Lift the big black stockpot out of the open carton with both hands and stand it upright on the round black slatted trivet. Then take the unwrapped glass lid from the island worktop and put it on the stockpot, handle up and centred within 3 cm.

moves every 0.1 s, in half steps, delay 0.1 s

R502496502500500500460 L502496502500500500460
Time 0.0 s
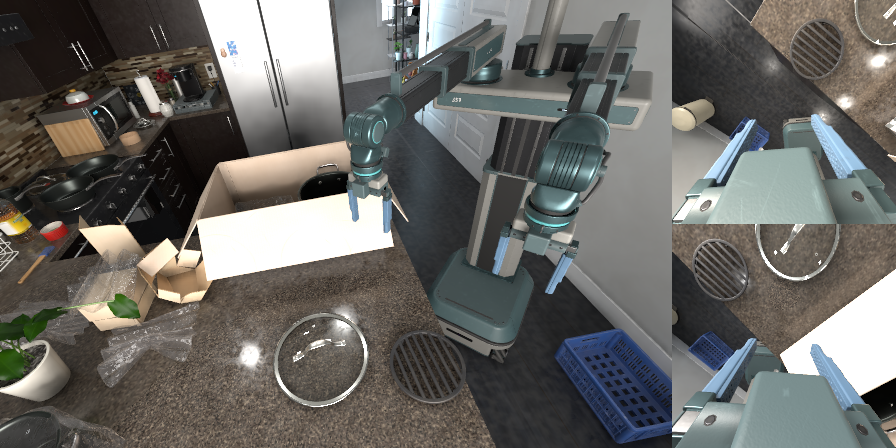C539 R507628400500600501420500559080e521565421 L574628349500600500420500560080e589565370

R499496510494502504460 L493496510496502504460
R493494522487504509460 L481494523487504509460
R488492539481506515500 L466492540481508515500
R483488553477506519464 L455486551475510521500
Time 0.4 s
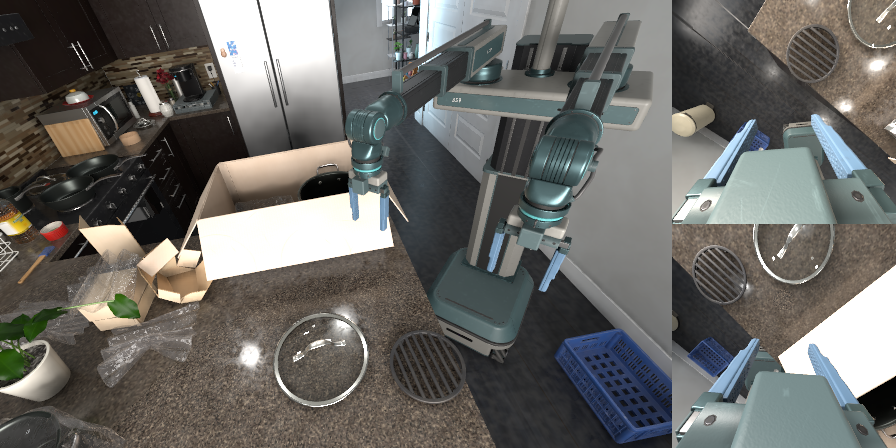C539 R505627404494600493421500561057e523565429 L570627352495600493422500562070e589565378

R480484563473508520500 L444482561472514524466
R478478569473510522500 L440478567472514524500
R476474575475512523500 L434474572474516525500
R475472581477514523500 L431470578476518525500
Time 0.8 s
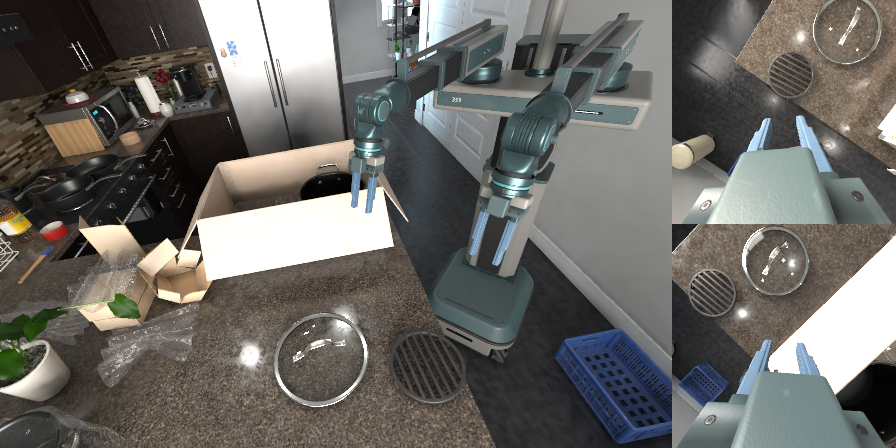C539 R500624418478594475426500567036e530565453 L557624366476594475428500570036e589565400

R473468587477514523500 L429468584478518525500
R472466593479516523500 L429468586481518523500
R472468597483516519500 L429470588485518519500
R472472601487518517500 L427474588489520517500
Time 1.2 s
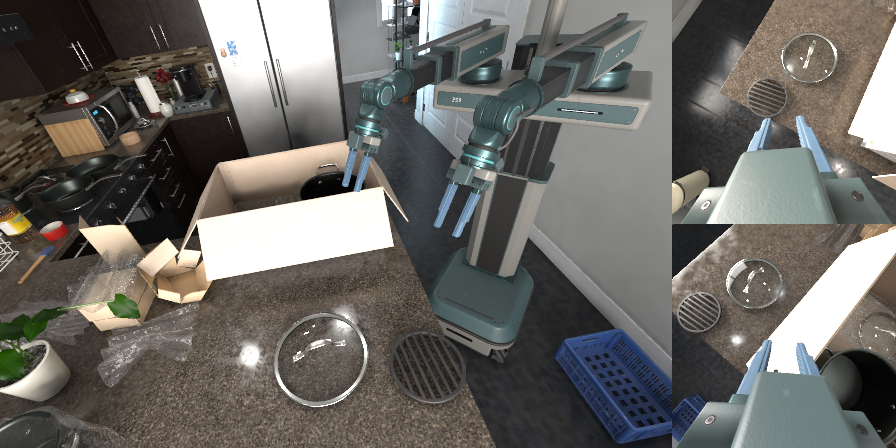C539 R494618437461585465433500575036e536565476 L542618383459585467438500579036e587565421

R472476601489518513500 L429478590491520513500
R474482601493518510500 L431482590493518510500
R474488603496520506500 L430488592496518506500
R476492605500520504500 L430492592500518504500
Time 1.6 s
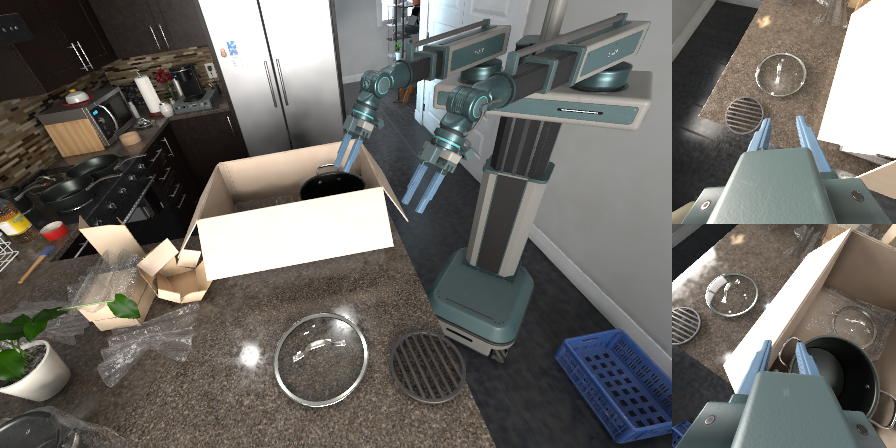C539 R488615455452580465442501582036e538565490 L528615400449580468448501585036e582565432

R476498607502520500500 L430498594502520500500
R478504607504520496500 L434502594502520496500
R478510605505522490500 L434508592504518492500
R480516605507522486500 L436514592507518488500
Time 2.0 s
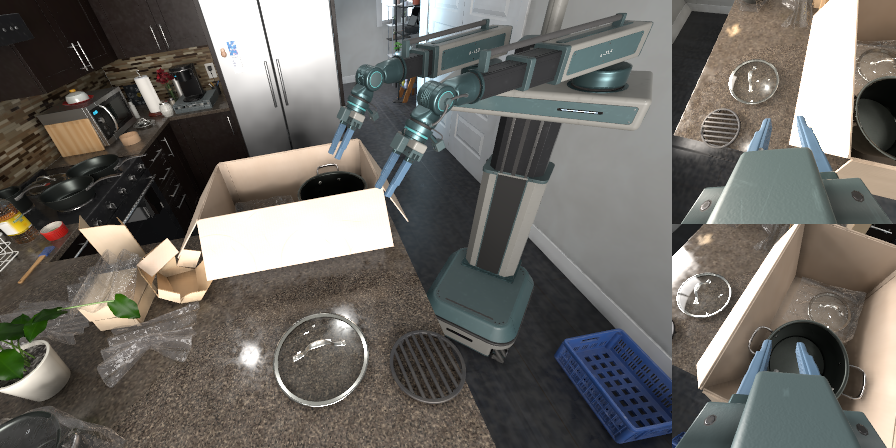C539 R483616477448581473455500589036e538565505 L513616419446581476460501592036e571565444

R480520605509522483500 L436518592507518484500
R482522605509520479500 L438520592507518480500
R484524603510520475500 L438522592507516478500
R486524597510520473500 L440524593508516474500
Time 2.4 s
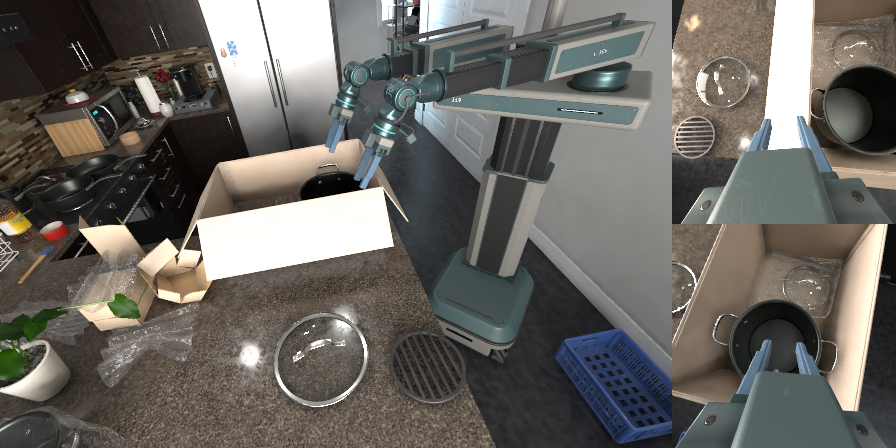C539 R478621502459590487470501596036e527565519 L497621441456589488473500596036e549565457

R489520587508520472500 L445522587508516470500
R491516578508518472500 L449520579508514470500
R496512564505514476500 L460514568506512474500
R497508548505510480500 L471510552503510478500
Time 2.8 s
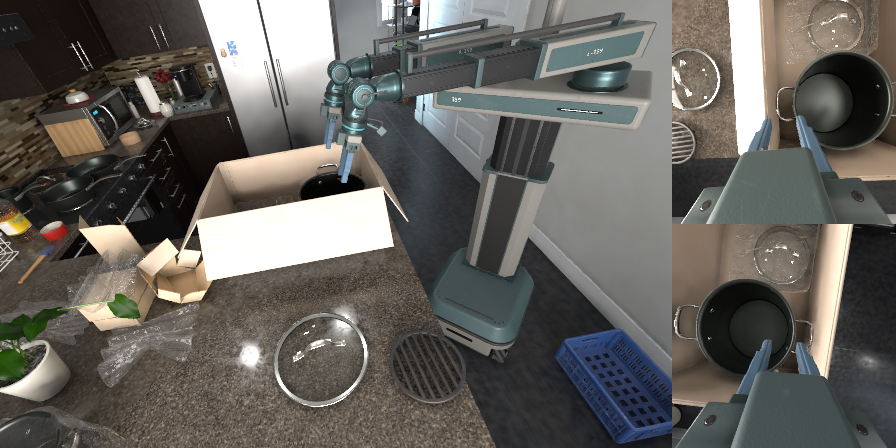C539 R475625518476597495483501598036e515564527 L486625458475597495483500599036e527564466

R502504530503506488500 L486504531503506486500
L495500514
hold
L504496500500500500500
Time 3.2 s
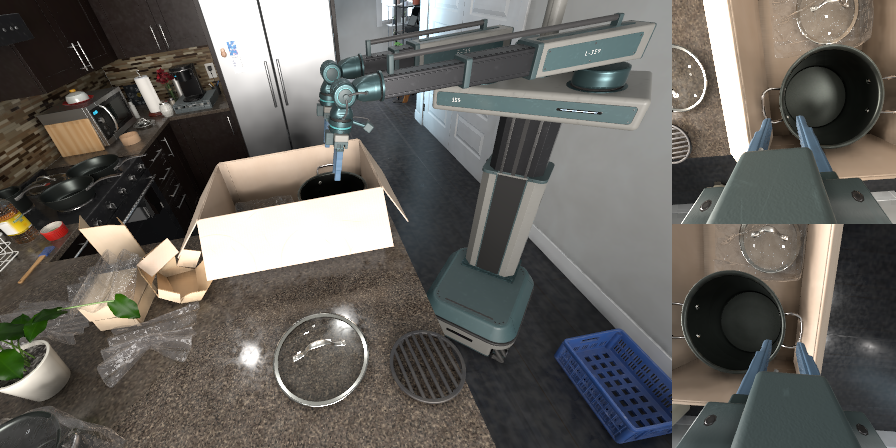C539 R475626522481598497485500599036e511565529 L484626462481598497486500599036e521565469

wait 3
R504496500
L504496500
hold
hold
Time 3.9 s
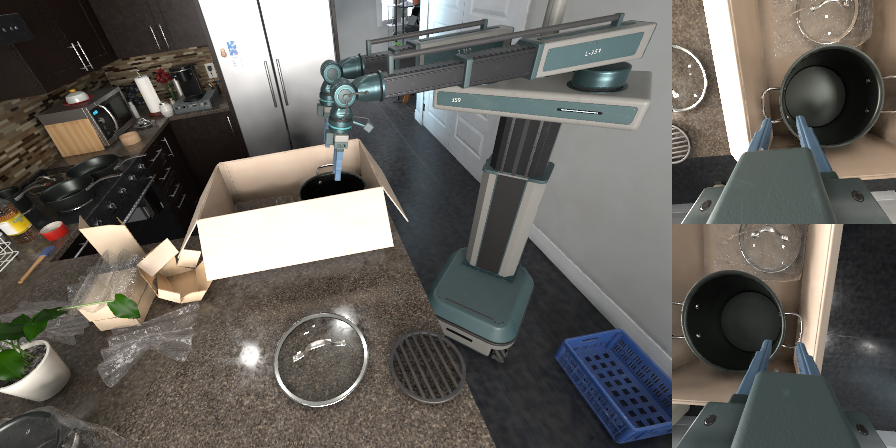C539 R475626522481598497485500599036e511565529 L484626462481598497486500599036e521565469

R486496495 L486496495
R473496490 L473496488
R476496493 L477496491
hold
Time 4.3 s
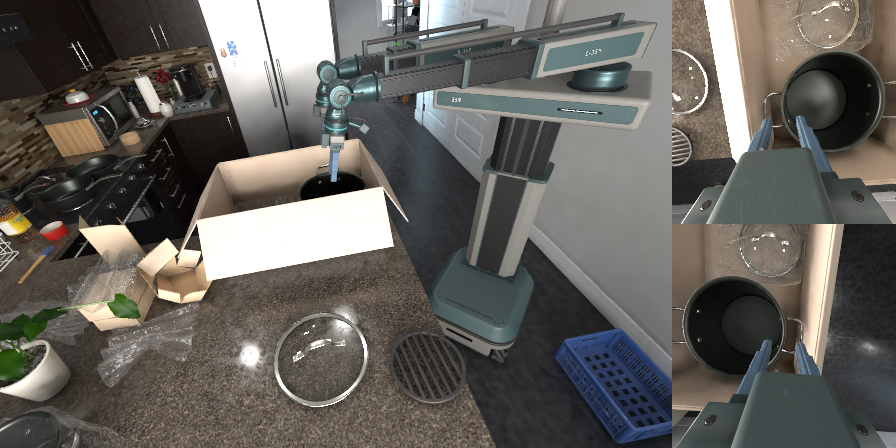C539 R470626521481598497485500599036e507565528 L479627460481598497486500599036e516565467

R504496500500500500500
hold
L502496500
R504502500e498506500 L502504500e496506500
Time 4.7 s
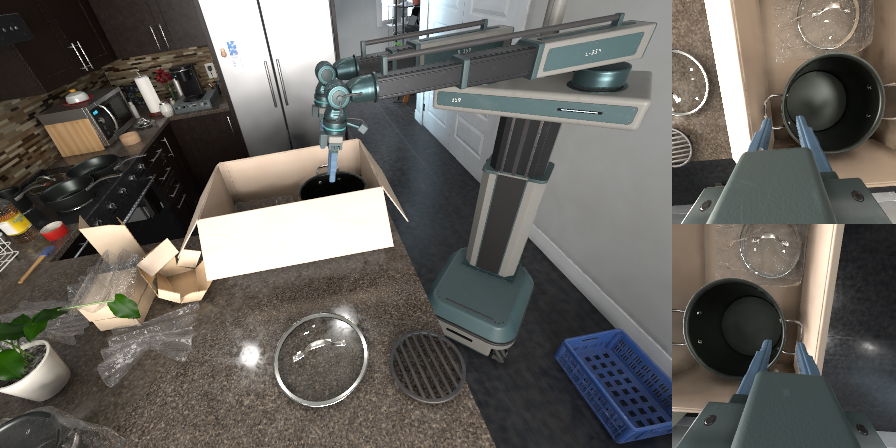C539 R471626521481598497485500599036e507565528 L479626460481598497486500599036e516565468

R504514500e498518500 L502514500e498518500
R504528500e498532500 L504528500e498532500
R502540500e496540500 L504540500e496540500
R502550500e494546500 L504550500e494546500
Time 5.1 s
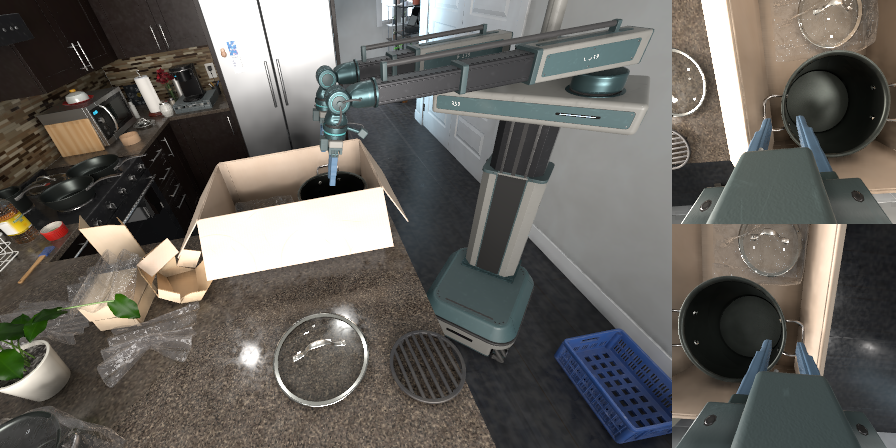C539 R471632521481598497485500599036e507570528 L479632460481598497486500599036e516570468

R504556500e492546500 L502556500e492546500
R504556500e494546500 L502556500e492546500
R504556500e496546500 L504556500e496546500
R502554500e498546500 L504554500e498546500
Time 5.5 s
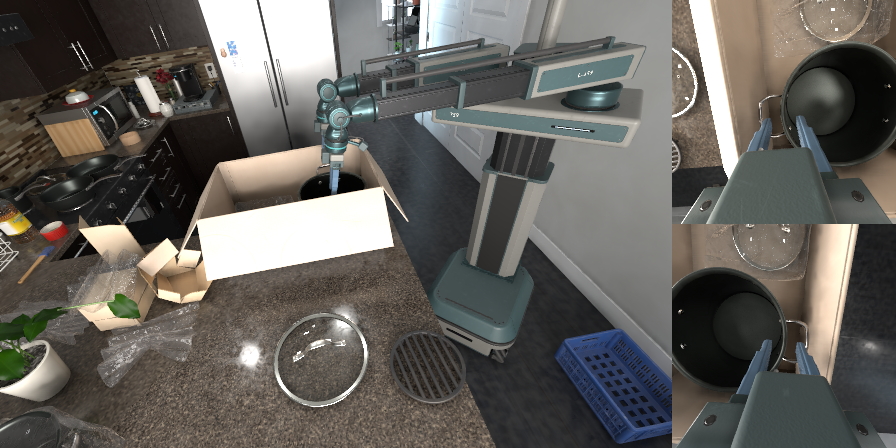C539 R471641521482598497485500599036e506578528 L479641460482598497486500599036e516578467

R502554500e496546500 L504554500e496546500
R502554500e498546500 L502554500e498546500
R504554500e498546500 L502554500e496546500
R504554502e498546500 L502556500e496546500
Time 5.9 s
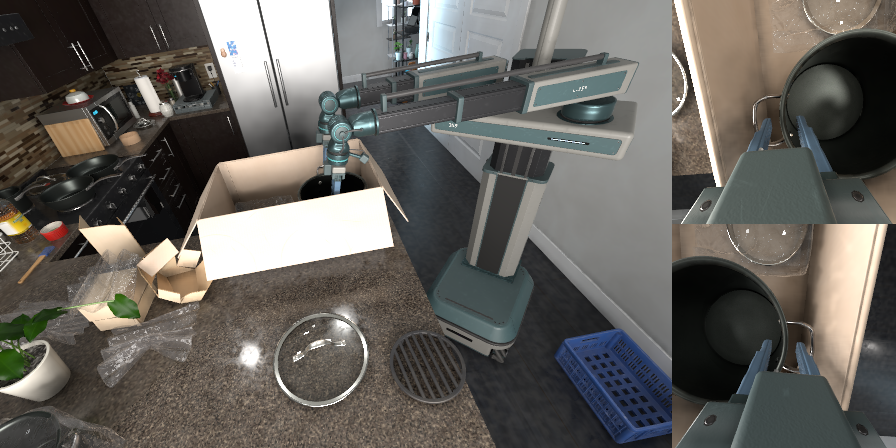C539 R471653520482598497485500599036e506591528 L479653460482598497486500599036e516591467

R504554502e498546500 L504554502e498546500
R502554500e498546500 L504554502e498546500
R502550500e498546500 L504550500e500546500
R502542500e502546500 L502542500e502546500
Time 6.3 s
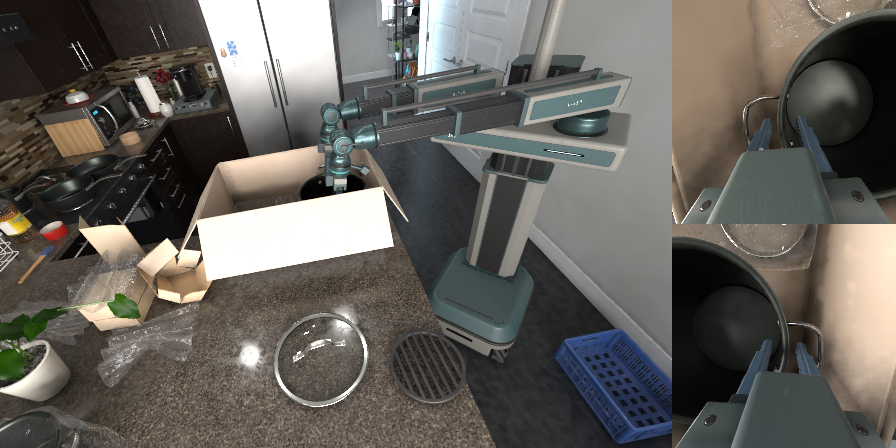C539 R470662521482598497485500599036e506600528 L479662460482598497486500599036e516600467

R504528500e504532500 L502528500e502532500
hold
hold
hold
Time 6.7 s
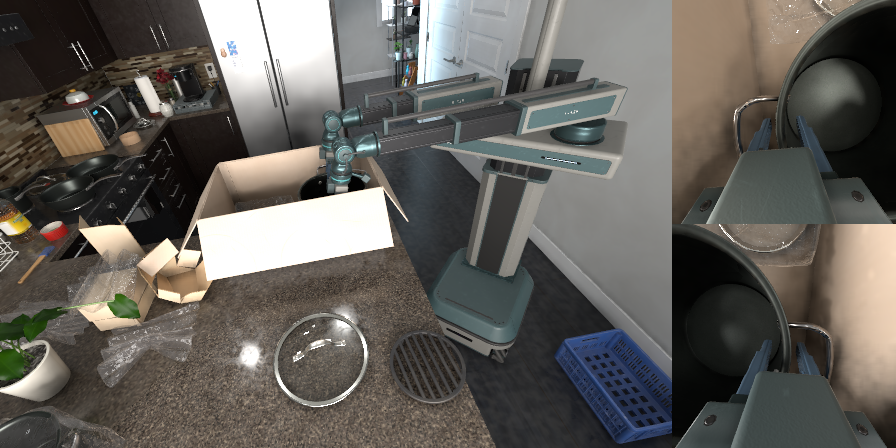C539 R471667521481598497485500599036e507605528 L479667460481598497486500599036e516605468

hold
hold
R502496500500500500494 L504496500500500500494
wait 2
R504496500500500500494
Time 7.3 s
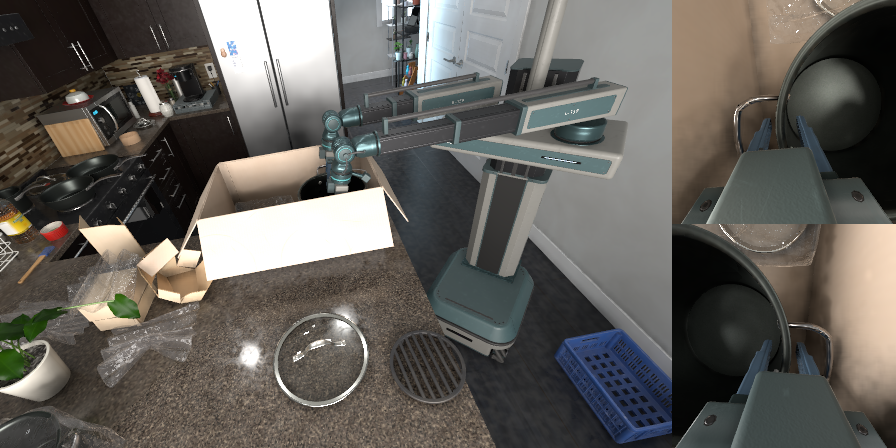C539 R470666520481598497485500599030e507605528 L479666460481598497486500599036e516605467

hold
R504496500500500500494 L502496500500500500494
hold
R502496502500500500494 L502496500500500500494
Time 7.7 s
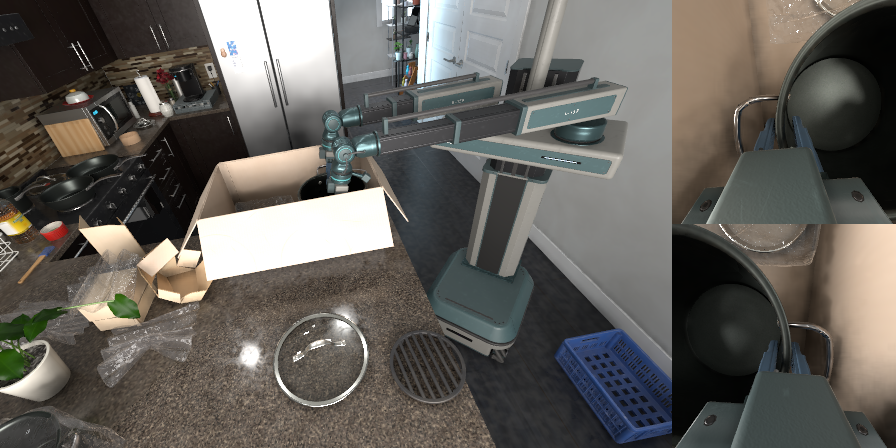C539 R471666520481598497485500599018e507605528 L479666460481598497486500599024e516605467

hold
R502496500500500500496 L504496502500500500494
hold
R502496500502500500496 L502496506500500500496
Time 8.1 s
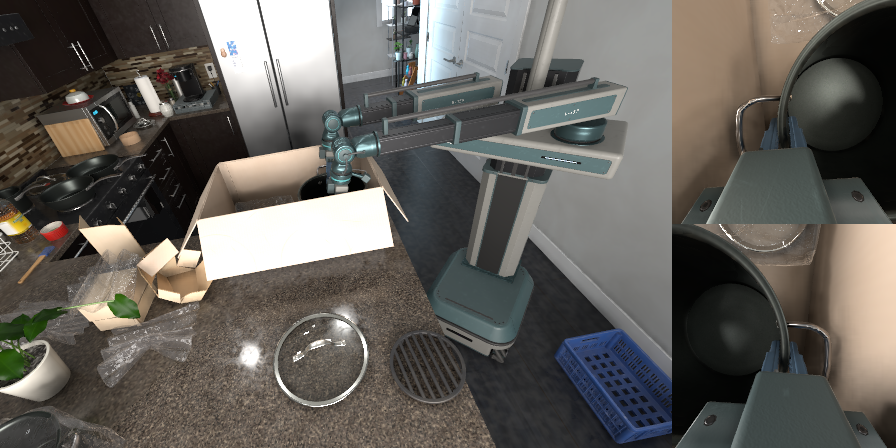C539 R471666521482598496485501599012e507605528 L479666459481598497485500599013e516605467

hold
hold
hold
L502496506500500500496
hold
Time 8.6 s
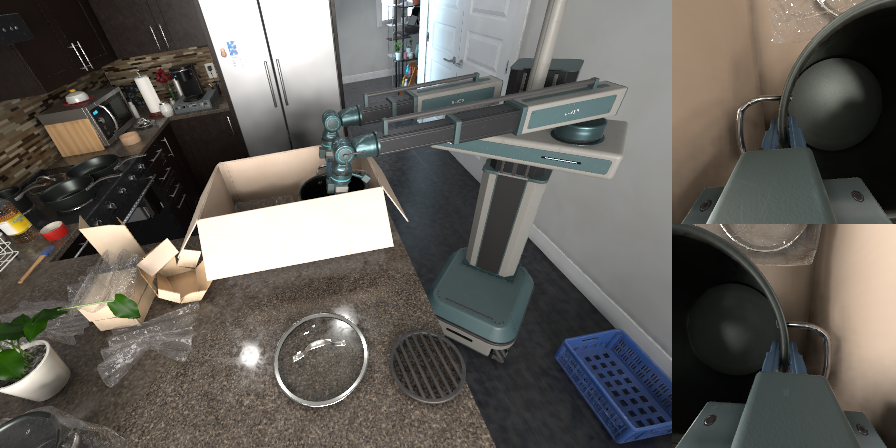C539 R471666521482598496485502599012e507605529 L479666459481598497485500599012e516605467

hold
R502494500 L502494506
R502486500e502490494 L502484506e500490506
R504472498e502476494 L502472506e500476506
R506456498e502464492 L506456506e502464506
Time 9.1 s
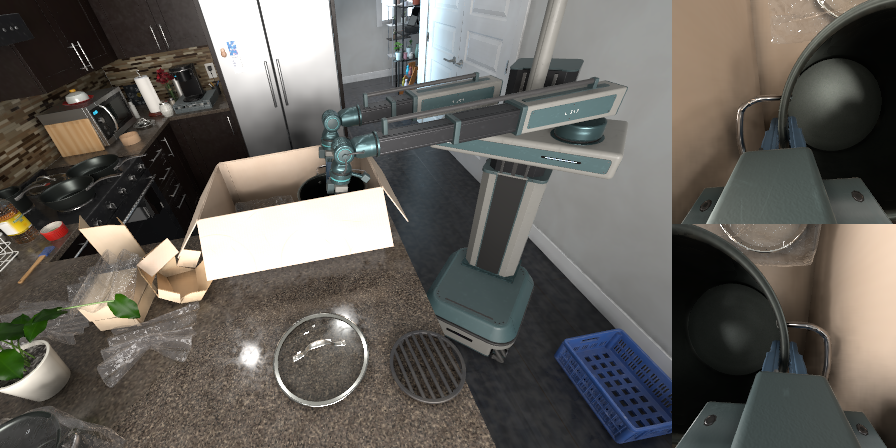C539 R470665521482598496485502599012e507602529 L479665460482598498484499599012e516602467

R506444498e504456492 L506444506498502502500e504456506
R504436498e506454494 L504436506e506454508
R504434498e506454494 L504434506e504454506
R504434498e504454494 L504434506e504454506
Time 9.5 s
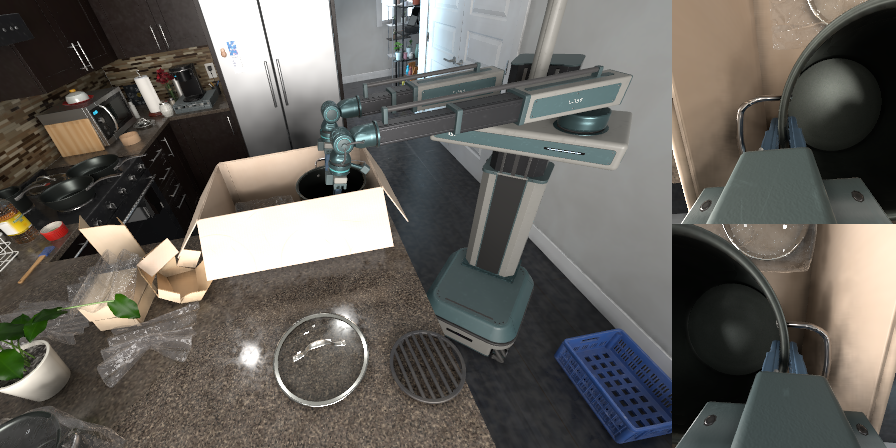C539 R470656521481598496485502599012e508593529 L479656460480598497485499599012e517593467

R504438498e500454492 L504438506e500454506
R504436498e500454492 L504436506e500454506
R504438498e500454492 L504438506e500454506
R504436498e500454494 L506436506e502454506
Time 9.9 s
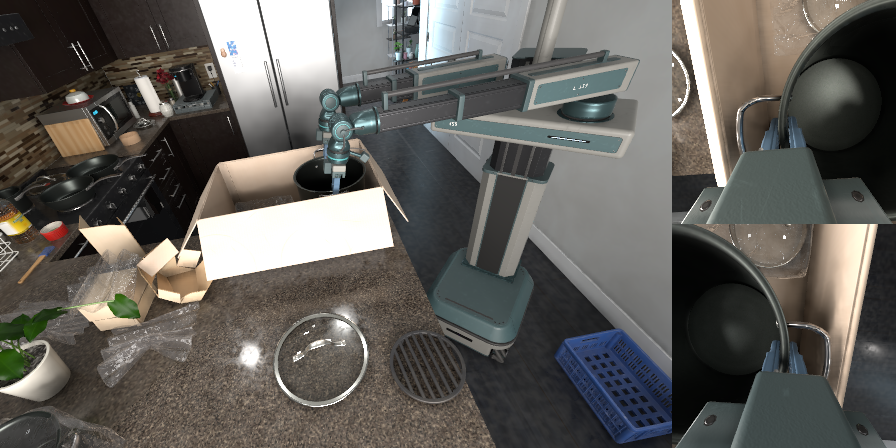C539 R470646521481598496485502599012e508583529 L479646459480598497485499599012e517583467

R504434498e500454494 L506434506e500454506
R504436498e500454492 L504436506e500454506
R504438498e498454492 L504438506e498454506
R504438498e500454492 L504438506e498454506
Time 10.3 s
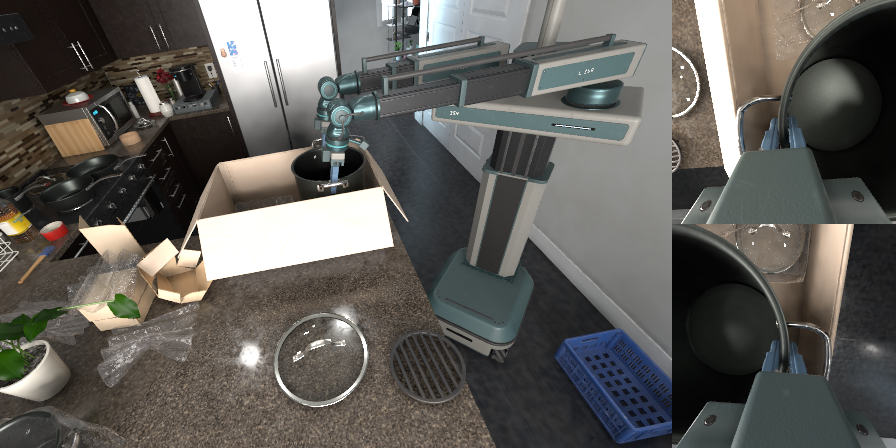C539 R470637521481598495485502599012e508575529 L479637459480598497485500599012e517575467

R504438498e500454492 L504438506e500454506
R504444498e498454492 L504444506e496454506
R504454498e494460492 L506454506e494460506
R504472498e496476492 L506472506e496476506
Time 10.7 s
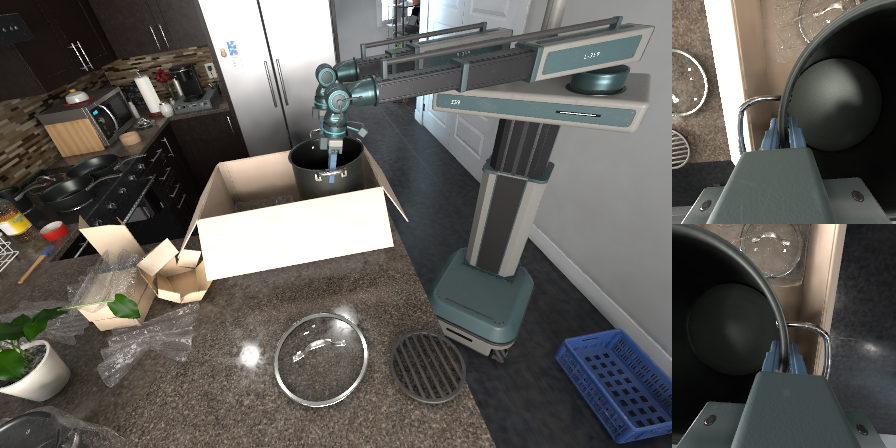C539 R470626521481598496485502599012e507563529 L479626459481598498485500599012e516563467

R504488498
hold
hold
L504494506
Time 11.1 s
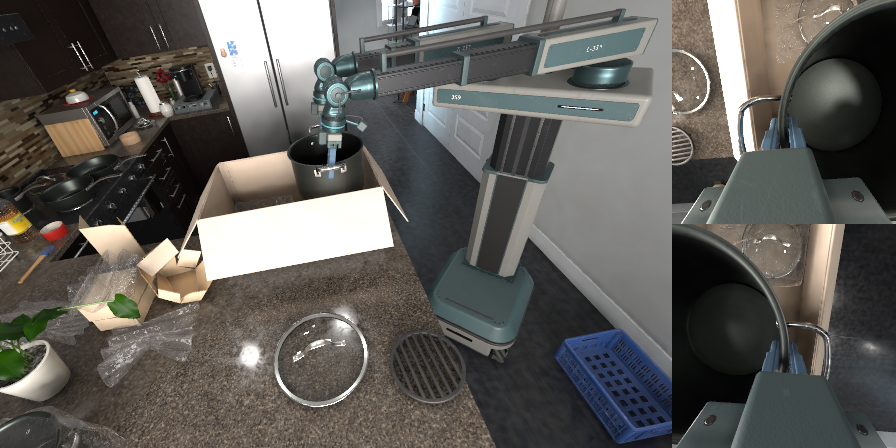C539 R470624521482598496485502599012e507562529 L479624459481598497485500599012e516562467

hold
R502492498502500506500 L502492502498502504500
R496488496501500514500 L496488498497502512500
R488482491501500524500 L490482491497500522500
R483474487498500532500 L487474485494500530500
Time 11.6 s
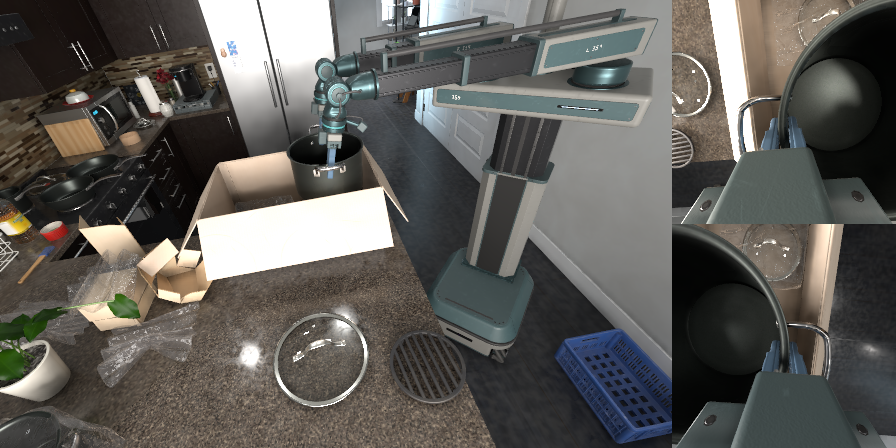C539 R469624520476597495485501599012e510562529 L478624459476597497485499599012e519562466

R481466483498502536500 L483466483494502536500
R479460483498502538500 L481460481492502538500
R477454483498502540500 L479452481492500540500
R477448483498502540500 L479446481492500542500
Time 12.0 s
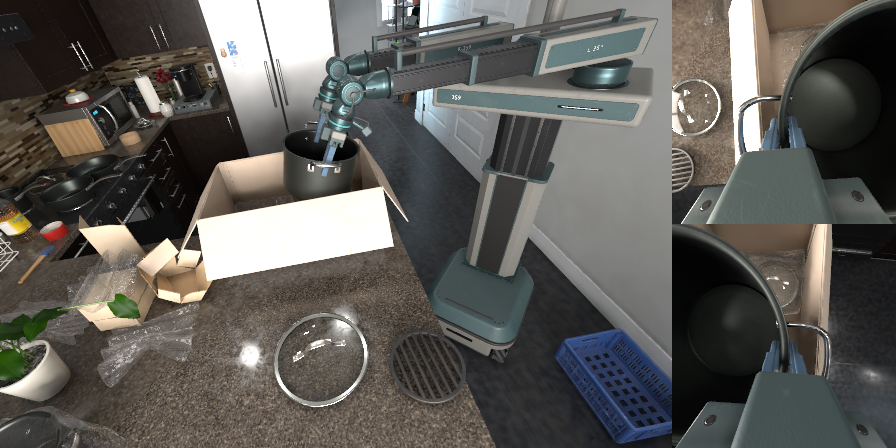C539 R464617516452587491485501599012e520562528 L473618455452588493485499599012e529562465

R479442483498502540500 L479440483492500542500
R479432483495502542500 L481434481492500542500
R479426483495502542500 L481428481491500544500
R481422483495504542500 L481422481491500544500
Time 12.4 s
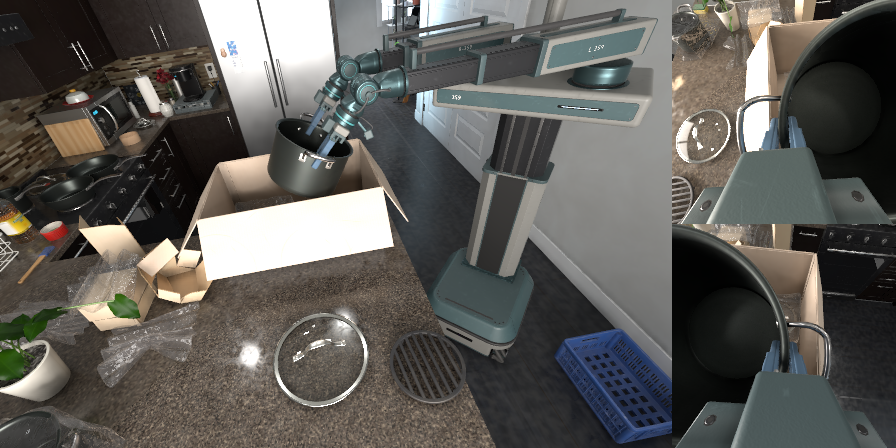C539 R459606512430570487483501599012e528562527 L467607451430571490486499599013e537562464

R483420479495504542500 L483420475491498544500
R488416471495504544500 L490416467491498544500
R499414454495504542500 L503414452491496544500
R516418433496504540500 L520416429494494540500
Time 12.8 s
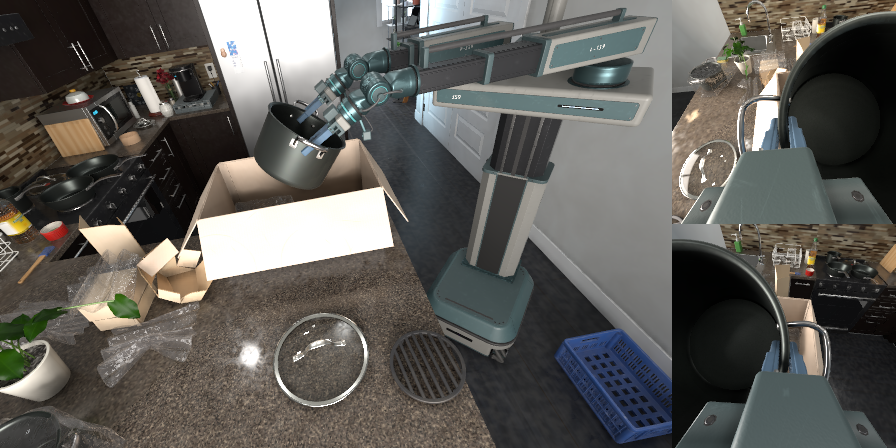C539 R455592506413547484483501599013e534562523 L463592445413548489487499599013e544562459

R533428412496504534500 L538428408494494534500
R546446401497504524500 L550444399495494524500
R554466401499502514500 L558466397497494514500
R556480403 L562480400498494508500
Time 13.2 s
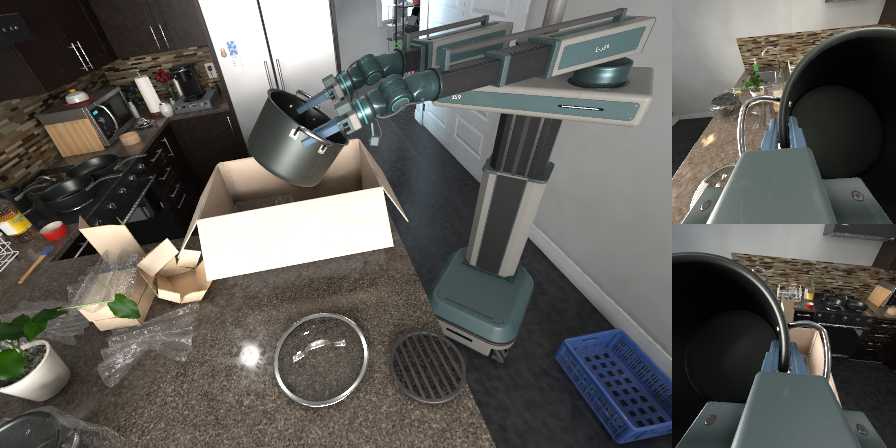C539 R461581487406530483482501598013e543562509 L470581427405530487487499599013e555562443

R560486403500504504500 L566486400
R562490402 L566490398
R562490402 L566490398498492502500
R560490403 L566490400498492502504
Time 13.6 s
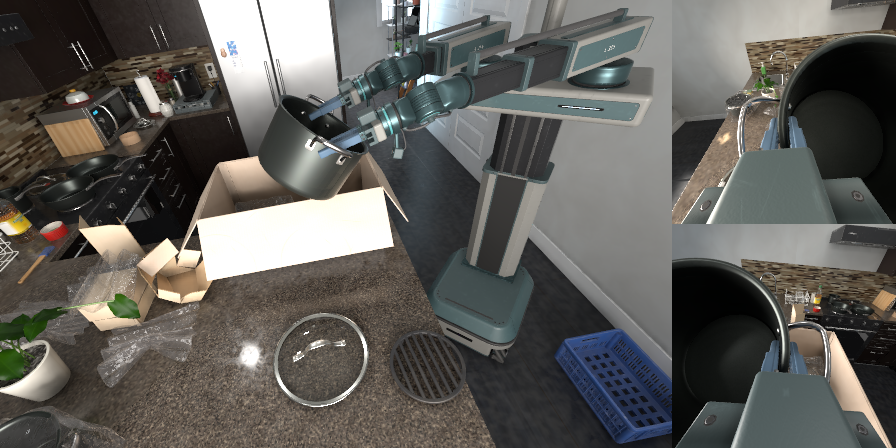C539 R473580466406529482481501598013e552562492 L483580405405529486486499599014e565562426

R560490403500502502504 L566490400
R560490403 L564490402
R560490403 L564488400
R560490401 L566488400498492504500
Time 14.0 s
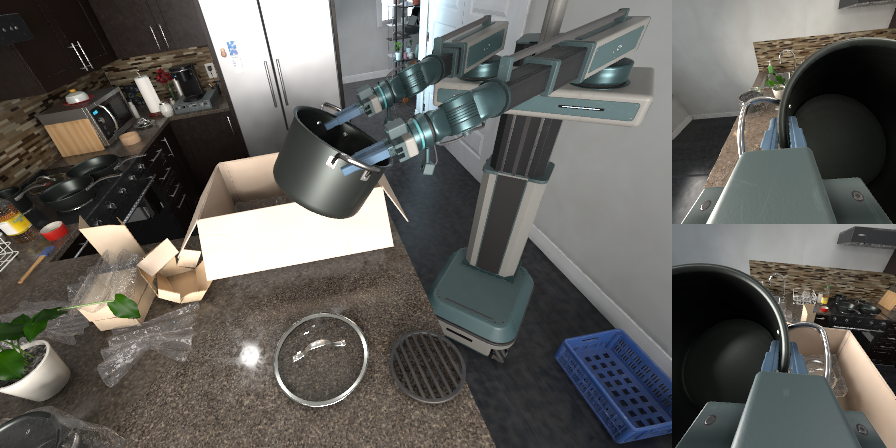C539 R485580445406529481480501598014e560562475 L496580385405529486485500599014e576562408

R560492403502504502500 L564490400500492502500
R560496403502502500500 L564494402500492500500
R558502403502504496500 L562502402500494498500
R556512403502502492500 L560508401500492494500
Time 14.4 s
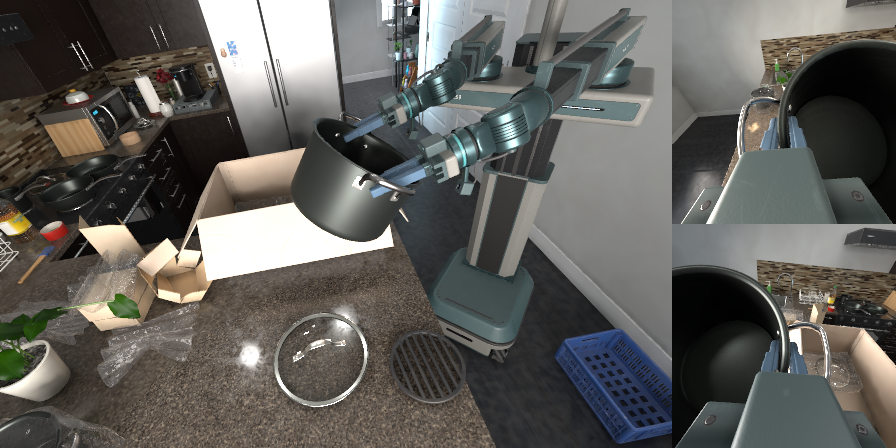C539 R496581427406529480480501598014e567562461 L507581366406529485484499599014e583562395

R554520403503502488500 L558518401501494488500
R552530405503504484500 L556528403501494484500
R548540407505504478500 L552538405501494478500
R545550411508502472500 L550548409504494472500
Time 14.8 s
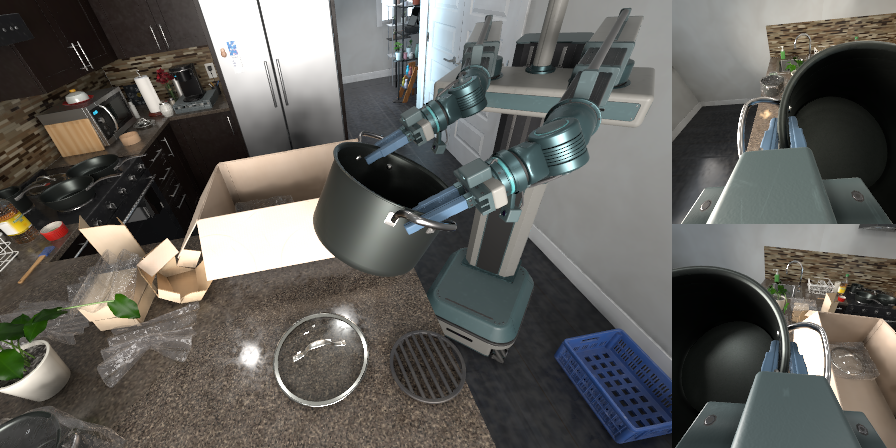C539 R507586406410538480479501598014e573562442 L519587345409538485483499599014e591562376

R541556414508502468500 L545556413504494468500
R541560416508502466500 L545560415504494464500
R539556422510504467500 L541556420504494464500
R536548430510502469500 L538546428504494468500
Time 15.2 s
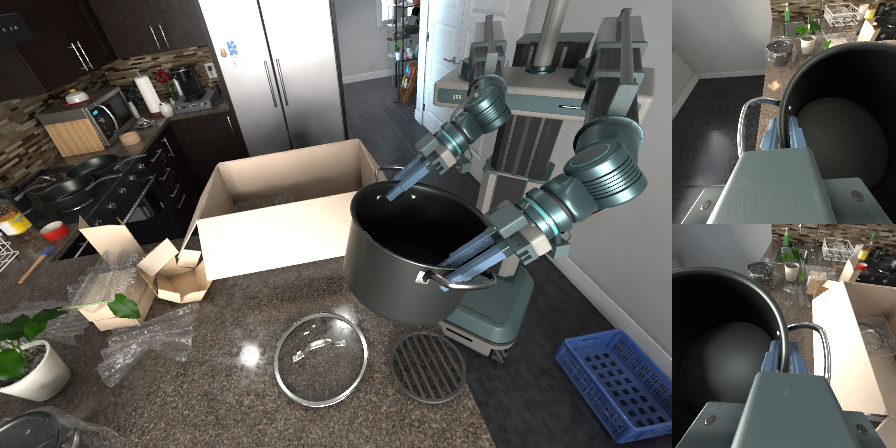C539 R517601384424562482478501598014e572562417 L529602323423562486482499598014e590562352

R529536444508502474500 L532534442502494474500
R522524459505504480500 L525522457499496480500
R518514475505504486500 L518512473499496486500
hold
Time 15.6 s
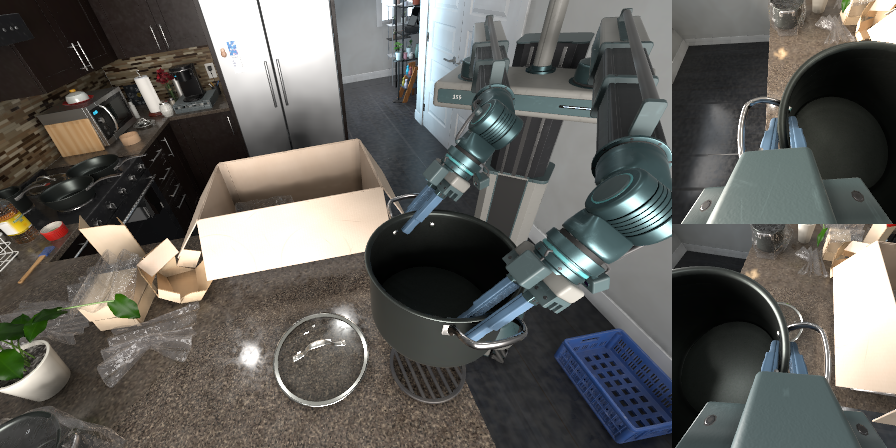C539 R522610372436575484478502597014e569562406 L535610311435575489481498598014e588562341

L504494500496496498500
hold
L502492504494496500500
R502494504 L502492502494494500500
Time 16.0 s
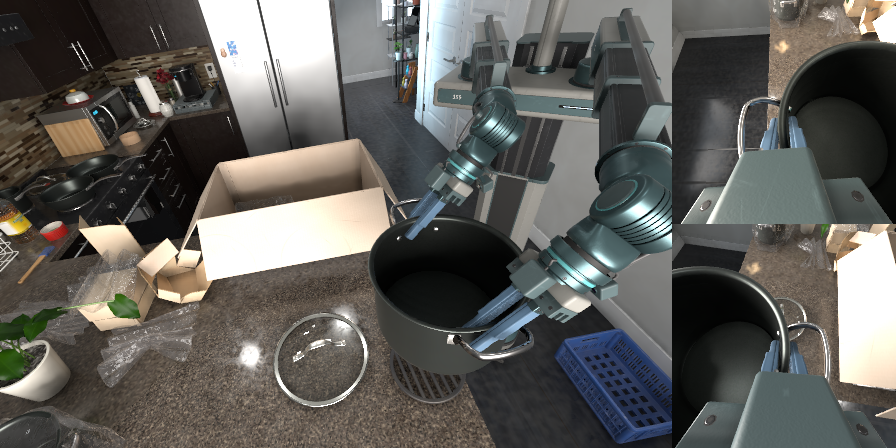C539 R523610371437576485478502598014e569562405 L535611310437577489481498598014e588562340

L502492502494494500500
hold
R502496506 L504494504494496498500
R502502506e501510488 L504500504e498510502
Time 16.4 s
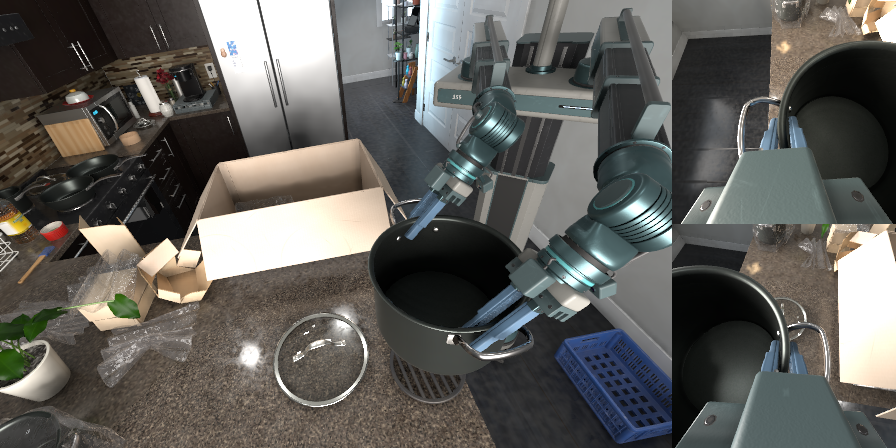C539 R523610371437576484478502597013e569562405 L535611310437576488480499598014e588562341

R502512504e501522488 L502510504e498522502
R502524504e501532486 L502522502496496500504e498532500
R502534504e499540486 L502534502e496540500
R502544504e497544486 L504542502e494544500
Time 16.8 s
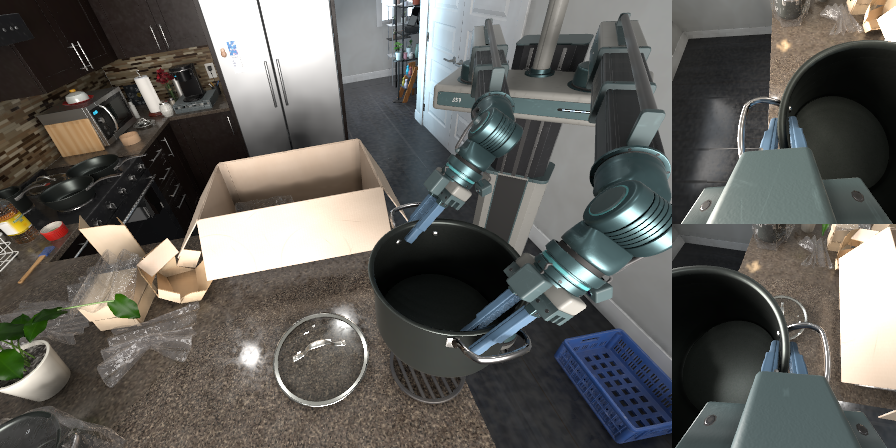C539 R523615371437576484478502597013e569568405 L535615310437576488480499598014e588568341

R502550504e493546486 L504550504e490546499
R502550506e495546486 L502548504e492546500
R502548506e497546486 L502546504e494546500
R504544506e499546488 L502544504e496546500
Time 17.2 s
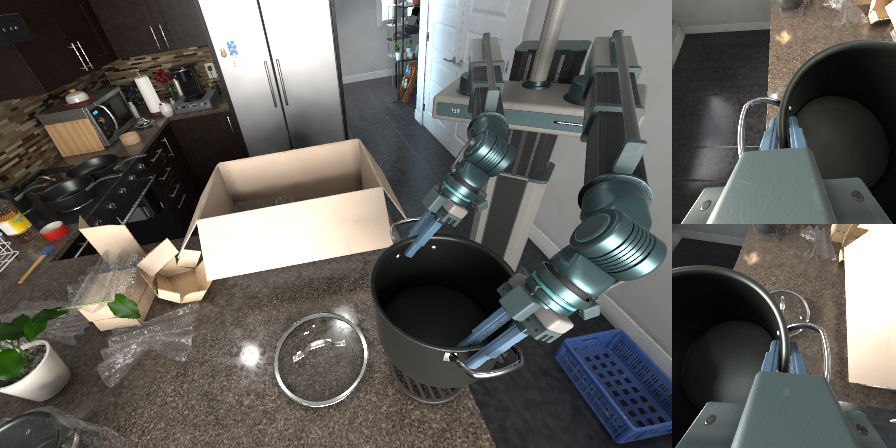C539 R523626371439577485478502597013e568578405 L535626310438577488479499598014e587578341

R504544504e501546488 L504542504e498546500
R502546504e499546486 L504544502e496546500
R502546504e497546486 L504544502e496546498
R502544504e499546488 L502544502e496546500
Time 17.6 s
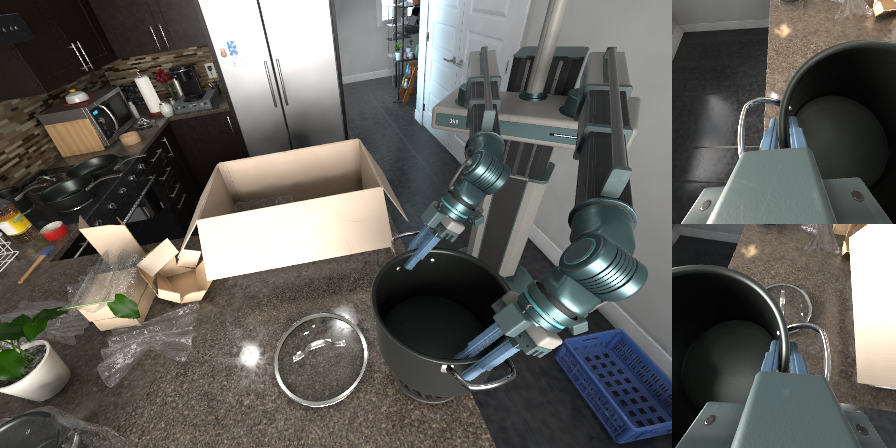C539 R523636371439577485478502597014e568588405 L536636310438577488479499598014e587588341

R502546504e499546486 L502546504e496546500
R502546504e499546488 L502544504e496546500
R502546504e499546488 L502544504e496546500
R502546504e499546488 L502544504e496546500
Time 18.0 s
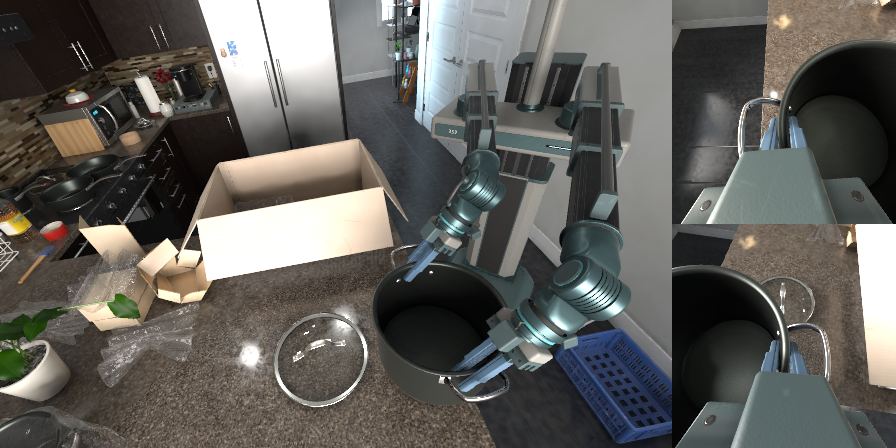C539 R523644371439577485478502597013e568595405 L535645310438577488479499598014e587595341

R504546504e499546488 L504544504e496546500
R504544504e501546488 L504544504e498546500
R502544504e499546488 L502544502e498546500
R502540504e501544488 L502538502e498544500
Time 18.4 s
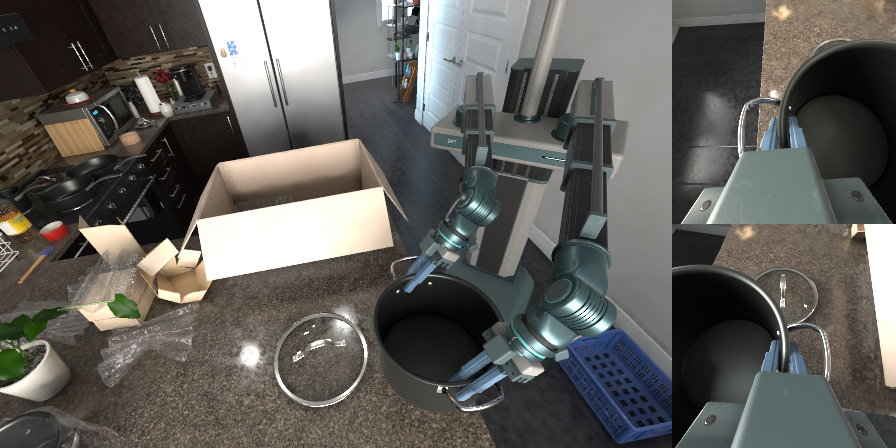C539 R523654371438577485478502597013e569605405 L536655310438577488479499598014e587605341

R502532504e505546490 L502532502e504546502
R502520504e505532490 L504520504e504532502
R502506504e499516488 Le496516500
R502502502e499506488 L504502500
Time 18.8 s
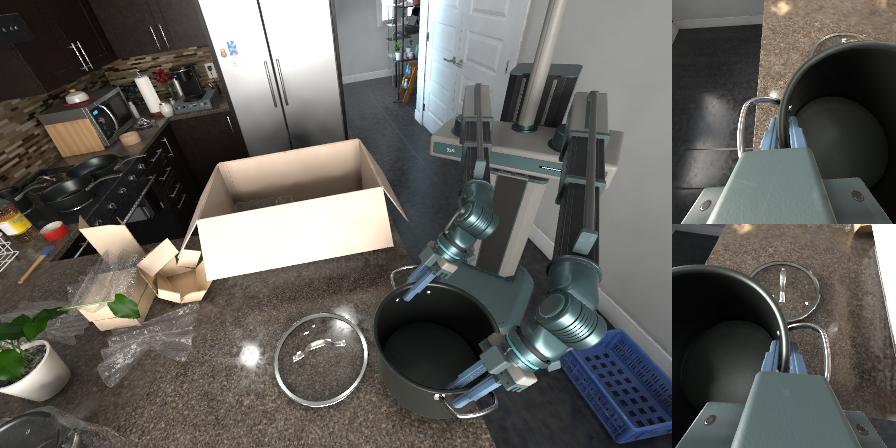C539 R523662371437576484478502597014e569614405 L535662311436576487479499598014e588614341

Re499504488
L502502500
hold
R502502502504504498519 L502502500496498496518
R502506502 L502506500498500496500
hold
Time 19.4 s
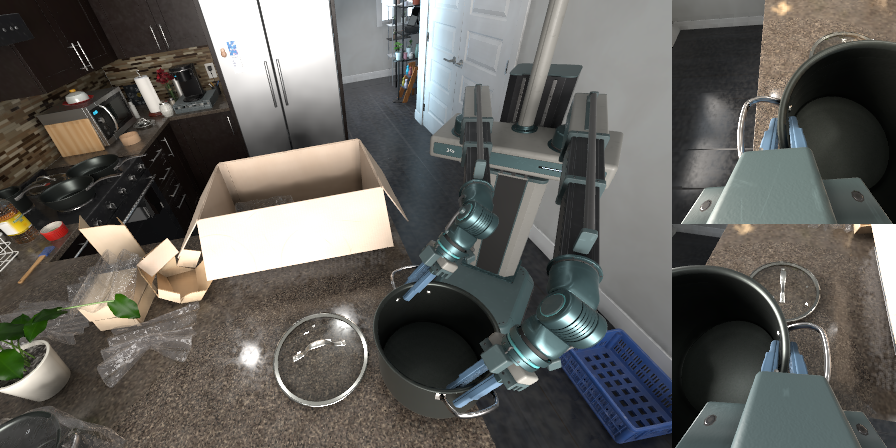C539 R523662371437576484477502597014e569614405 L536662311436576488480499598015e588614341

hold
hold
hold
R502494502
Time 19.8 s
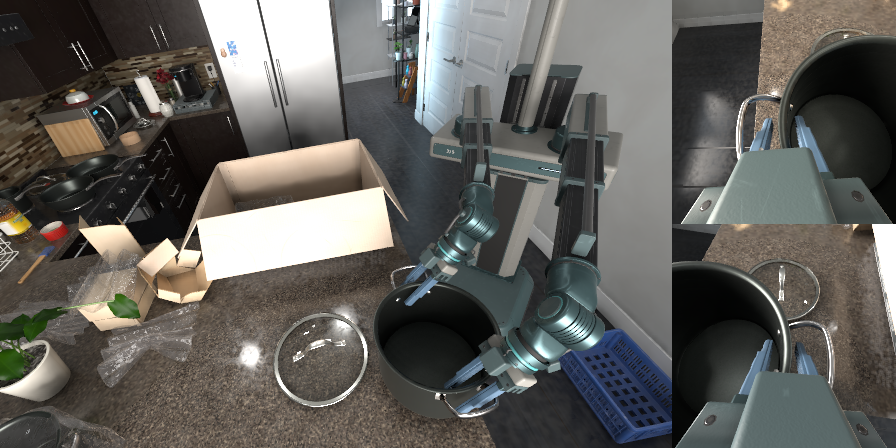C539 R523663371437576486479500598033e569615404 L536663310437577487479500598032e588615341

R500490502500500504500 L500488502500500504500
R498480502497500510500 L498480500499500510500
R498470502497500516500 L498470500497498516500
R498462502495500522500 L498460502495500522500
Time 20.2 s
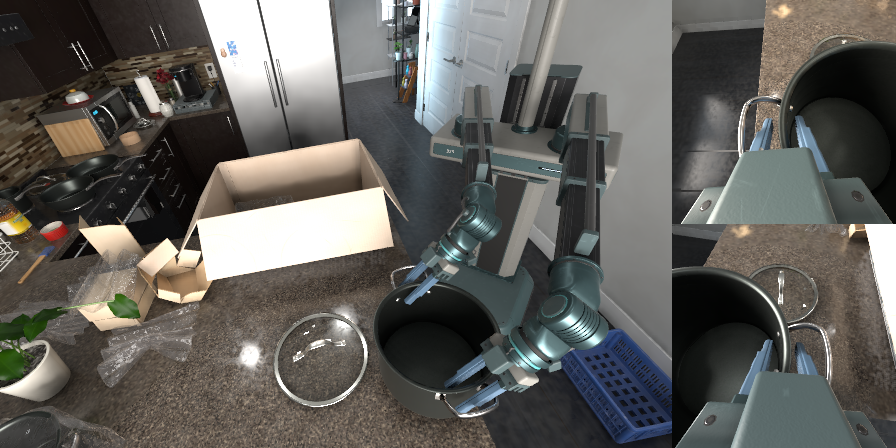C539 R522661371433573486479500598033e570615404 L535661310434573486479500598032e589615341

R498456502495500524500 L496454502495500524500
R498452502494500526500 L496452500494500526500
R488448507494498528500 L506448502494498528500
R475444517494494528518 L524442507492496528500
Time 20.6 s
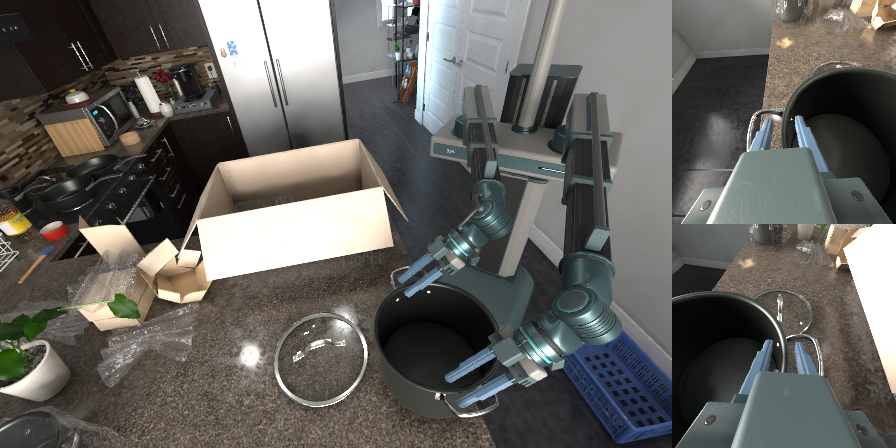C539 R521651371420558482479500598033e577615407 L535652310421558483479500598032e596615344

R454446527492488526500 L549448513493492524500
R432450536493482522500 L575462519495486516500
R416464537495480516500 L593480522500478508500
R408480531498478508500 L597496522500474500500
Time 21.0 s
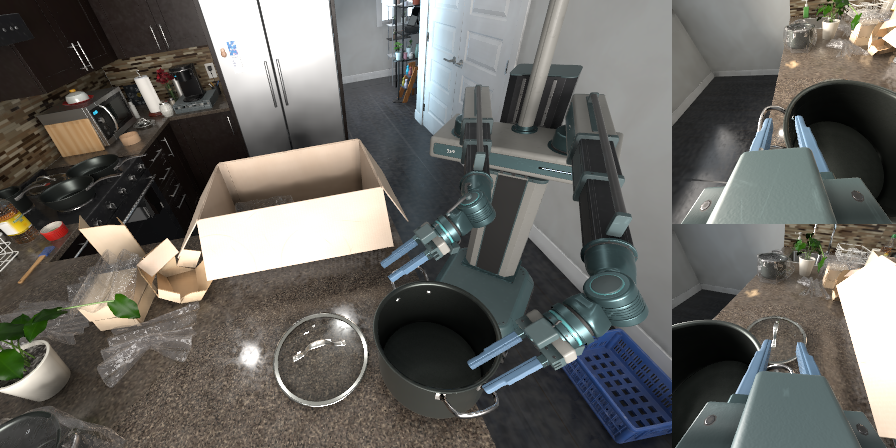C539 R510643377415545473469500595044e573615416 L547645313416548475471500596032e608615350

R405498520500480500500 L597510522502472492500
R403512510502482492500 L595520520505470488500
R408524497507484486500 L589526519507470486500
R411534487509484483500 L583528519509470485500
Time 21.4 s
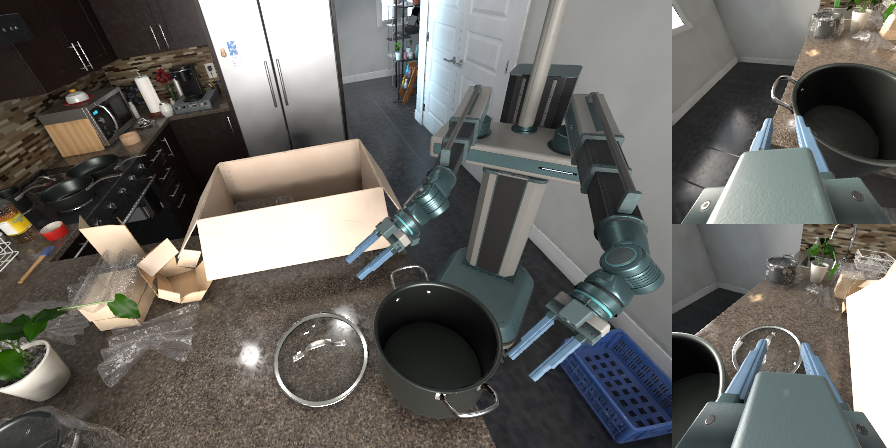C539 R488645379422549461455500589051e548615426 L569649317427554458450500586032e624615367

R415542473511488479500 L579530519511470485500
R422546465514492475500 L575530519511470485500
R433550454516496473500 L571530518513472485500
R439548444516498473500 L567530518513472485500
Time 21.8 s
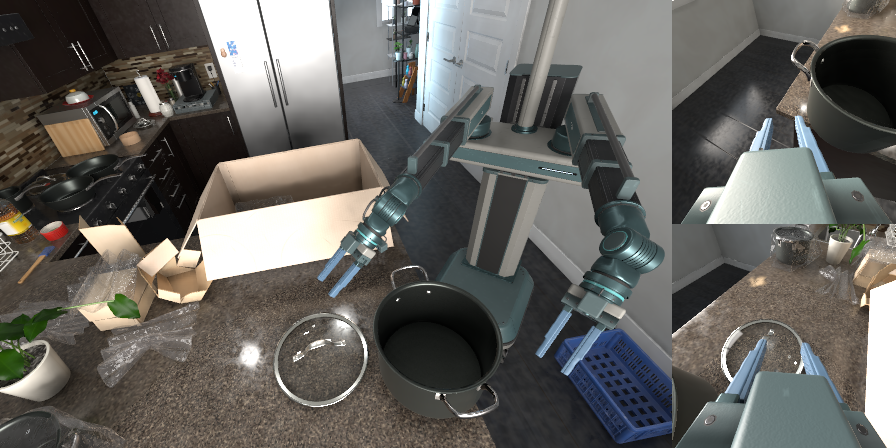C539 R471655372434565461449500586051e526615417 L585655321443565449433499574032e630615377

R452544435514504473500 L563528518513472485500
R466538432514508475500 L555524517513474487500
R482528437511508481500 L547520515513478491500
R491518447507508486500 L537516512510482493500
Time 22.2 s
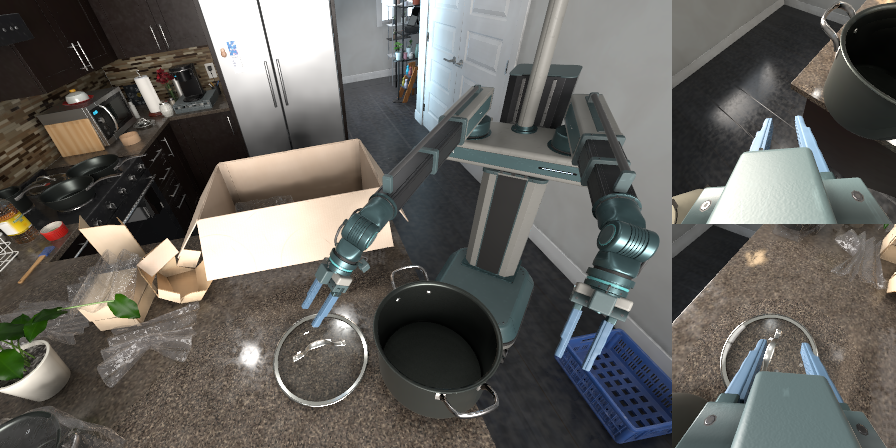C539 R464663359444577470452500588051e513615402 L595661324458573446421500562032e631615381

R498508466505508490500 L525508510506490494500
L512502507504496496500
hold
hold
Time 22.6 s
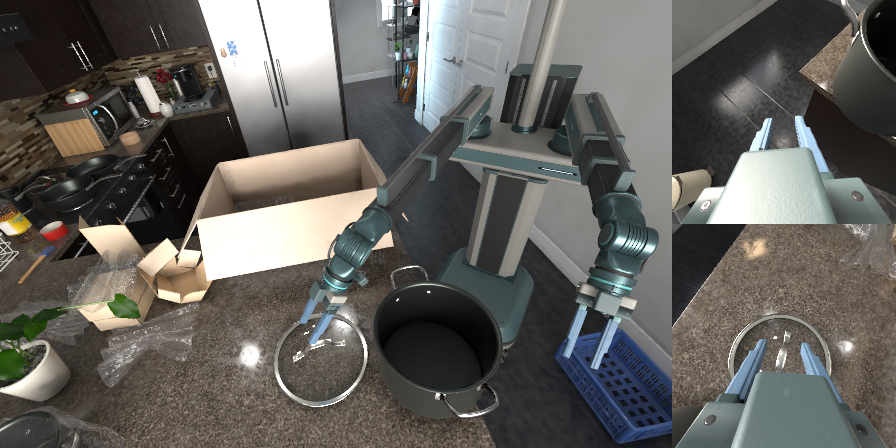C539 R463666353447581474456500590051e509615390 L599663325464577447417500556032e632615382

hold
R500498502 L500500502
R500512502e498516500 L500512502e498516498
R500528502e498532498 L500528502e498532498
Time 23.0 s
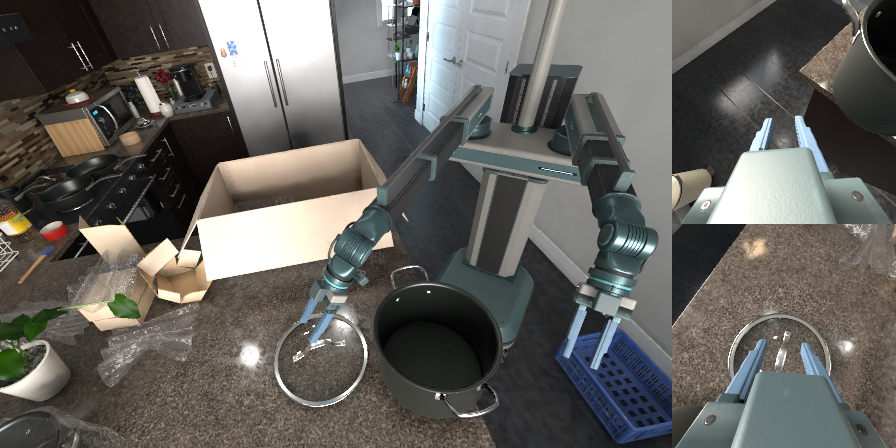C539 R463667353448581474456500590051e509616390 L599664325464577447417500556032e632616382

R500544500e496542498 L500544502e496542496
R502554500e492546496 L500554502e494546492
R502552502e494546498 L502552502e496546494
R500548504498500504500e496546500 L502550502e498546496
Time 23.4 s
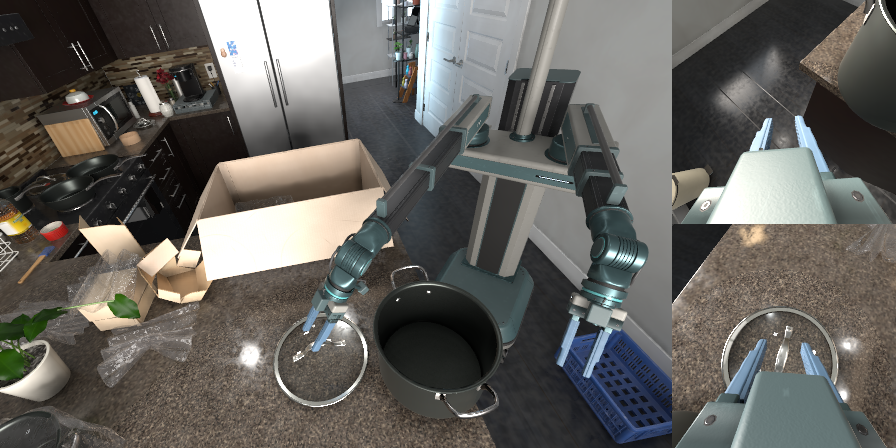C539 R463677353449582475456500590051e508625390 L599675325465578448417500556032e631625381

R500546504e498546500 L502548502e498546498
R500546502e498544498 L500546502e498544498
R502542500e502546498 L500540502e500546502
R502528500e506538500 L500528502e502538504
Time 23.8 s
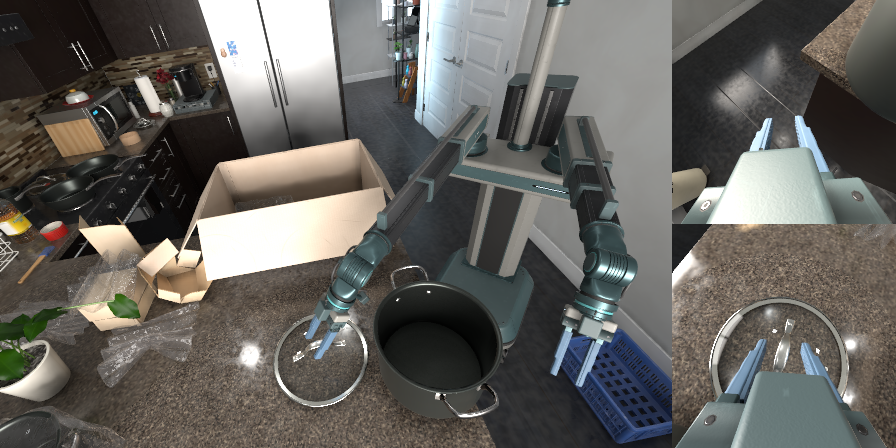C539 R463686353448582475456500590051e508633390 L599683325464578448417500556032e631633381

R502510502 L502510502
hold
hold
hold
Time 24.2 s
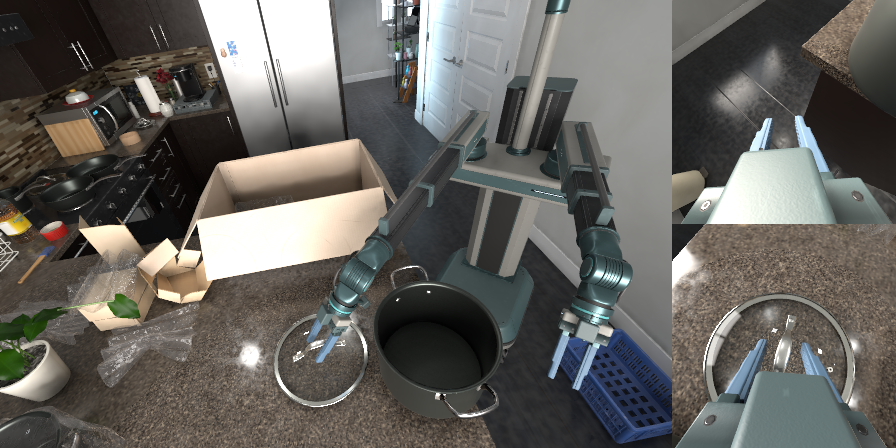C539 R463689353447581474456500590051e509637391 L599686325464577447417500556032e632637382

hold
R500496502500500500460
R500496502500500500460
R500496502500500500460
hold
R502496502500500500460
R502494502500500500471
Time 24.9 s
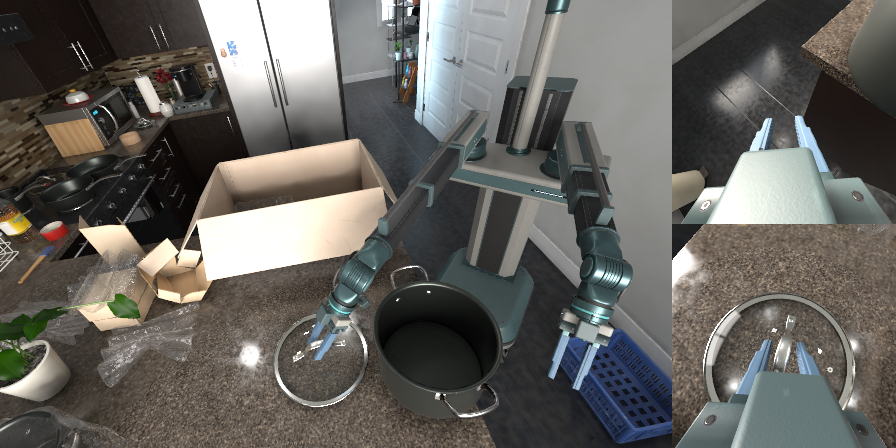C539 R463689353448581474456500590022e509637390 L599686325464577447417500556032e632637382

hold
hold
hold
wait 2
R500488500e500494500 L502488502e498494500
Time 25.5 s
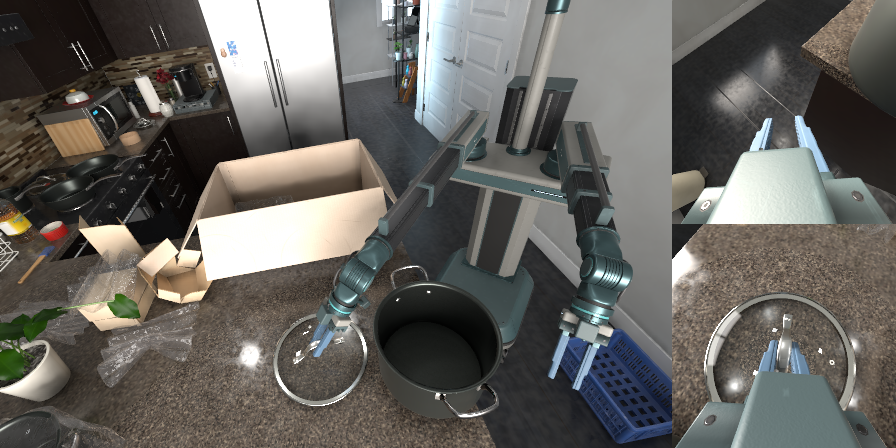C539 R463689353447581475456500590018e509637391 L599686325464577447417500556032e632637382

R500476500e498482500 L502478500e498482500
R502462502e500470500 L502464502e498470498
R504448504e504460502 L502454502e498460500
R504440504e506456502 L502444502e500456502
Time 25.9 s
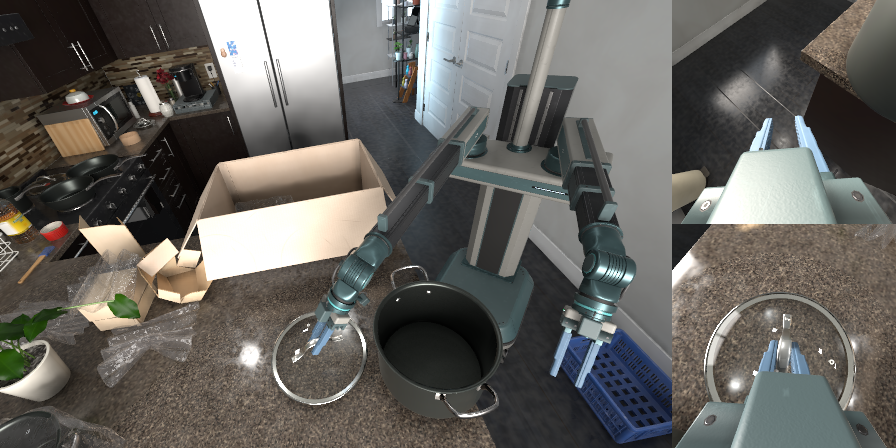C539 R463683353447581474456500590018e509632390 L599680325464577447417500556032e632632382

R504434502e508454504 L502436502e502454504
R502432502e508454502 L502436502e502454506
R502434502500500498500e504454502 L500438502e500454504
R502438502e502454500 L500442502502500498500e498454500
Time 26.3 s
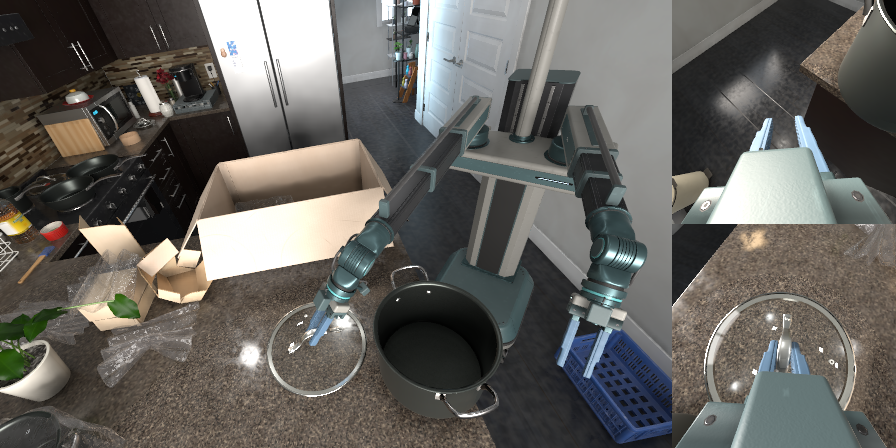C539 R463672353446580473456500590018e510622391 L599669325463576446417500556032e632622383

R502438502e502454500 L502440504e500454502
R502438502e500454500 L502440502e500454500
R502438504e500454500 L502442502e498454498
R502440504e500454498 L502444502e498454498
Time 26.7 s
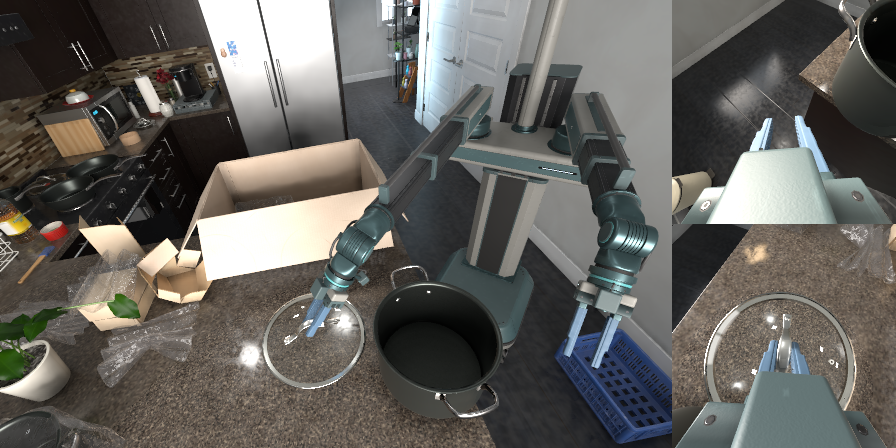C539 R463662353446580473456500590018e510612391 L599659325463575446417500556032e632612383

R502438504e500454500 L502442502e498454500
R502440502e500454498 L502442502e498454498
R502440502e500454498 L502442502e498454498
R502440502e500454498 L502444502e498454498
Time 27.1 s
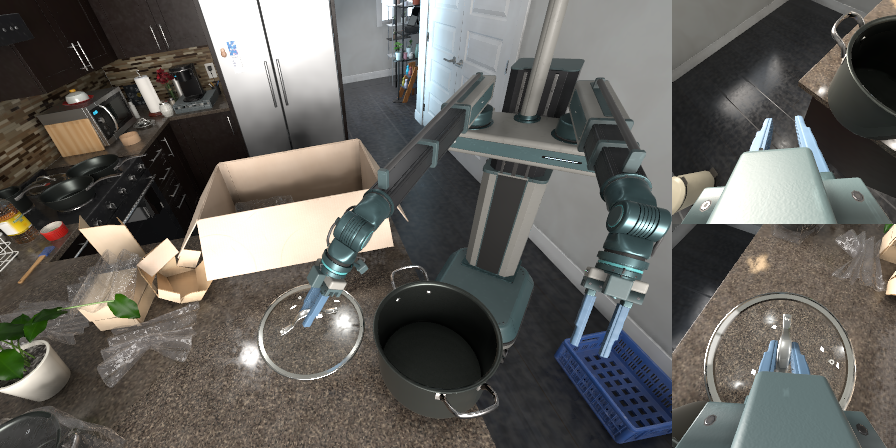C539 R463652353446580473456500590018e510602391 L599649325463575446417500556032e632602383

R502440502e500454498 L502444502e498454498
R502438502e500454498 L502442504e498454500
R502440504e500454498 L502444504e498454498
R504446504e498454498 L500450502e496454496
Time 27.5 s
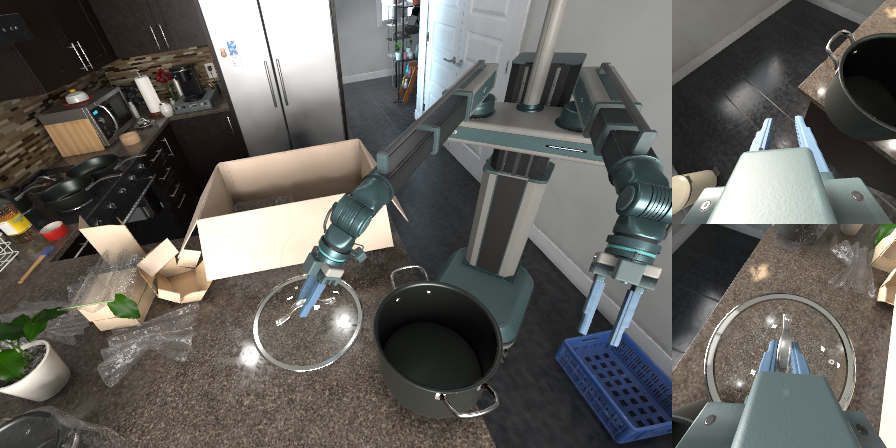C539 R463642353446580473456500590018e510592391 L599639325463576446417500556032e632592383

R502456504e494460496 L500460502e494460492
R502470502e492474494 L502472502e496474494
R502484502 L502486502
hold
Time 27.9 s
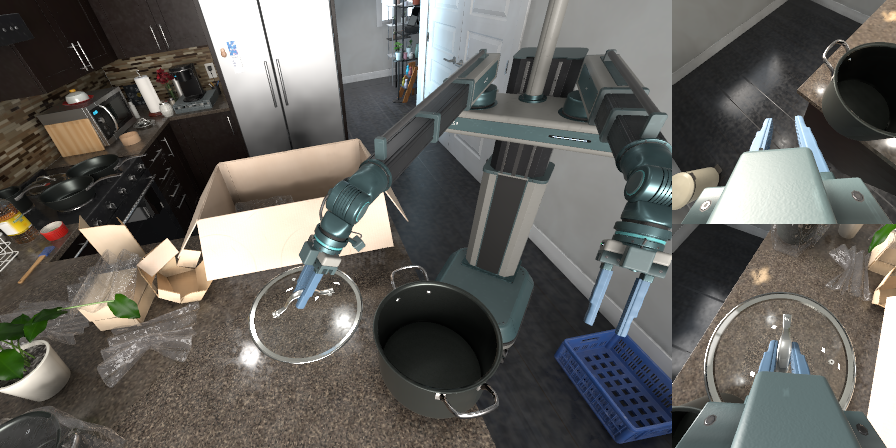C539 R463637353447581474456500590018e509586391 L599634325464577447417500556032e632586382

hold
R524492499500498500500
R546492495500496500500
R571492490500492500500
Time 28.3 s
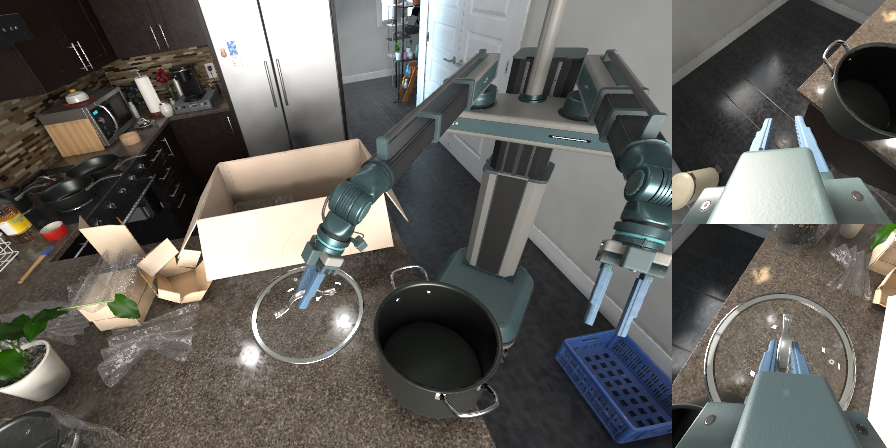C539 R466637352447581473455500589018e510586391 L599634325464577447417500556032e632586382

R585492487500490500500
R597492486500488500500
R601492484500488500500
R603492484500488500500
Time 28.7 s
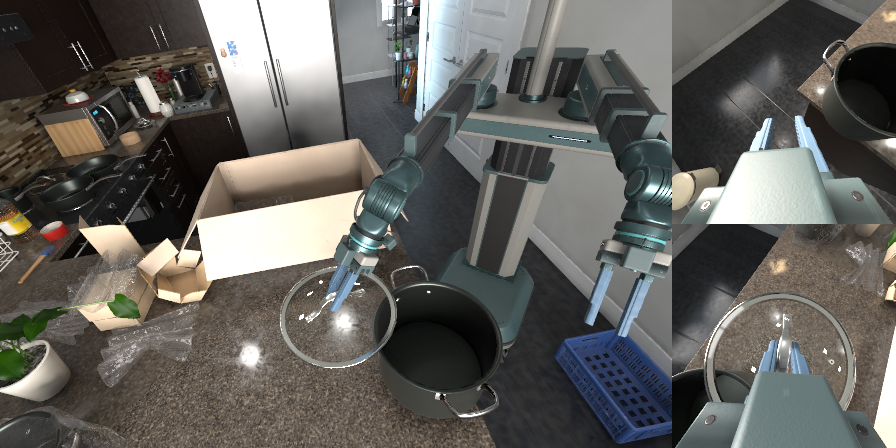C539 R486637349450581469448500585018e529586391 L599634325464577447417500556032e632586382

R605494484500488498500
R605494486500488498500
R603492484500488500500
R605492484500486500500
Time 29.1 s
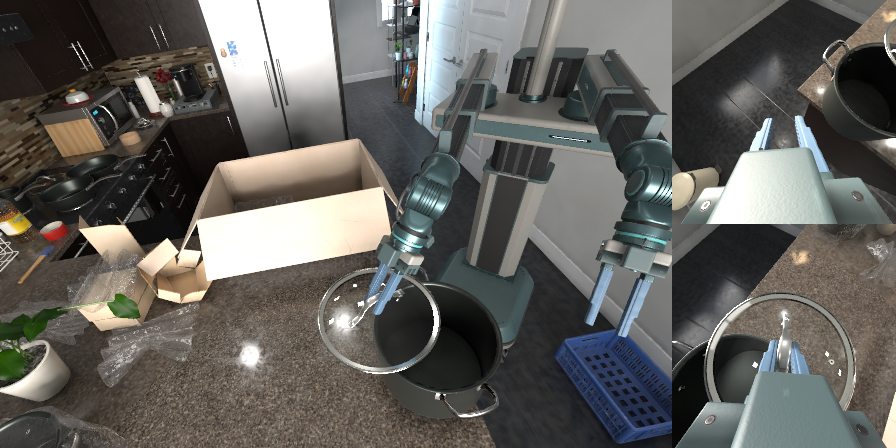C539 R505637345452581465441500581018e542586391 L599634325464577447417500556032e632586382

R603494484500486500500
R591494487500488498500
R579494489500490500500
R558494493500492500500
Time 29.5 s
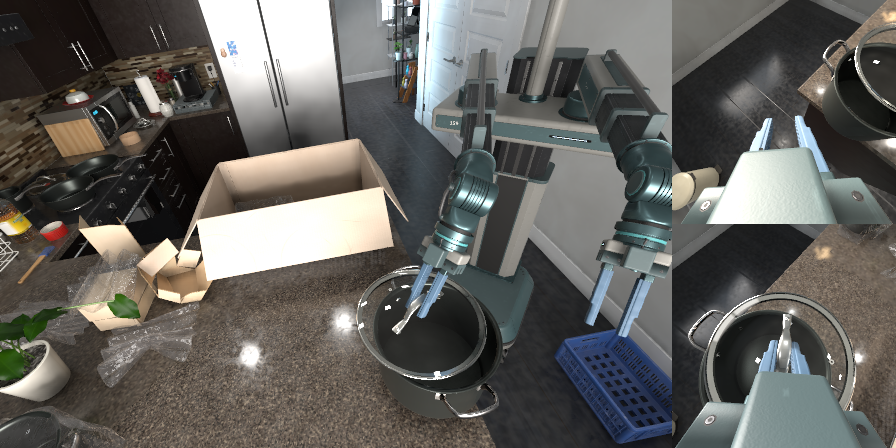C539 R527637341456581461434500575018e561586390 L599634325464577447417500556032e632586382

R542494497
R522494499500498498500
hold
hold
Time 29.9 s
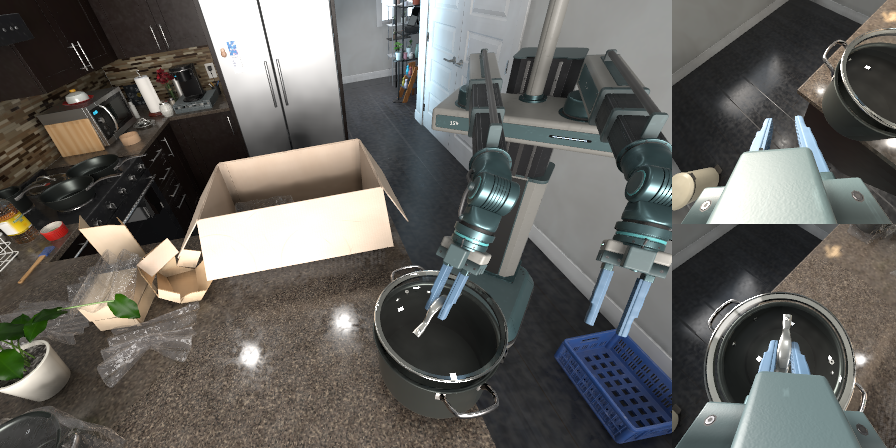C539 R532637340457581460432500573018e566586390 L599634325464577447417500556032e632586382

hold
L502496504
R502502504e500512500 L502506504e498512498
R502518504e500526500 L500522504e498526498
R502532504e500538500 L500536502e498538498
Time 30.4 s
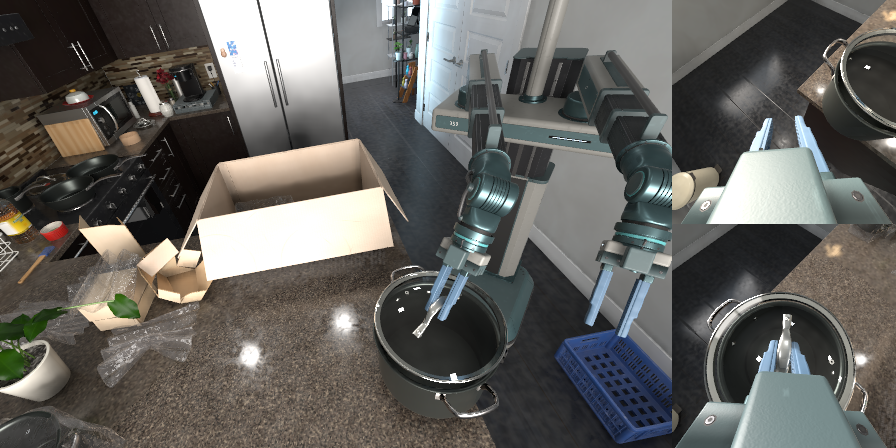C539 R532639340457581460432500573018e566588390 L599637325464577447417500556032e632588382

R500534504e500542500 L500538502e500542498
R500526504e500534500 L502526502e500534500
Re498516498 L502510504e500516500
Le500504500
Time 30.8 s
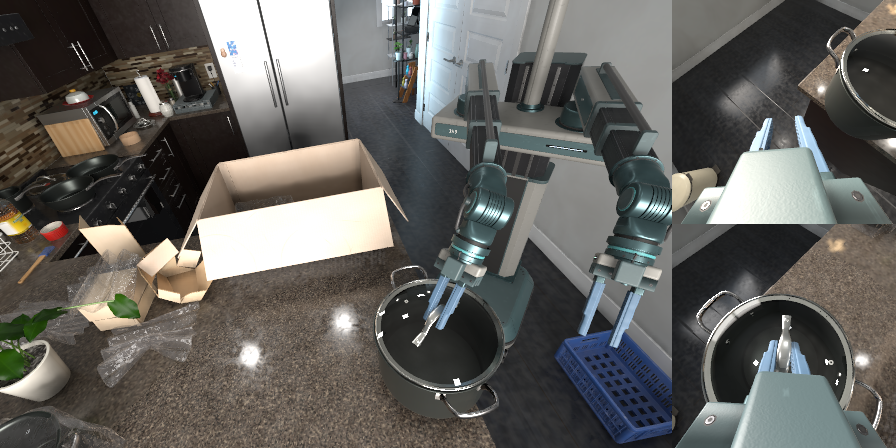C539 R532645340457580459432500573018e566594390 L599643325464577447417500556032e632594382

hold
hold
hold
R504502504502500500532
hold
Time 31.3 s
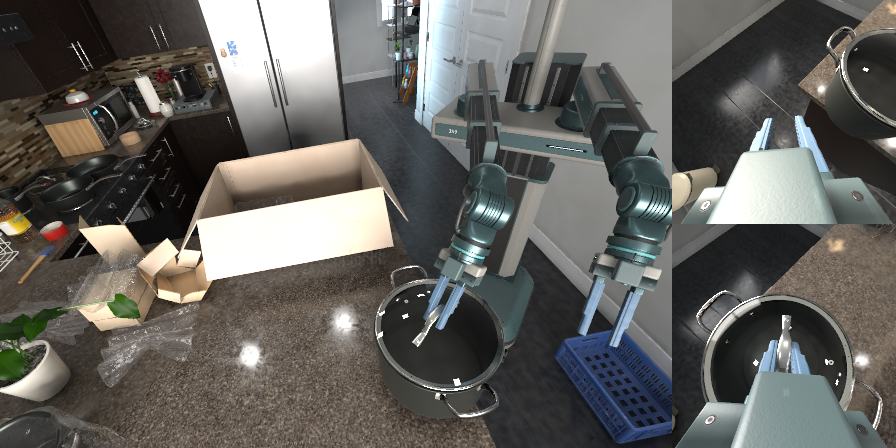C539 R532645340456580460432500573018e566594390 L599643325464577447417500556032e632594382

hold
hold
hold
R500494504
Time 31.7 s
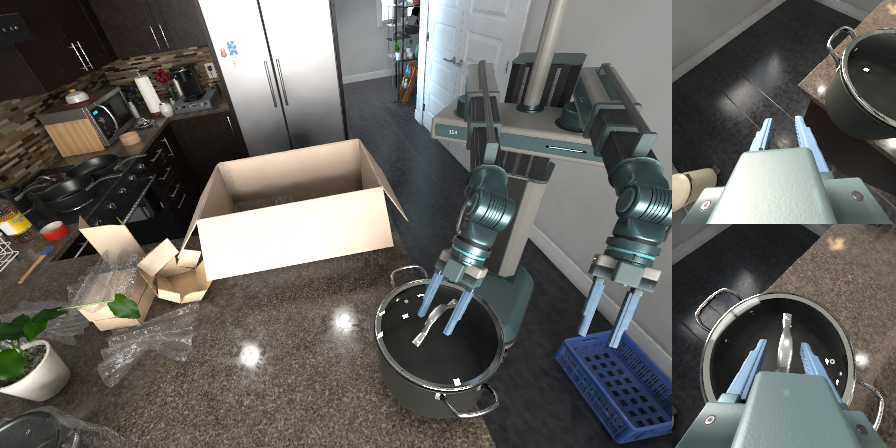C539 R532646340457581460432499573050e566595390 L599643325464577447417500556032e632595382

R500492504498500500500
R502482504494500506500
R508470508487498513500
R517456515481498519500
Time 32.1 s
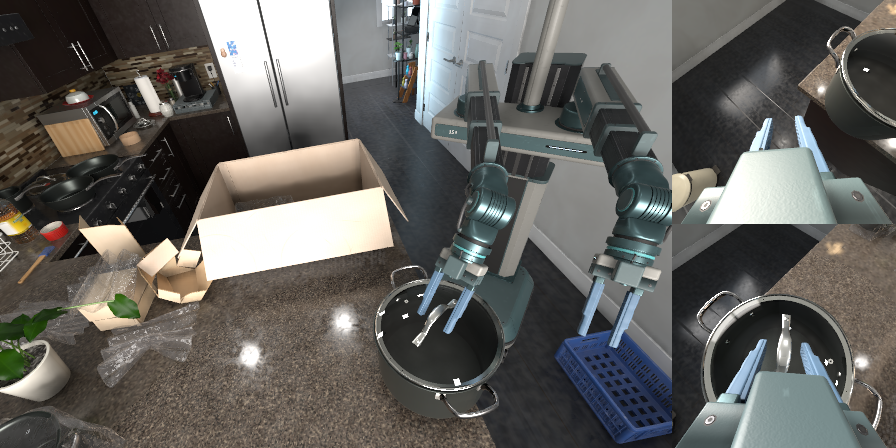C539 R533643341453577456431500573050e568595393 L599643325464577447417500556032e632595382

R525446524479498523500
R536438536476496527500
R547438547476496525500
R557444553479496521500
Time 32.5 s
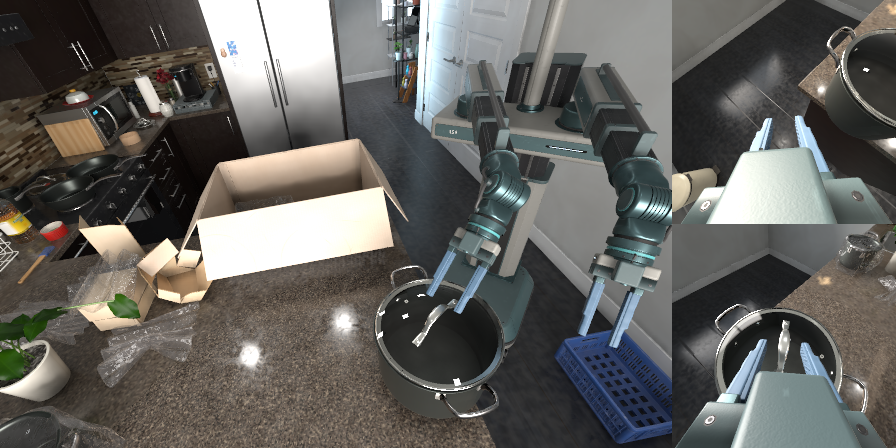C539 R538634346444562445430500571050e577595403 L599643325464577447417500556032e632595382

R557452553483496517500
R551464545487496511500
R538476536492496508500
R521488519
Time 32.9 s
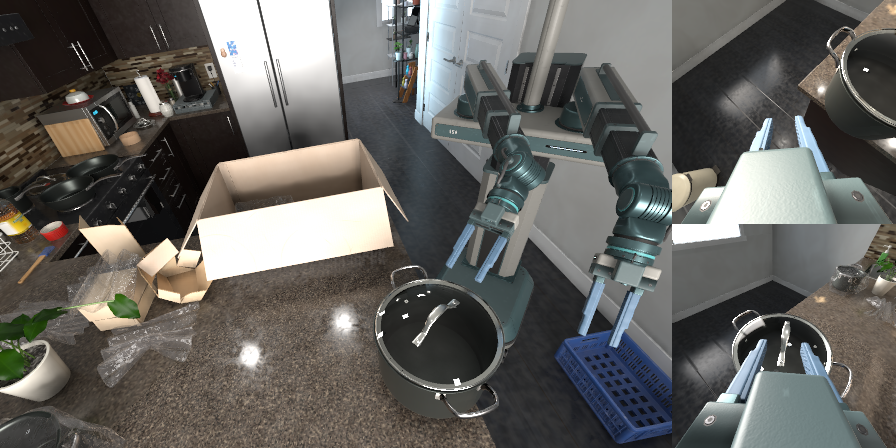C539 R550625357440549437428500569050e592595421 L599643325464577447417500556032e632595382

R506494508
L500496502
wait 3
R500496506
R498496506
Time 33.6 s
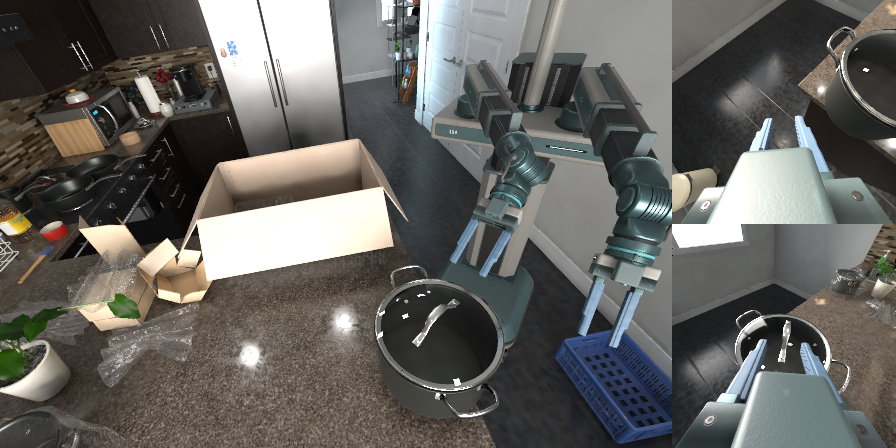C539 R551625358440548436428500569050e593595422 L599643325464576447417500556032e632595382

hold
hold
hold
hold
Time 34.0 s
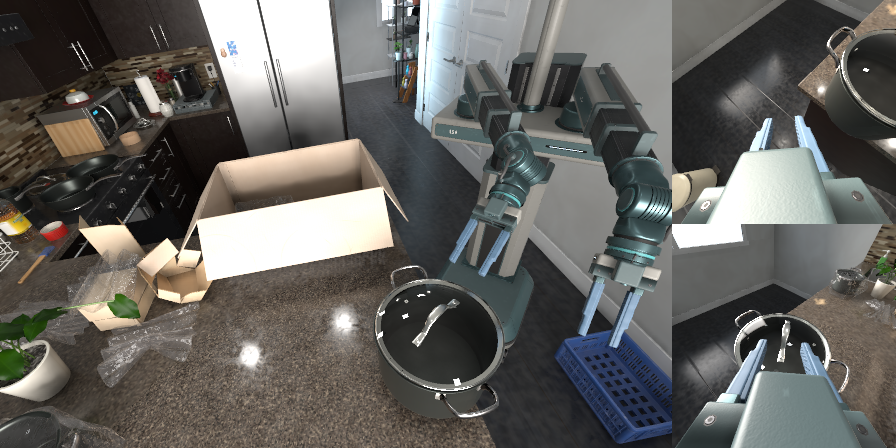C539 R551625358440548436428500569050e592595422 L599643325464576447417500556032e632595382

hold
hold
hold
hold
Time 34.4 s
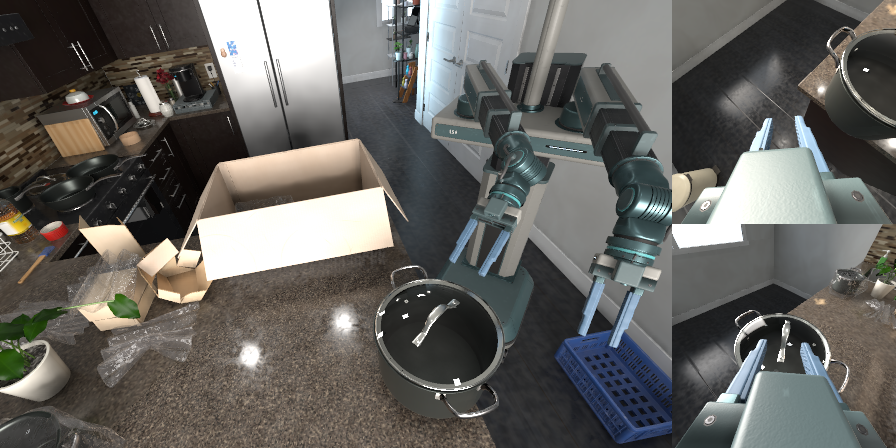C539 R551625358440548436428500569050e592595422 L599643325464576447417500556032e632595382

hold
hold
hold
hold
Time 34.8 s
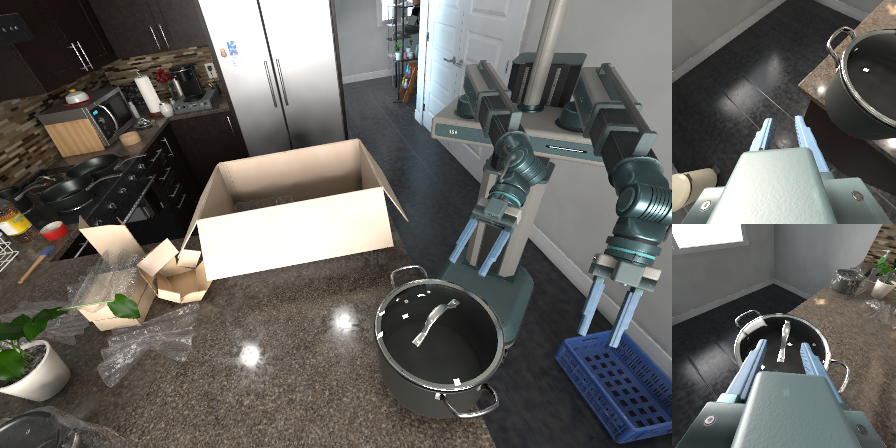C539 R551625358440548436428500569050e592595422 L599643325464576447417500556032e632595382

done
